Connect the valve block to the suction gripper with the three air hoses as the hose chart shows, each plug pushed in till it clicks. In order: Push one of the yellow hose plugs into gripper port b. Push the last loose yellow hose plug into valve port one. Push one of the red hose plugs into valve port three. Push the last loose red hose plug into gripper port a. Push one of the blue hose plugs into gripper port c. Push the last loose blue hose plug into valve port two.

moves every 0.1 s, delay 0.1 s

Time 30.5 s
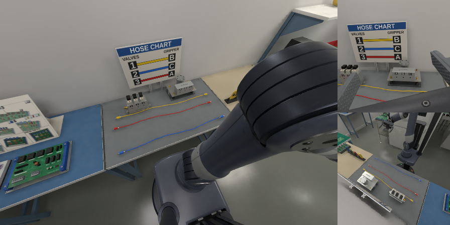C555 R579575322449506586583478551110e537526269

hold
R500502500
R500508500e500508500
R500516501e499517500
R499522501e500521500
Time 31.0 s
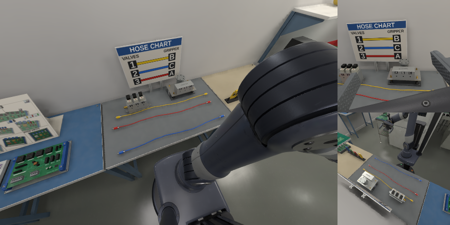C555 R579576322449506586584478551110e537525269

R499524500e502521500
R500524500e502521500
R500522501e501521500
R500521501e500521500
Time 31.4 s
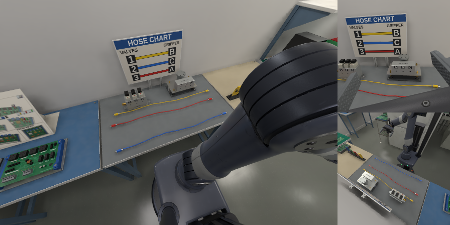C555 R579577322449506586583478551110e538525269

R500520500e499521500
R500519500e499520500
R500519500e499520500
R500514501e496520500
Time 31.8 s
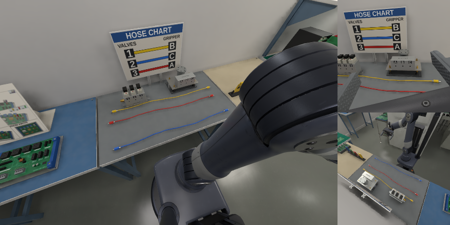C555 R579577322449506586583478551110e538525269

hold
R499501500
hold
hold
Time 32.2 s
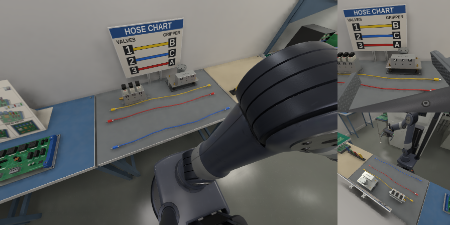C555 R579575322449506586583478551110e537526269

hold
R500501510499504499460
R500502520499509498460
R500505528498514498460
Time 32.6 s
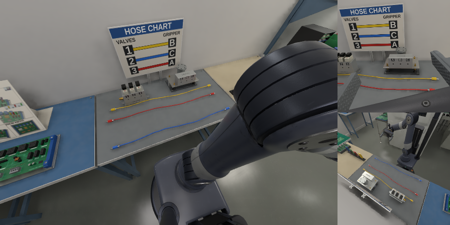C555 R579576325453508588585478547110e536526269

R500508532497518499500
R500512537497520501460
R500516540496520504460
R501520541494518506460
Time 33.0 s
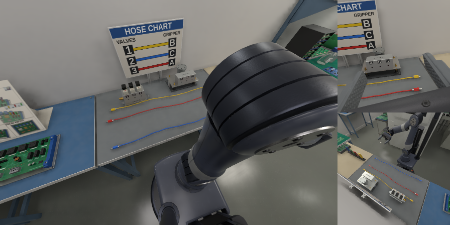C555 R579580340477511597595480525084e525526268

R501523543493516507464
R502526543492515508500
R501527542491514509500
R501528541490513509500
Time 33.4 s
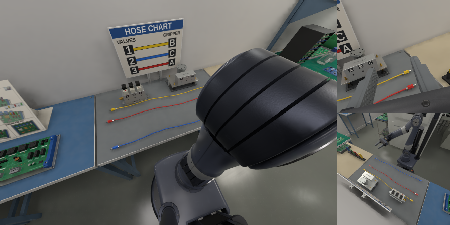C555 R580590359498520598600493503048e523526266

R502529541489514508500
R502531542488515508500
R501531541487515508500
R501531539487515507500
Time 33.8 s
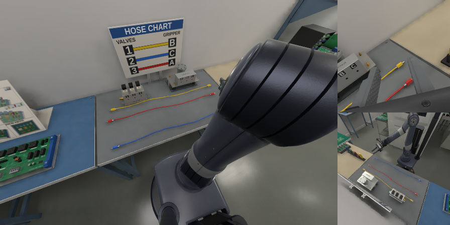C555 R580603377514537592598505483044e531526272

R500530538487516507500
R500529536487517506500
R501528535487518506500
R501526532487518505500
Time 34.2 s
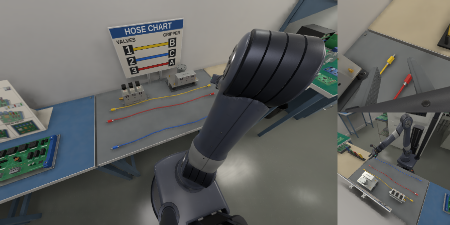C555 R580616394530556577590508458044e537528287

R501525530488519505500
R500523529489520506500
R500521527489521506500
R500519524490521506500
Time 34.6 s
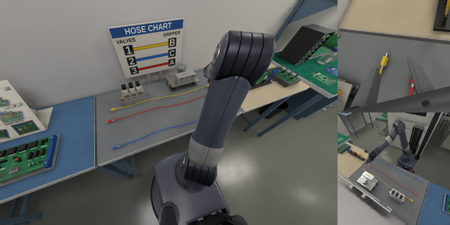C555 R581626406543570557576507435044e538535306

R501517522491521506500
R501515519492520507500
R500513517493518507500
R500510515495513505500
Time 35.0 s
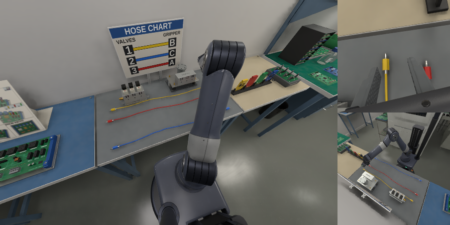C555 R581635417549583528548502413044e538546324

R500508512497508503500
R501504506499504502500
R501500501
hold
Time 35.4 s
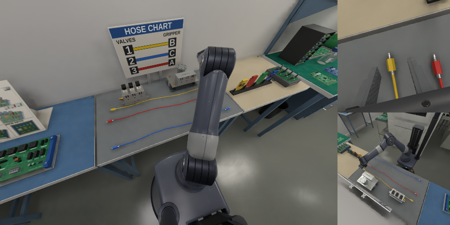C555 R581638421547586520538500408044e539553333

R500499499
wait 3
R500498499
hold
hold
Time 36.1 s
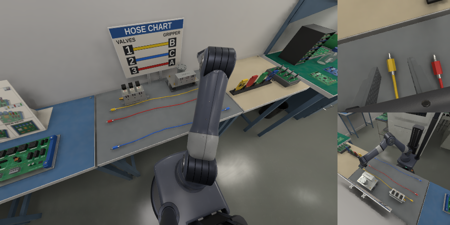C555 R581638421547586520539500408044e539553333

hold
R501509502500501500492
R502519506500503499500
R502527509500504499500
R502531508501504500493
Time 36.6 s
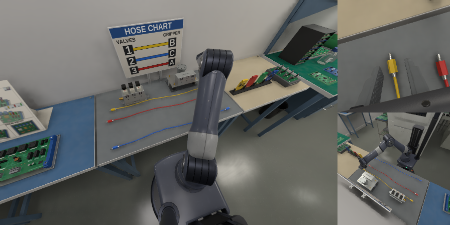C555 R581643423549585518536499407036e539556336

R502527505501503500500
R502518502
R500511500
R500506499
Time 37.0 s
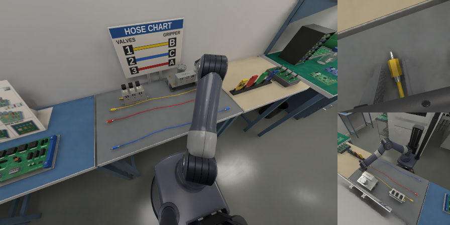C555 R582654425549585517532500405029e540563341

R500502499
hold
R500499499500500500471
hold
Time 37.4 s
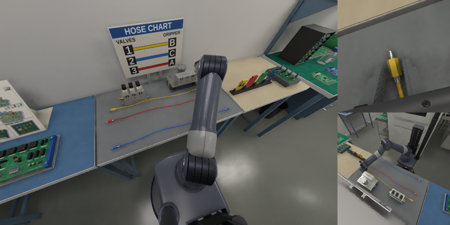C555 R582655425549585517533500405029e540564342

hold
hold
hold
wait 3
R502491492501499499500
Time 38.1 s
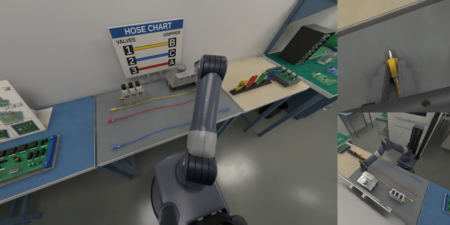C555 R582655426549585517533500405016e540564342

R503481484501498496500
R502474479503493493500
R499474477504487490500
R496474476506483489500
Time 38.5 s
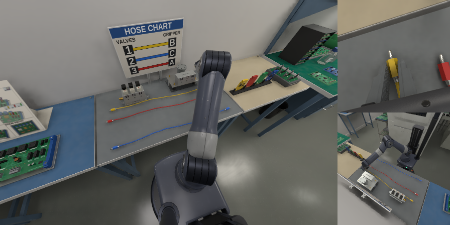C555 R583649420553582522538500407016e539556336

R491475476506480489500
R486478479506478491500
R483481482506477494500
R480483484506476497500
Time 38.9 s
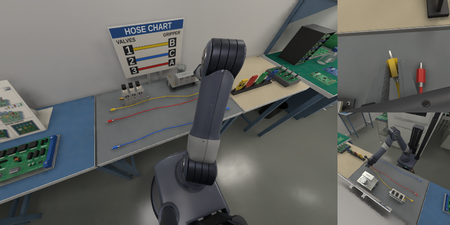C555 R579638411556570545563500422016e536542320

R478485487505476499500
R475486490504475500500
R474488493503475501500
R472491494501475501500
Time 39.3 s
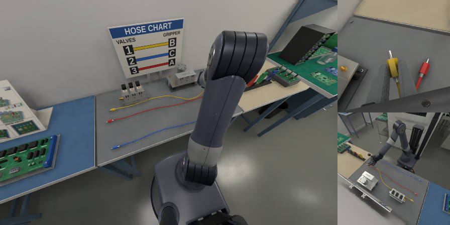C555 R569631405536564568587503451016e536534306

R472493496499475501500
R473495499497476501500
R474496500495477501500
R475498500492478500500
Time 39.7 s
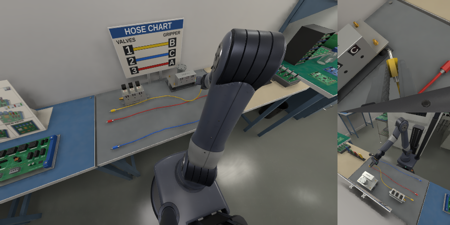C555 R557628404508565576599504486016e536532299

R476499501491478499500
R479500502490479497500
R482499502490481496500
R483499501492485496500
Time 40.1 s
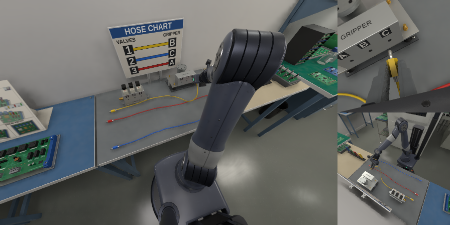C555 R546627404486574566598502518016e537532301

R483499501494489496500
R488499501497493498500
hold
hold
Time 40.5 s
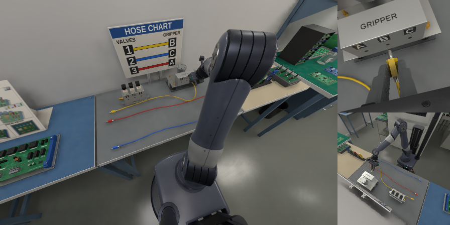C555 R540627405479581555594500535016e536533303

R500499499500500500500
hold
R500500499
R499507501498500499500
R497516504496500498500
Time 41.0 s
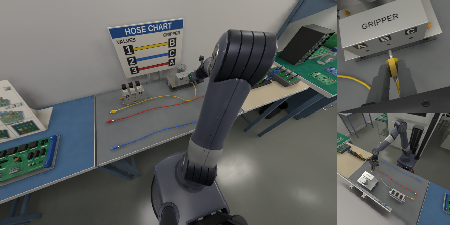C555 R540627405479581555593500536016e536533303

R495519505496500498500
R496516504496500498500
R497509504
R498504504
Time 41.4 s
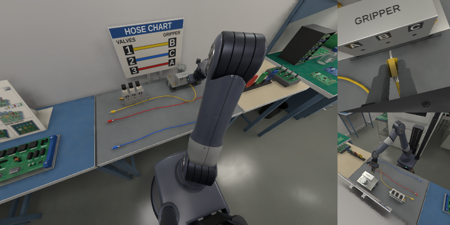C555 R538634406481585550593500536016e536536309

hold
hold
hold
R500499500
R499498503
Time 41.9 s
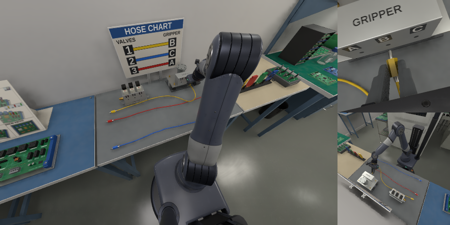C555 R537636408481585549593500536016e536537311

R499498505
R498499505
R498500504
R498500504
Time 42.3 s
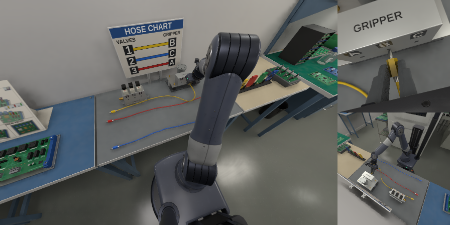C555 R537635410481585549593500536016e536537312

R498499505
R498499505
R498499506
R498499506
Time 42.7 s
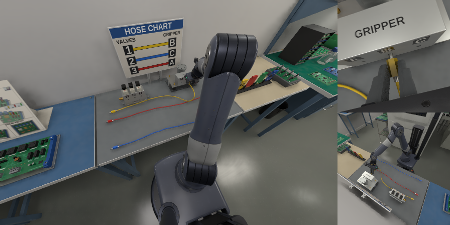C555 R536635411481585549593500536016e535538313

R497499507
R497499509
R496499510
R496499510
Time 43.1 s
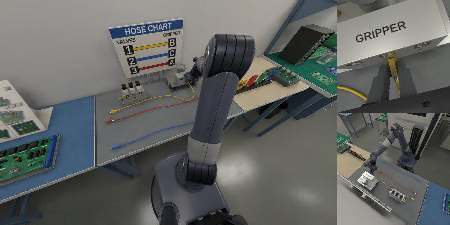C555 R535635413482586548593500536016e535539315

R496499511
R500500501501500500500
hold
hold
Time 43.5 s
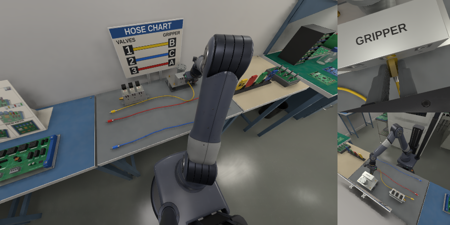C555 R535635413482586547593500536016e535539315

R499499501
hold
hold
R500499500502500501500
R500499498
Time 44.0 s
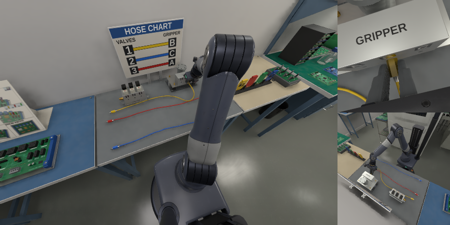C555 R535635413482586548593500536016e535539315

hold
hold
R500498498500500500514
hold
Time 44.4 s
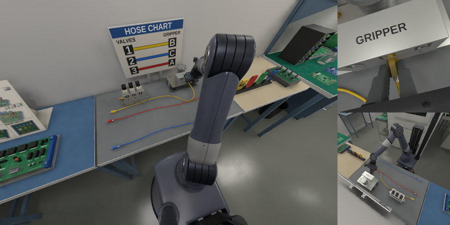C555 R535635413481585549593500536016e535538314

R500499499
hold
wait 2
R499491491500499500500
R495483482500497499500
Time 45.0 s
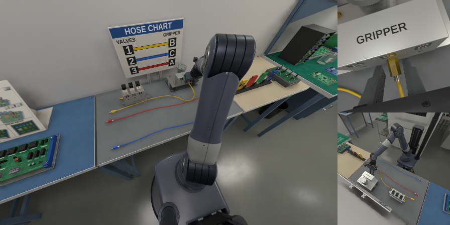C555 R535635413481585549593500536030e535538314

R485479471500493498500
R473481463498489498500
R463484459497486498500
R456488458497483498514
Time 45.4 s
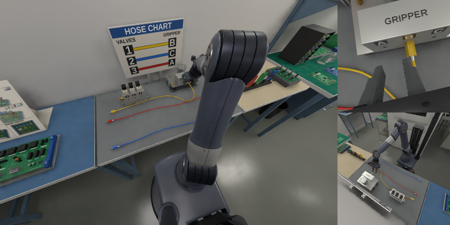C555 R529628402479586546589498545030e532533303

R453492461496481498500
R449494462496480499500
R448497466496480499500
R447499468497479498500
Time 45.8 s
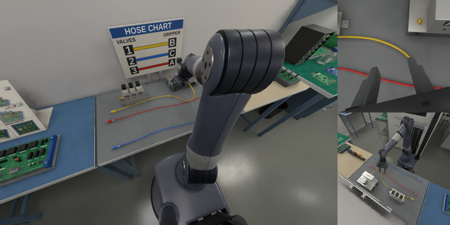C555 R511624386471588537576498565044e528529290

R446500470497478498500
R447501473497479499500
R446503476497479499500
R444504478497478499500
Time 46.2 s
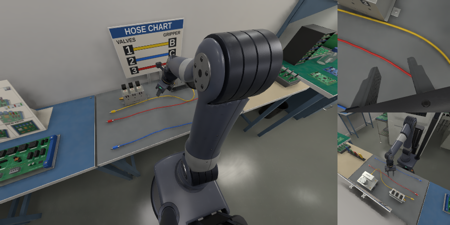C555 R485623371464591521549499587044e524528287

R444505480497478498500
R444507482497478498500
R441508485498479499500
R442509488499480499500
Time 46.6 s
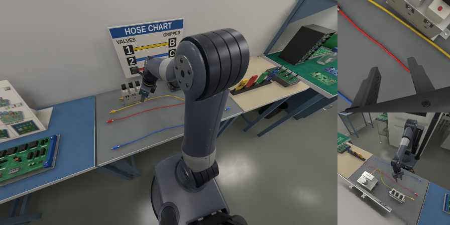C555 R460626362463593505518502598044e516530293

R441511491499480499500
R440513494499480499500
R441515498500482500500
R444516501501484500500
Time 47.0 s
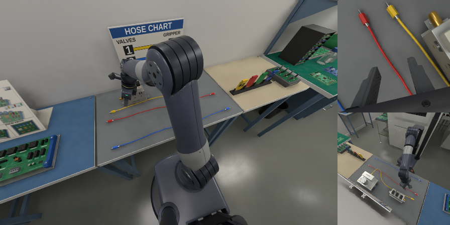C555 R434631358466594493488503599044e501537303

R447517505501485500500
R455517508502488501500
R466515509502492502500
R477511508501496502500
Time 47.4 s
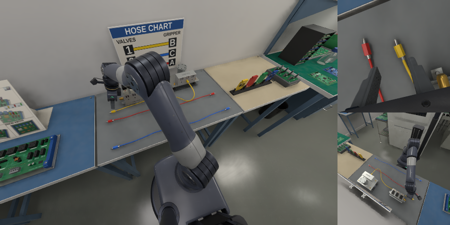C555 R412638360469594487466502594044e485550312

R489505505
hold
hold
hold
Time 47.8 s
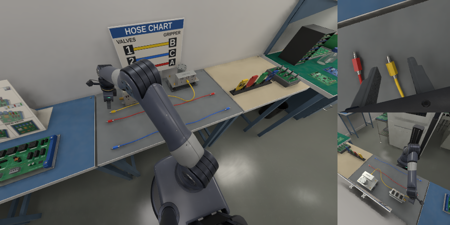C555 R405641362468594487463501593044e481555315

hold
hold
R502499500
hold
R502499500
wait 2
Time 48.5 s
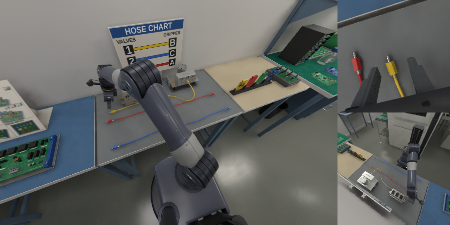C555 R405641362468594487463501593044e481555315

R504506497500498500492
R506515495501497500500
R507522495501497500500
R507525495500496500493
R505521497500497500500
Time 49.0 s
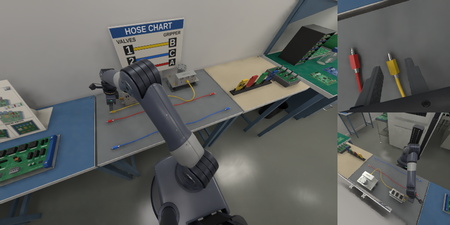C555 R407648361469594486460500592036e480556315

R504516498
R502509499
R502504499
R501501500
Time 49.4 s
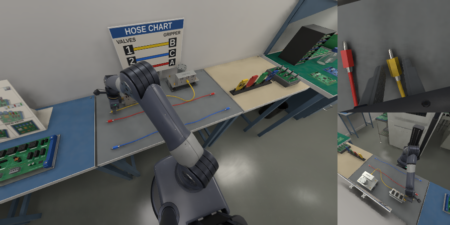C555 R408655360469594485457500590029e479558317

hold
hold
R501498499500499500471
hold
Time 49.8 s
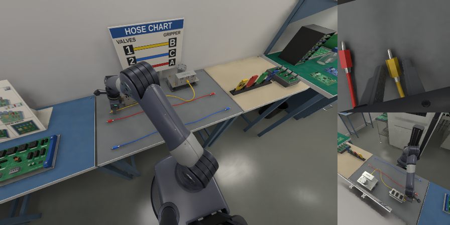C555 R408656360469594485458500591029e479558317

hold
hold
hold
hold
R505492492499502503500
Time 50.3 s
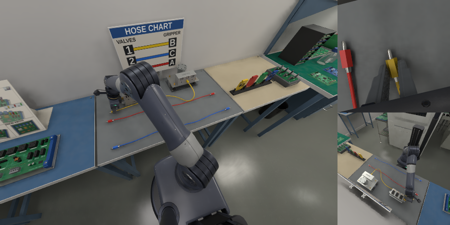C555 R408656360469594485457500590016e479558317

R509485485498504506500
R513481482497508510500
R514482482496513513500
R515483484497517514500
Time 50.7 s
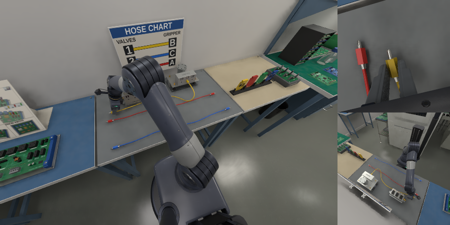C555 R411651355460591485463499593016e485551313

R517484487498520514500
R518486491500521513500
R518487494501523512500
R519488498502524509500
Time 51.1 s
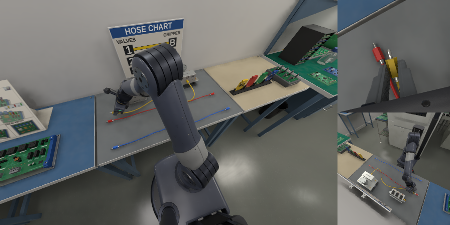C555 R418644350440580498492497600016e496540304

R519490501503524507500
R517491504504524505500
R517492507504525503500
R517494511504525501500
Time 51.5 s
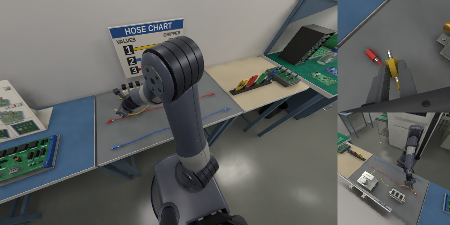C555 R425640350435572525529493595016e503534295

R517495513503525499500
R515496514502525498500
R514497516500525497500
R512498517498525496500
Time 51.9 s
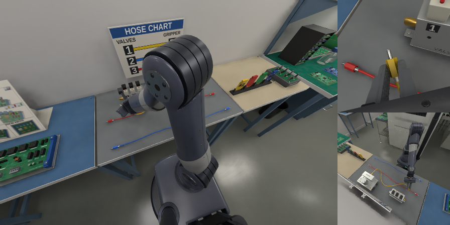C555 R432638355447570548559490580016e504532290

R511499515496525495500
R510499514494522496500
R509499512493520497500
R508499511494516498500
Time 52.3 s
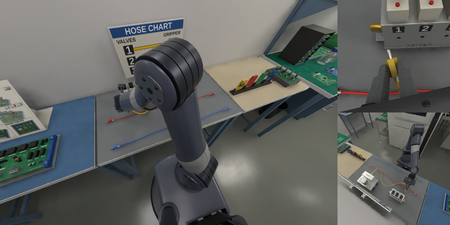C555 R437637362475576560585488551016e501533290

R507499509496511499500
R506499506498506500500
hold
hold
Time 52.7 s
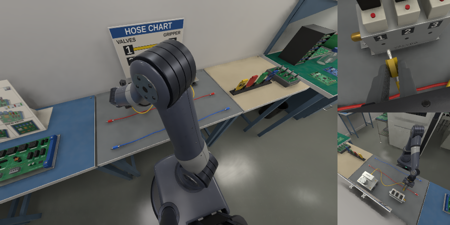C555 R440637366487580558593489536016e498535292

hold
R500502500497501499500
R499505501493502498500
R498507502490502496500
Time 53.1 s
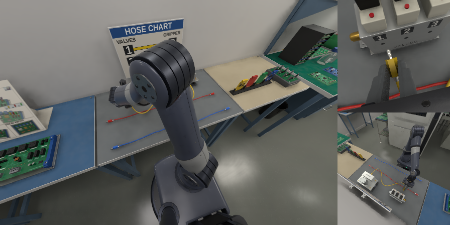C555 R440638366488582556593490535016e498535293

R497508502488501495500
R497510501488501495500
R497509501488501496500
R497507500490501497500
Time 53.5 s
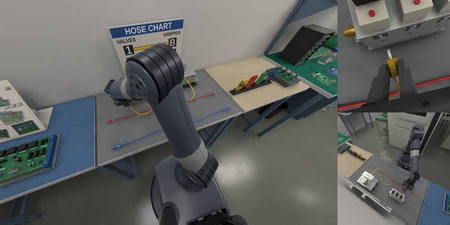C555 R438642367495591541593489535016e494538298

R498504500493501498500
R499501502
R500500504
hold
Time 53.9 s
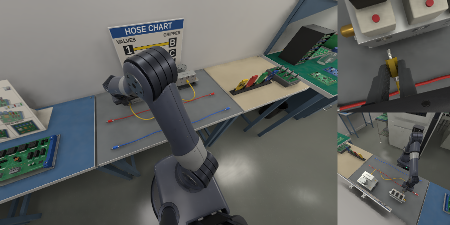C555 R437644368498595532593490535016e491541302

hold
hold
R500499501
R499498503
R499498504
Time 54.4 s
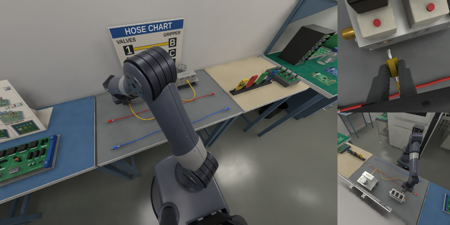C555 R436644369498594533593490535016e491541302

R500499504
R499499505
R499499505
R499499505
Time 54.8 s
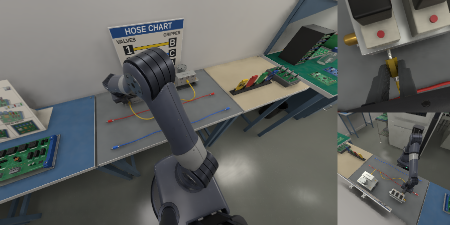C555 R435644371498595533593490535016e490542303

R499498506
R499498506
R498498507
R498498507
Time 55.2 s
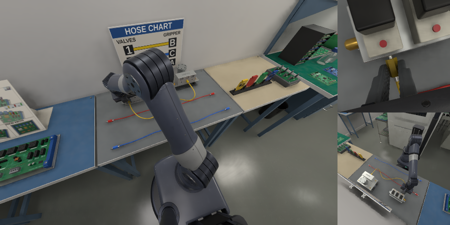C555 R435644373499595532593490535016e489543305

R498498509
R497499510
R497499510
R497499511
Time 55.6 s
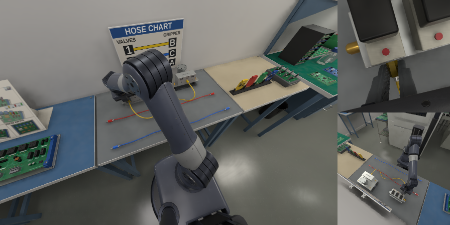C555 R434644374499595531593489535016e488545306

R501500501501500501500
R501499501
hold
hold
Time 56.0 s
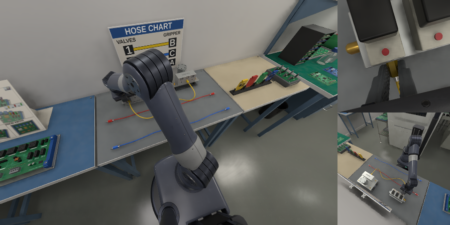C555 R434644374499595531593490535016e489544306

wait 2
R501499500502500501500
R502499499
R502498499501500500500
hold
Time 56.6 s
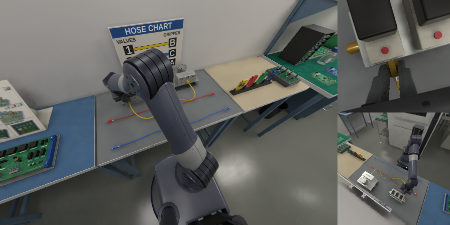C555 R434644374498595532593490535016e489544305

hold
R502498499500500500515
R502498500500500500513
hold
hold
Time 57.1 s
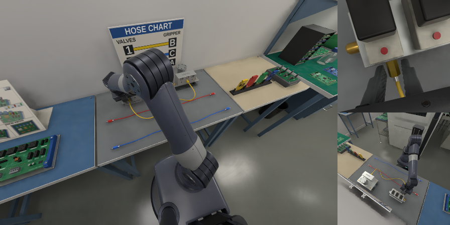C555 R435644374498595532593490535029e489544305

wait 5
R500500499
hold
hold
hold
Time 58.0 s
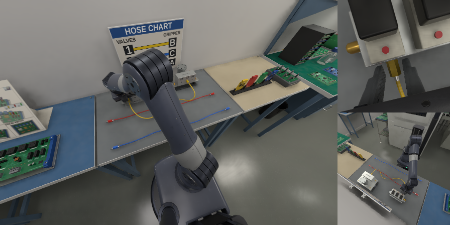C555 R434644374498595532593490535029e489544305

R503491493503498501500
R503484487506495502500
R502483484510490502500
R499486485514486503500
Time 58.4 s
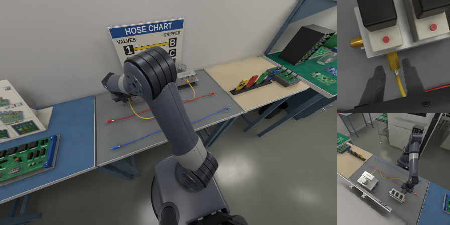C555 R435640371496593536592489538029e491541301

R497488486515483504500
R494490485515481505507
R492492486513480506500
R490493485512479507500
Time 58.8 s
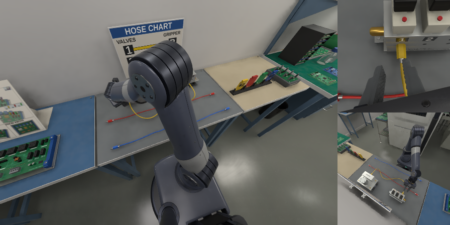C555 R433635365480582553581483557031e498535292

R489495485510478508500
R487497485508477509500
R486499486505477509500
R485502485503476508500
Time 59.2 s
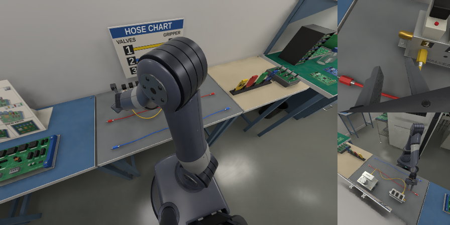C555 R428633359453570554561481577036e503532289

R485503487501476508500
R485505488499476507500
R486507488497476506500
R487508488495475506500
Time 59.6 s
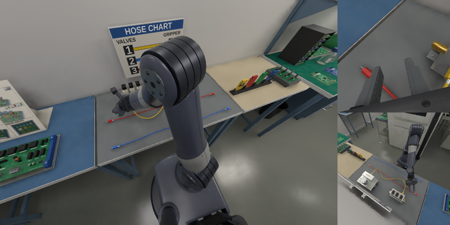C555 R420634352429562534531484594036e502534294

R488508490494475505500
R489509491494476504500
R491509493495478502500
R494510494495480501500
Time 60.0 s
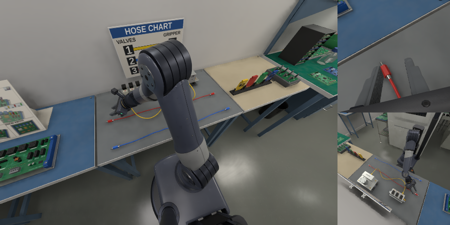C555 R415638348419558500495493600036e498540305

R496510494496484500500
R497510495497489500500
R498505497498494500500
hold
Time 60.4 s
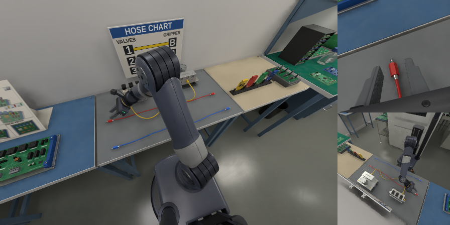C555 R412643345421557477471499596036e493546314

hold
hold
R495509496
R490519492500500500493
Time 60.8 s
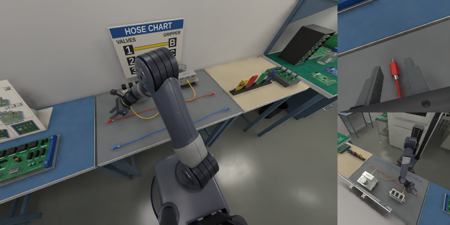C555 R412644345422557475469500595036e493547315

R490522492500499500500
R493519495
R497512497
R499505499
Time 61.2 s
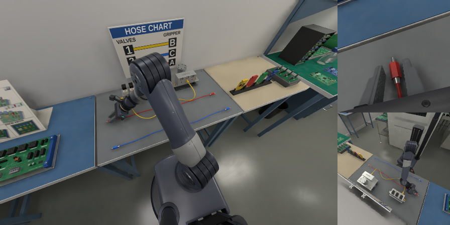C555 R408652342422557474468500595029e487552317

R500502499
hold
hold
R502499500500500500471
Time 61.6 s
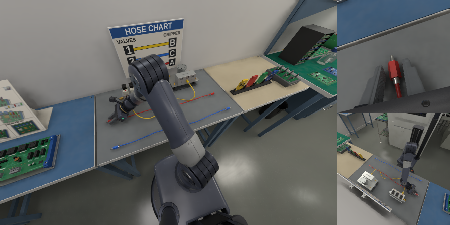C555 R407655342422557474468500595029e486553318

hold
hold
hold
hold
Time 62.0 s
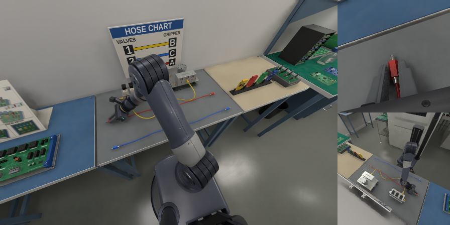C555 R407655342422557474468500595016e486553318

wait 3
R503489499501503499500
R506479499502506497500
R512474501503511494500
R517475504502517491500
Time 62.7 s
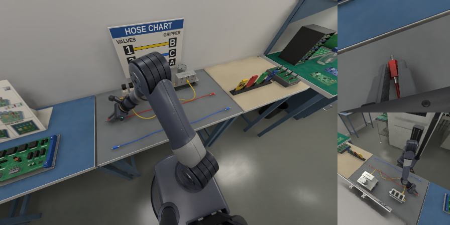C555 R408650342422559478473500596015e489549314

R522477508502521491500
R526480511502523492500
R529482514502524493500
R531485516502525495500
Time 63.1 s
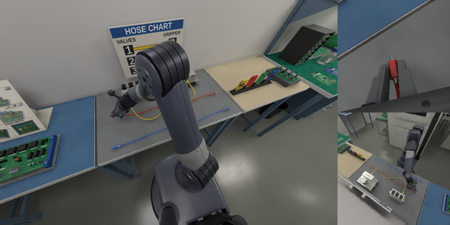C555 R417640345428569503502499600015e499537301

R532489517502526497500
R533491519503526498500
R534493520503525499500
R535496521503526501500
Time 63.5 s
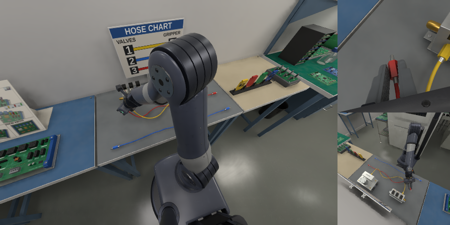C555 R431635353438572531540495592015e507532292

R534499522503526503500
R533501523504525504500
R531504523504524504500
R529507523505524506500
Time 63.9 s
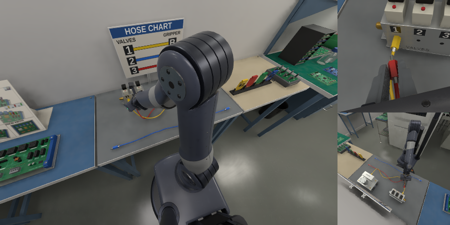C555 R445634363453568556572493569015e511530288

R523509522506521508500
R517512519505518508500
R511515517503513506500
R506516514502509503500
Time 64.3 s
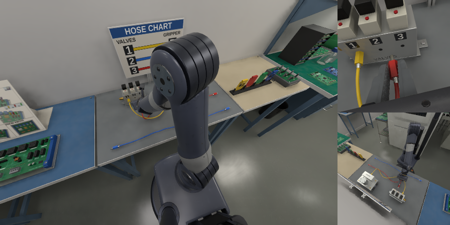C555 R455638372467559573590498543015e506532294

R502510510
R500503506
hold
hold
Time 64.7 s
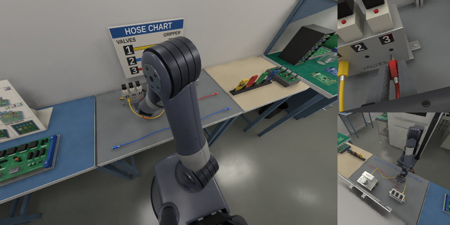C555 R457642377471557577594500535015e502536299

hold
hold
hold
hold
R500500501
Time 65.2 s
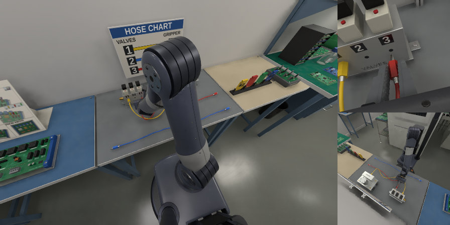C555 R457642377471557577594500535015e502536299

R499501503
R499501505
R499500505
R499499505
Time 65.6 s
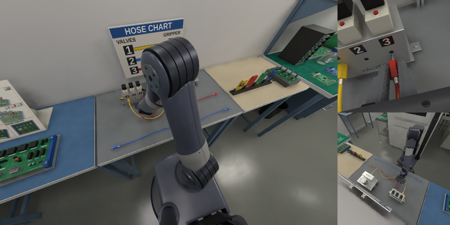C555 R456643378471557577594500535015e501536300

R499499505
R499499505
R499499505
R498500506
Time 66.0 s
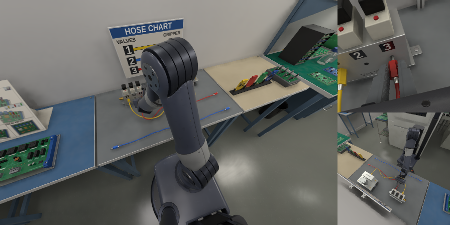C555 R455643380471557577594499535015e501537301

R498500507
R498500507
R498500508
R497500509
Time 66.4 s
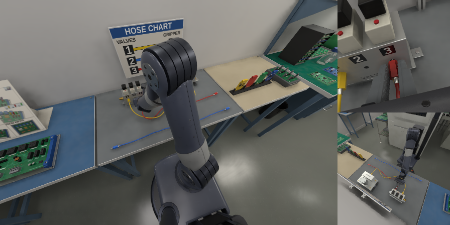C555 R455643382471558577594500535015e500537302

R496500510
R496500510
R500500501
hold
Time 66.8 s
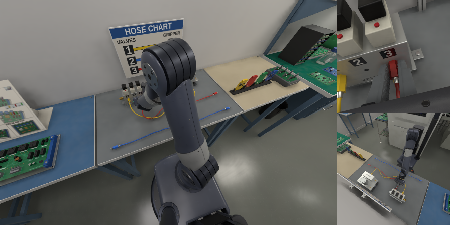C555 R454643383471558576593500536015e500538303

hold
R500500501
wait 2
R500500500
R501500498
hold
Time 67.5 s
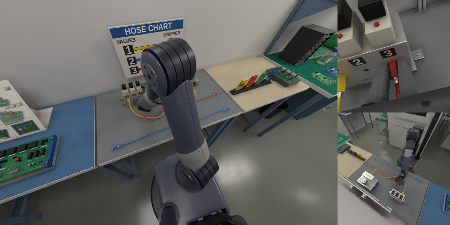C555 R454643383471557577594500535015e500537303

hold
R501499499
hold
hold
hold
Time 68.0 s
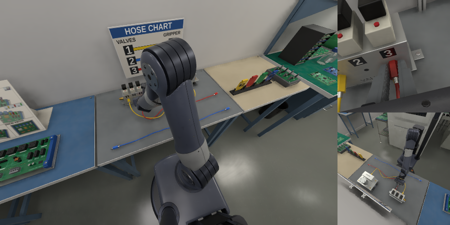C555 R455643383471557577594500535015e500537302

R501499499500500500515
R501499499500500500514
hold
R500500499
hold
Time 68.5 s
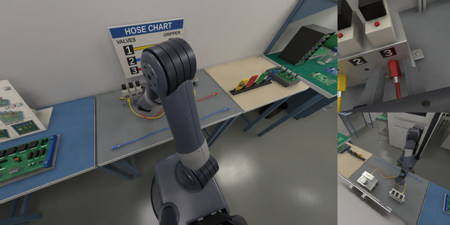C555 R455643383471557577594499535029e500537302

hold
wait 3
R501499501
hold
hold
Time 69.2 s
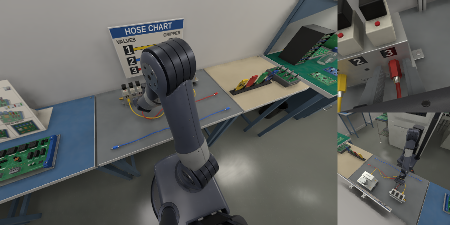C555 R454643383471557577594500535029e500537302

hold
R507491495501501501500
R516482492501503502500
R530477492502506502500
R543478495503510502500
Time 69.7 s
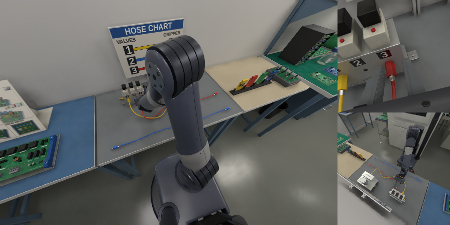C555 R459638381473556578595501532029e504535299

R553481499502514502500
R559484503502517501507
R562488506502518501500
R562492507501518500500
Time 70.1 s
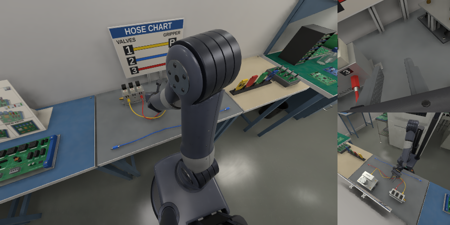C555 R482630381489552585599502512036e514530291

R564494509500519500500
R562496509500519500500
R562499509500520500500
R563500510500521500500
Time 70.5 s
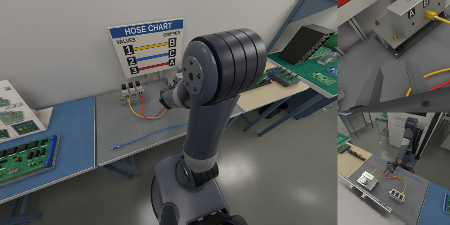C555 R509627384512552585599503484036e520528288

R562502511500520499500
R563503511500520499500
R562505511499520500500
R561507512499520500500
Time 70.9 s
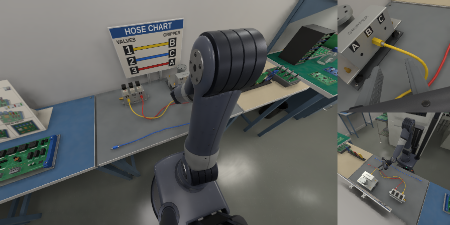C555 R536628389536552577590503456036e524529293

R559509512499520500500
R560511511499520500500
R559514511499520500500
R557517511498519500500
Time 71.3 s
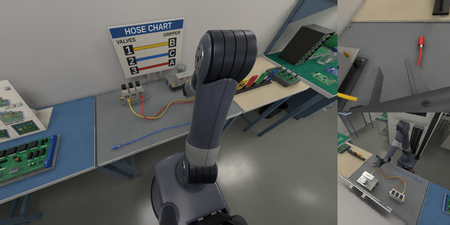C555 R562633394557554562573503432036e528533304

R552519509498517500500
R545520507498515501500
R533518505498511501500
R522515504499507500500
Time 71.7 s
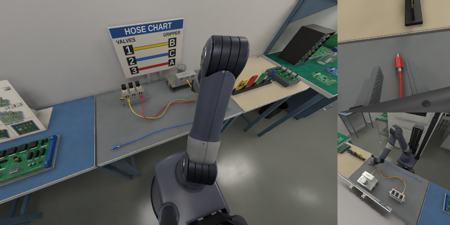C555 R583641397569556545554501416036e534540317

R511508501
R503502500500501500500
hold
hold
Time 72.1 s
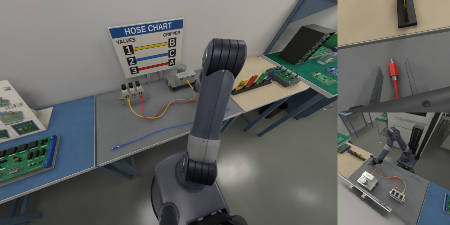C555 R588644398571557542550500414036e537544322

hold
hold
R499500499
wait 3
R504510505500501500500
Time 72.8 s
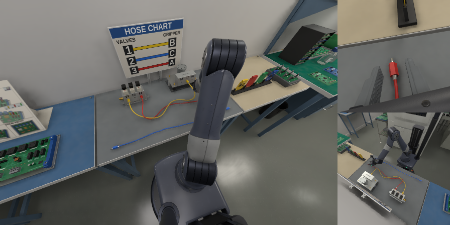C555 R587644398571557542550500414036e537544322

R508520510500501500492
R508523510500501500500
R507519507500501500500
R505513503500501500500
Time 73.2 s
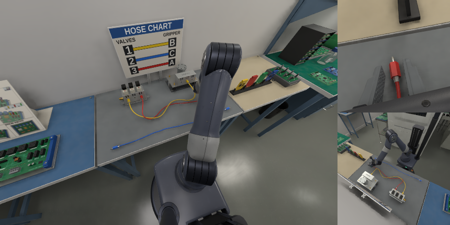C555 R589650401571557541550500413030e539549328

R502506501
R500502500
hold
hold
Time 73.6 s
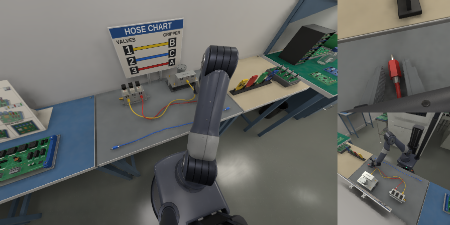C555 R591655402572557540548500412028e540552331

R500500499500500500472
hold
hold
hold
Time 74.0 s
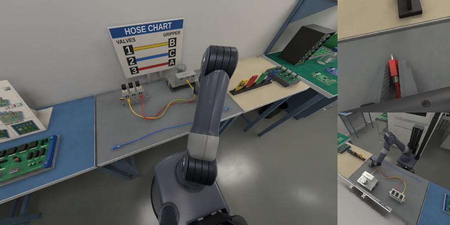C555 R591655402572557540548500413016e540552332

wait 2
R499490498500499500500
R497478496501496501500
R491469495500491503500
R485466495498485505500
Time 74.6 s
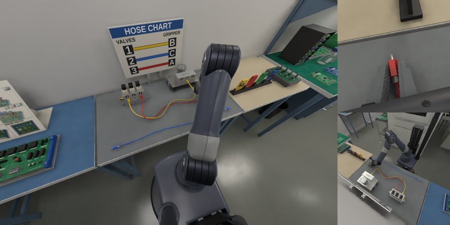C555 R590651402571557542551501414016e539549328

R476467495497481505500
R470471494497478504500
R465476495497477503500
R463479496498476502500
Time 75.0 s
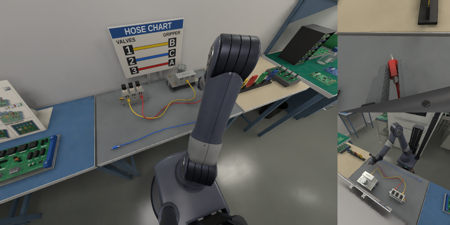C555 R581637400553563557572502430016e537537311

R461484498499476502500
R460487498499476501500
R459490498500476500500
R459494499501477500500
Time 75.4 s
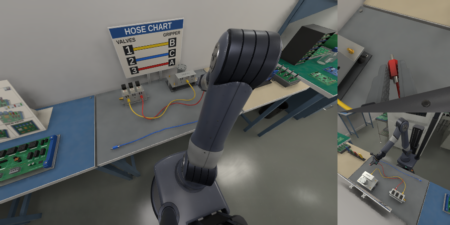C555 R564629399529565570592502461016e534531299

R458497500502476500500
R460500501502476500500
R461503502504477500500
R463505504505477500500
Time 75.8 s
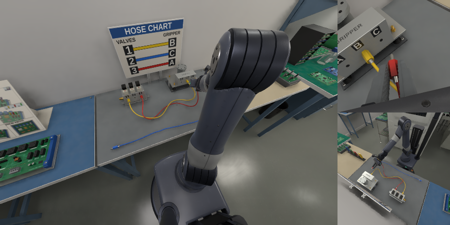C555 R546627399503563578600502495016e533530295

R469508505505478500500
R474512505504481500500
R481515507503486500500
R486516508501491500500
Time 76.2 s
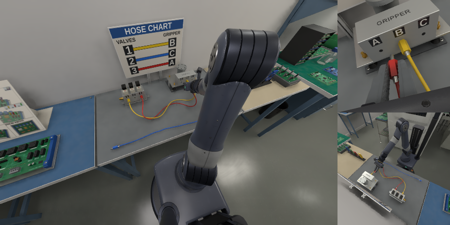C555 R531631401478558579596500527016e534532301

R492511507
R497503504500499500500
R500499502
hold
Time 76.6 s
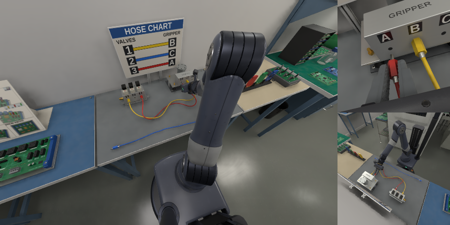C555 R527636404471557577594500535016e535535308

hold
R500500499
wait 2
R499499502
R498498504
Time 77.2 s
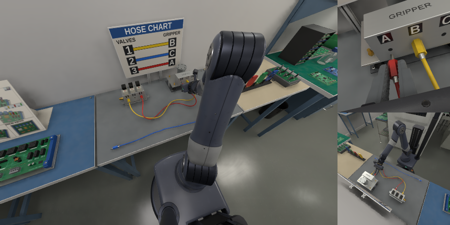C555 R527636405471557577594500535016e535535308

R498498504
R498499504
R498500505
R498500505
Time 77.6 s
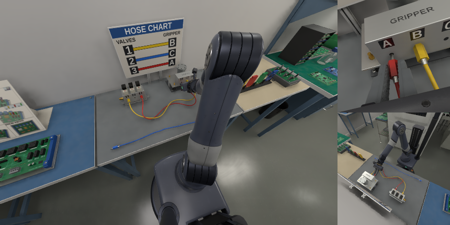C555 R526635407471557577594500535016e535535309

R498499505
R498500505
R498500506
R498500506
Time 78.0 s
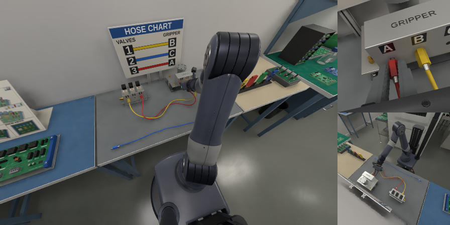C555 R525635409471557577594500535016e534536310

R497500508
R497500509
R496500510
R497500509
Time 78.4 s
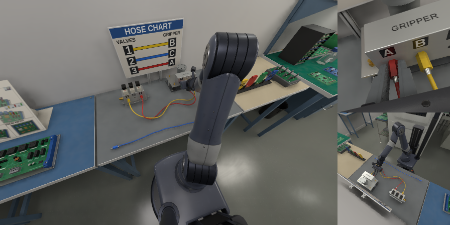C555 R525635410471557577594500535016e534537311

R500500501500500500500
hold
hold
hold
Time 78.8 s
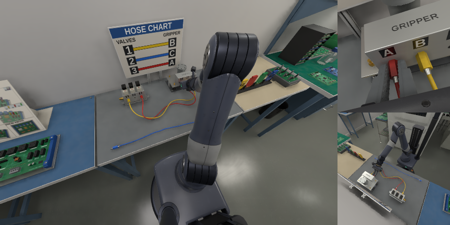C555 R525635410471558577594500535016e534536311

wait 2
R500500500501500501500
R500500499
R500500498
hold
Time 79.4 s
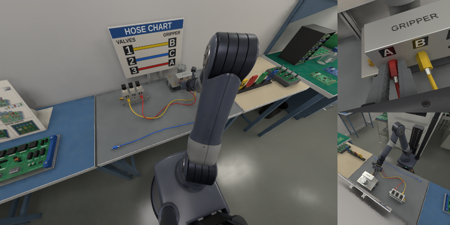C555 R525635410471557577594500535016e534537311

hold
R500500498500500500514
R500500499
hold
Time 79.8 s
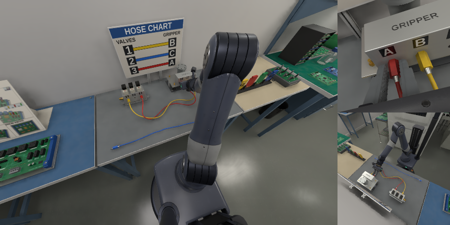C555 R525635410471556577594500535024e534537311

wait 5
R501499499
hold
hold
hold
R505491493500502500500
R510482486500505500500
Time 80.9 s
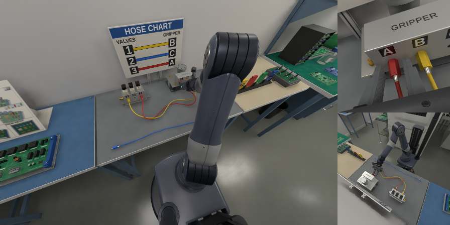C555 R525635410471557577594500535030e534537311

R519477480499512500500
R526479477497518501500
R533482474496522501500
R539487473496524502506
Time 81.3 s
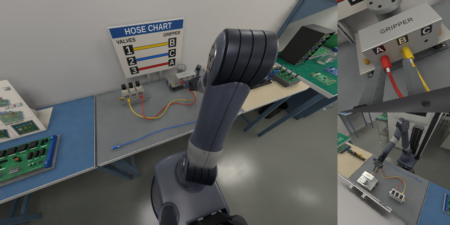C555 R533627402484558580598501519030e533531297

R541492473497525502500
R542496474497525501500
R544500474497525501500
R544503475498526501500
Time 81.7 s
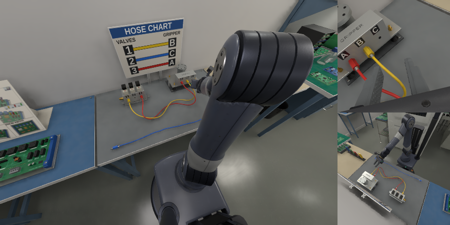C555 R550622390512562578598504482036e532527284

R544506476499526501500
R544509476500526500500
R543513476500526500500
R543516477499526499500
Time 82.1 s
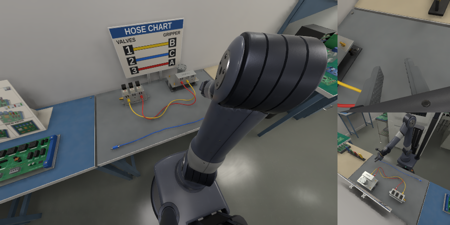C555 R570625379538564567584505446036e532527282

R541519478499526498500
R539523479500526497500
R535525481500523496500
R530525484500520495500
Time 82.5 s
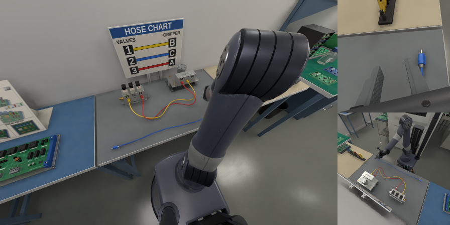C555 R587633369562563547558504419036e535529292

R522523487499515496500
R515519491499509498500
R508511495499505499500
R502503498
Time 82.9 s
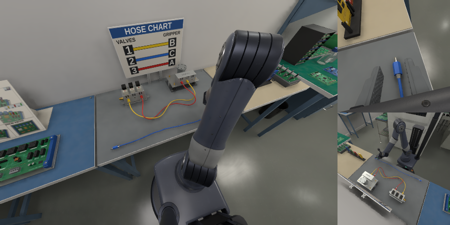C555 R598643363574560531538501408036e540534305

hold
hold
R505511505
R509521509500501500493
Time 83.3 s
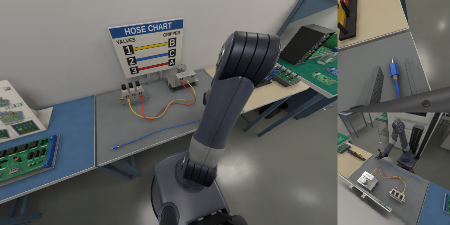C555 R598644363575560529537500407036e541535306

R509523509
R507520506
R505513503
R502507501
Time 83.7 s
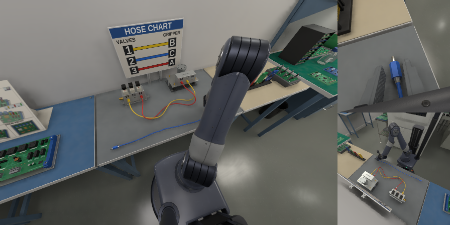C555 R602653366575560528536500407029e545541316

hold
hold
hold
R500500499500500500471
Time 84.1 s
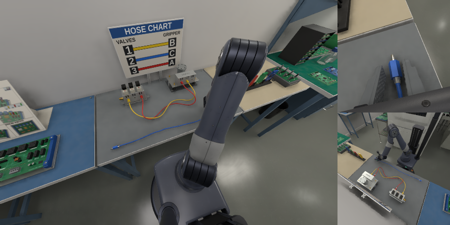C555 R602655367575560529536500407029e546542318

hold
hold
hold
hold
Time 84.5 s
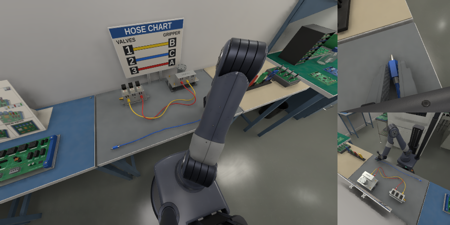C555 R602655367575560529536500407016e546542318

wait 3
R497490501501497501500
R494480504501494502500
R488476508499488504500
R482476513498482506500
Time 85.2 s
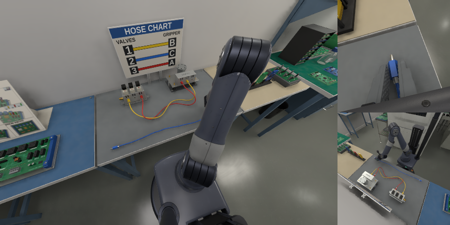C555 R601651368573560532540501408016e545539313

R477480517497479506500
R472483520497477505500
R469486523498475504500
R467488524498474503500
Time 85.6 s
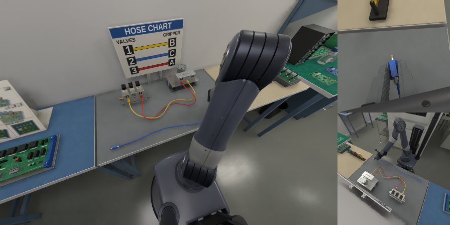C555 R591642375555567549565502424016e541533301

R467491525498475502500
R466492526499475502500
R466494527500475502500
R466494527501475501500
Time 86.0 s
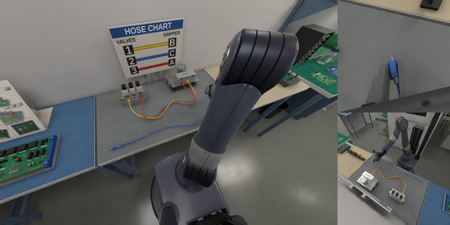C555 R577638386531570564589503454016e539531297

R467496526502475500500
R468496526503474500500
R470497526504475500500
R473498524505476500500
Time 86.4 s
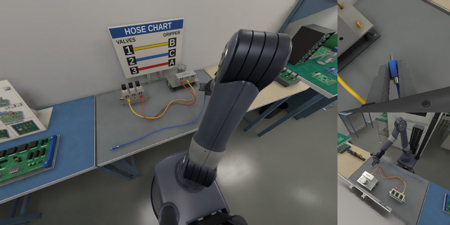C555 R562636398504568573600503491016e540533301

R477499521505478500500
R480499519506480500500
R485500516506484500500
R489500514504488500500
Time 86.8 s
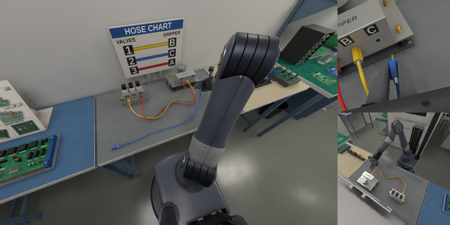C555 R551635408480563575597502525016e543536309

R493500510502494500500
R496499506
hold
R500500501
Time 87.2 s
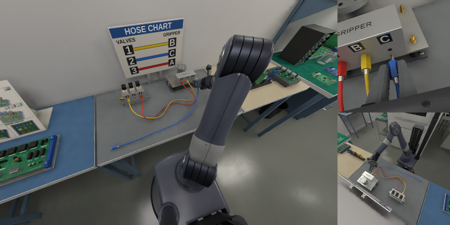C555 R548635412471560575593500535016e544539313

R500500500
hold
hold
hold
R500499500
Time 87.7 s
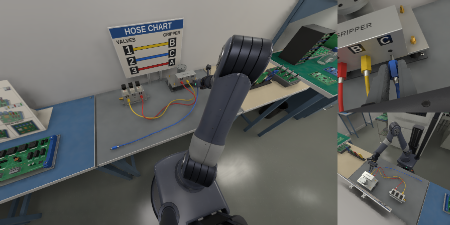C555 R548635413471560575594500535016e544539313

R499498502
R498498504
R498499505
R498499505
R498499505
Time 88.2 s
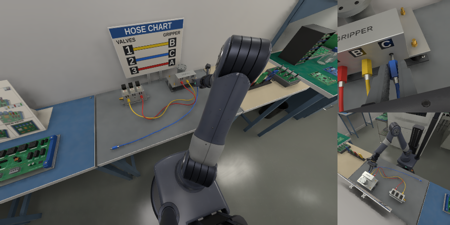C555 R547635414471560575594500535016e544539314

R498500505
R498499505
R498499506
R498499507
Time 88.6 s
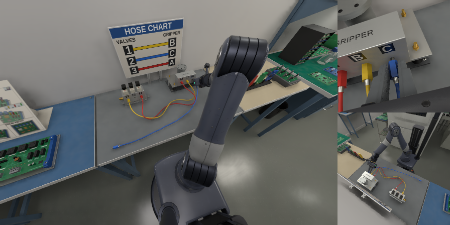C555 R546635416471560575594500535016e543540315

R497499508501500500500
R497499509
R497499510
R497499509
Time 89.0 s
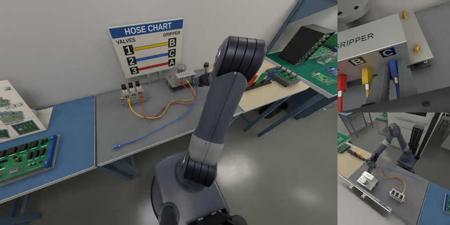C555 R545635418471560575593500536016e543541316

R496499512
R500499501501500500500
hold
hold
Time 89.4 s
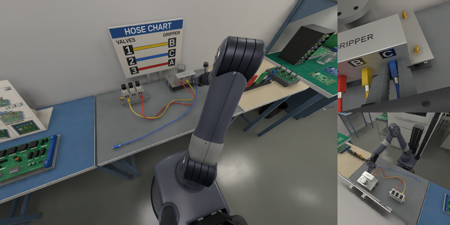C555 R545635418472561574593500536016e543541316

R499499501
hold
hold
R500498500501500500500
R500498499
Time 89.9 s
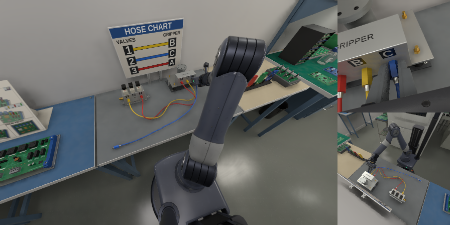C555 R545635418472560575594500535016e543541316

R501498498
hold
hold
R500499499
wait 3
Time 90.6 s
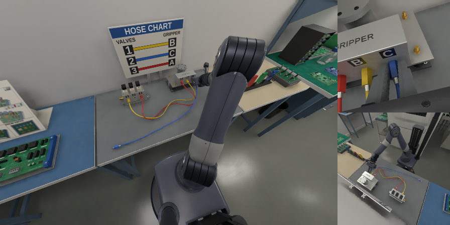C555 R546635418472560575593500535016e543541316

R500499499500500500515
R501499499500500500514
hold
R500499499
hold
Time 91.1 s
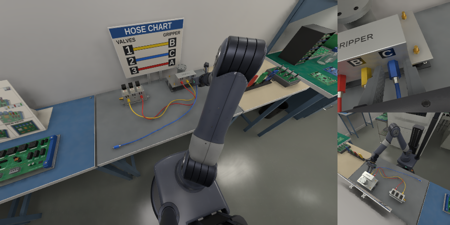C555 R546635418472560575594500535030e543541316

hold
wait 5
R498492491501500500500
R495484482502499500500
R486480472502496499500
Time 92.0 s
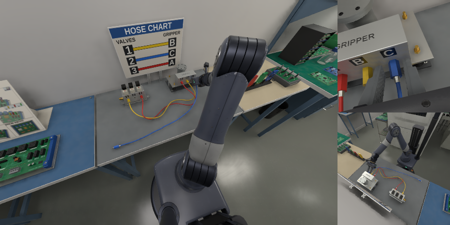C555 R545633416472559575593500535030e543539314

R476481464502494498500
R468484457501492498500
R463489455501490498506
R459492454501488499500
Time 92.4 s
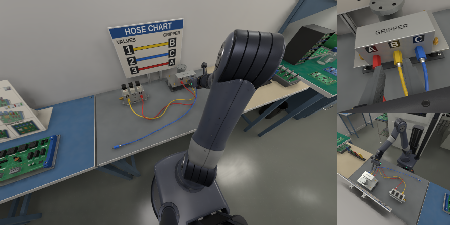C555 R536626402467558574590496543030e538532300

R457494454500488499500
R456496455500488499500
R455498456500487499500
R455500456500485500500
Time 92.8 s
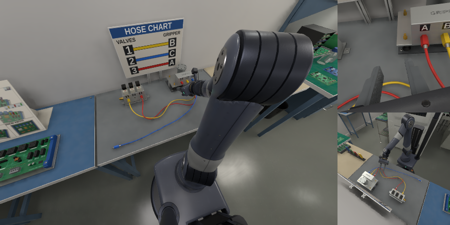C555 R517623382456558569582494557036e532527284

R455502456501484500500
R455503457501484500500
R454504457500483499500
R455505458500481499500
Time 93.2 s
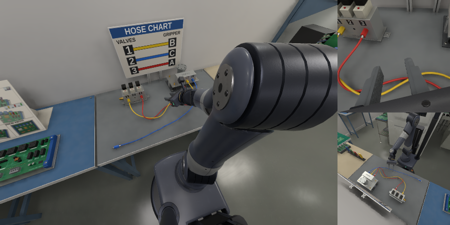C555 R497623363442558558567492574036e529526273

R454506457499480500500
R455507458499479500500
R456509459499479500500
R457510461498478500500
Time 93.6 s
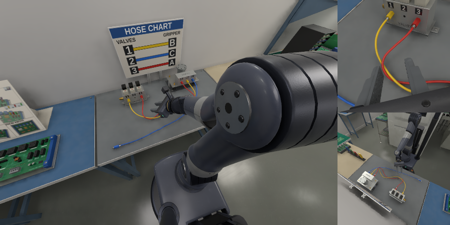C555 R477626344429559539543491590036e529526268

R457511460498477500500
R458512461498477500500
R458513462498477500500
R459515463498478500500
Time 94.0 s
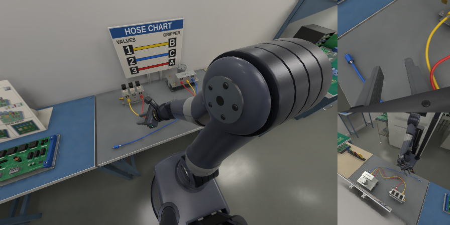C555 R458631327421560513511493599036e526526275

R460517464498478499500
R463519467497479499500
R468519470497482499500
R476517477498487499500
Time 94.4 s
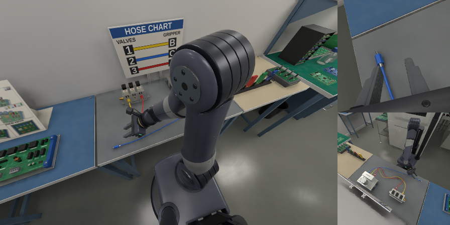C555 R441638311422561486479496598036e514529287

R484514485498491500500
R492508493
hold
R501499500500500500500
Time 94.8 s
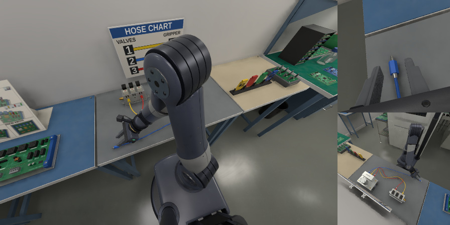C555 R433644304426561473466499594036e504533293

hold
hold
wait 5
R496509497
R491519493500501500493
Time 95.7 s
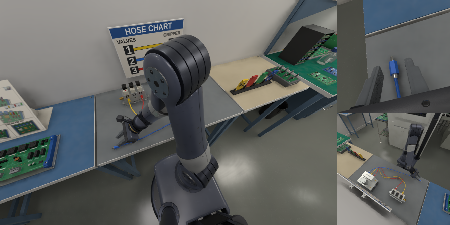C555 R433644304426561473465499594036e504533293

R491522492
R494519494500502500500
R496512497
R498506499500500500500
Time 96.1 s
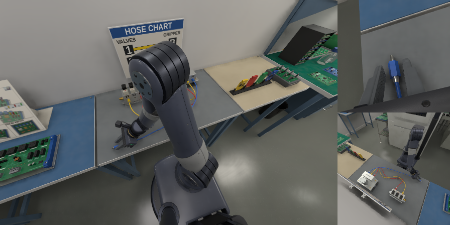C555 R429653301425561474467499594029e495537297

hold
hold
R501499500500500500471
hold
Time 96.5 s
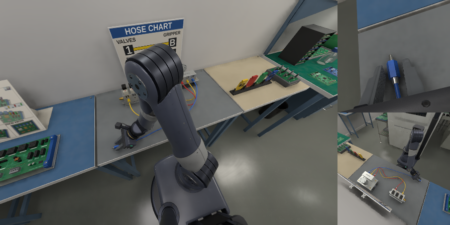C555 R428655301425561474467499594029e494538298

hold
hold
hold
hold
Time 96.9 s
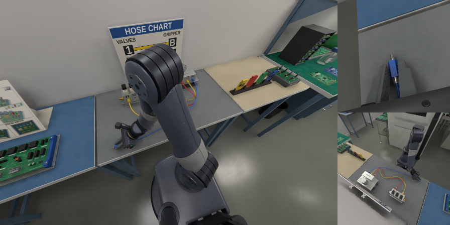C555 R428655301425562474467499594016e494538298

R503489501501502500500
R504479504503505499500
R507474511503511496500
R509474519503516494500
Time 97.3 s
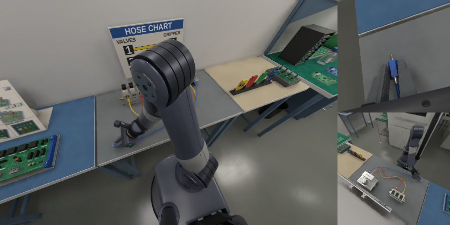C555 R429649303425563480473498596016e498535294

R511476527503520494500
R512480533502523494500
R513484538501526495500
R513487541501526497500
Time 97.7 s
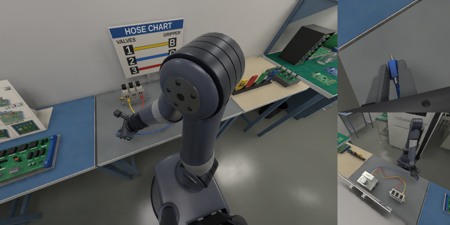C555 R434640313428570502499496600016e512529282

R513489543501526498500
R513492544501526499500
R513495545502526500500
R513497545502527500500
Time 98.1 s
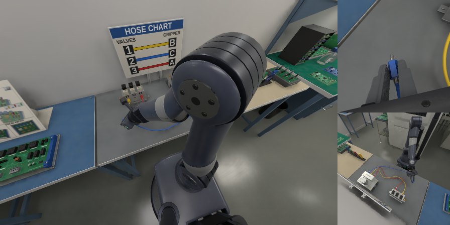C555 R440635334438572533542495591016e517527279

R512499544501526501500
R511501545502526503500
R509504544503525504500
R508506541504524506500
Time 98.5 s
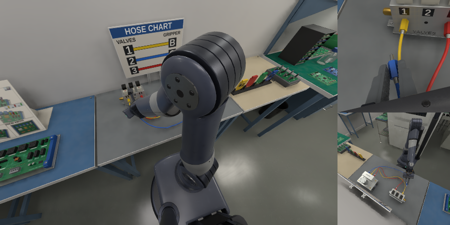C555 R444635351452570553570495571016e513529283

R506508536504522506500
R504511532504520506500
R502515525503515504500
R501516519501509502500
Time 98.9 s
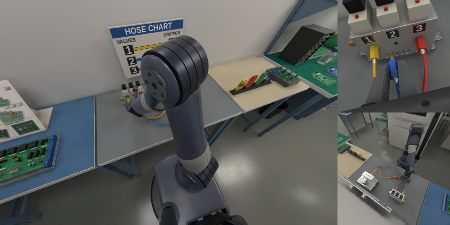C555 R447639369469562572591499541016e503533292

R500511512501504501500
R499504507
R500500503500500500500
hold
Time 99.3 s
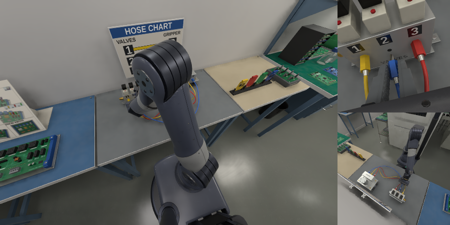C555 R447643374472561574593500536016e498537298

hold
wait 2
R500499500
R499498501
R498498503
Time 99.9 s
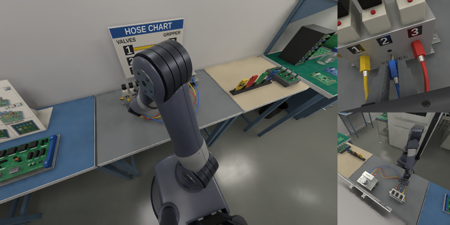C555 R447643374472561574593500536016e498537298

R498499504
R499499505
R499499505
R499499505
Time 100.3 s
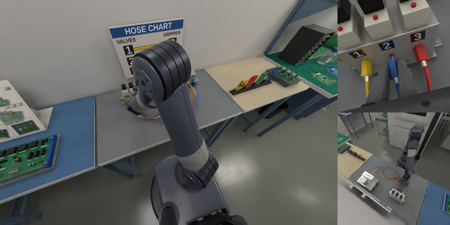C555 R445643376472561574593500536016e497537298

R498499505
R498499506
R498499507
R498499507
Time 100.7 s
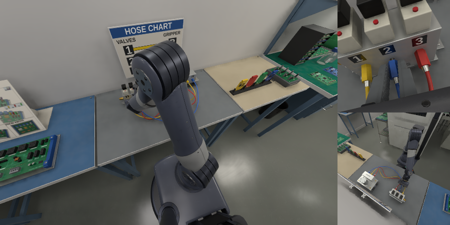C555 R445643378472562573593500536016e497538300

R497499508
R497499510
R496499510
R501500501500500500500
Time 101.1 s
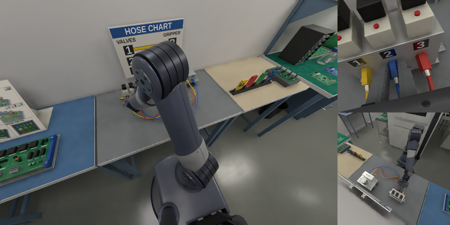C555 R444643379472562573593500536016e496538301

R500499501
hold
hold
hold
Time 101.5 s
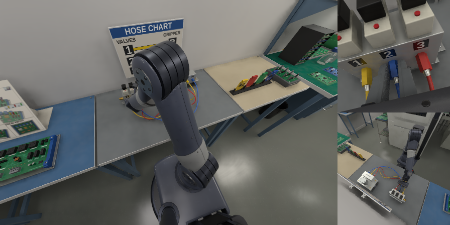C555 R444643379472562573593500536016e497538300

hold
R500499501501500501500
R501499500
R501499498
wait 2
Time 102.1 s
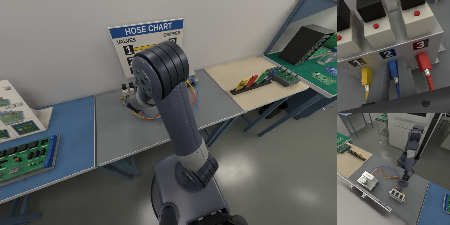C555 R444643379472562573593500536016e497538300

R501499500
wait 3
R501499499500500500515
R501499499500500500514
hold
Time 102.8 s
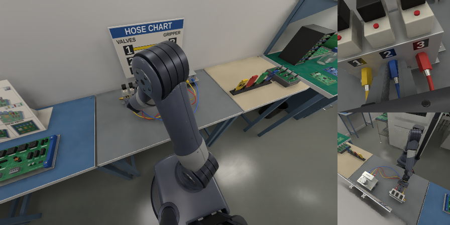C555 R444643379472562573593500536016e497538300

R501499499
hold
hold
R505491494501500500500
R511482488502500501500
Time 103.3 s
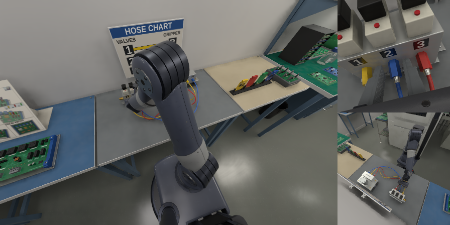C555 R444643378472562573593500536030e497538300

R522473485503502500500
R531469486503504499500
R540466489504506499500
R546466493504507499500
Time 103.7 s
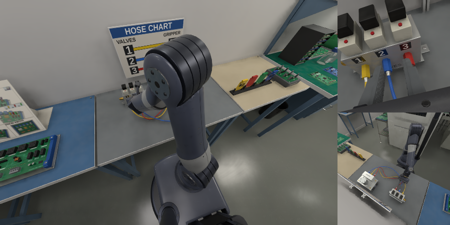C555 R453632373474559577594499533030e507531290

R549465496504509500500
R550465498505510502500
R545467499505510502500
R539470500505509502500
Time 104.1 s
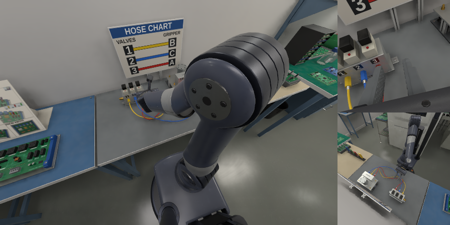C555 R473617371483553583598497521030e523526276

R529476500505507502500
R521482501504505502500
R511490501
hold
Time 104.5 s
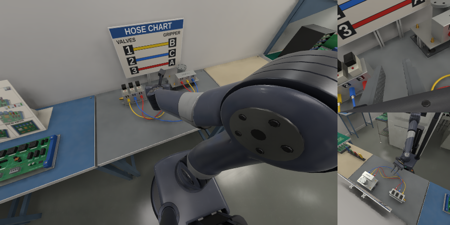C555 R486606370491547588599500511030e532526265

hold
hold
hold
hold
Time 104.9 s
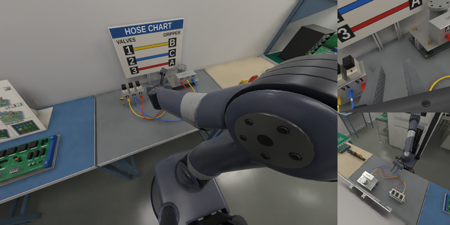C555 R487605371491547588599500510030e532526264

hold
hold
hold
hold
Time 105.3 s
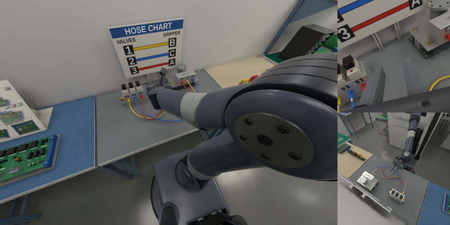C555 R487605371491547588599500510030e532526264

hold
hold
hold
hold
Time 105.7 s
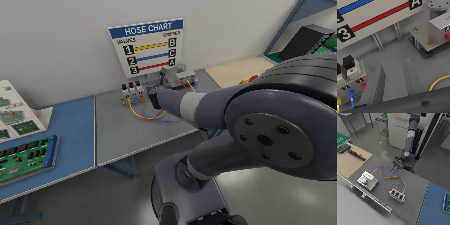C555 R487605371491547588599500510030e532526264

done
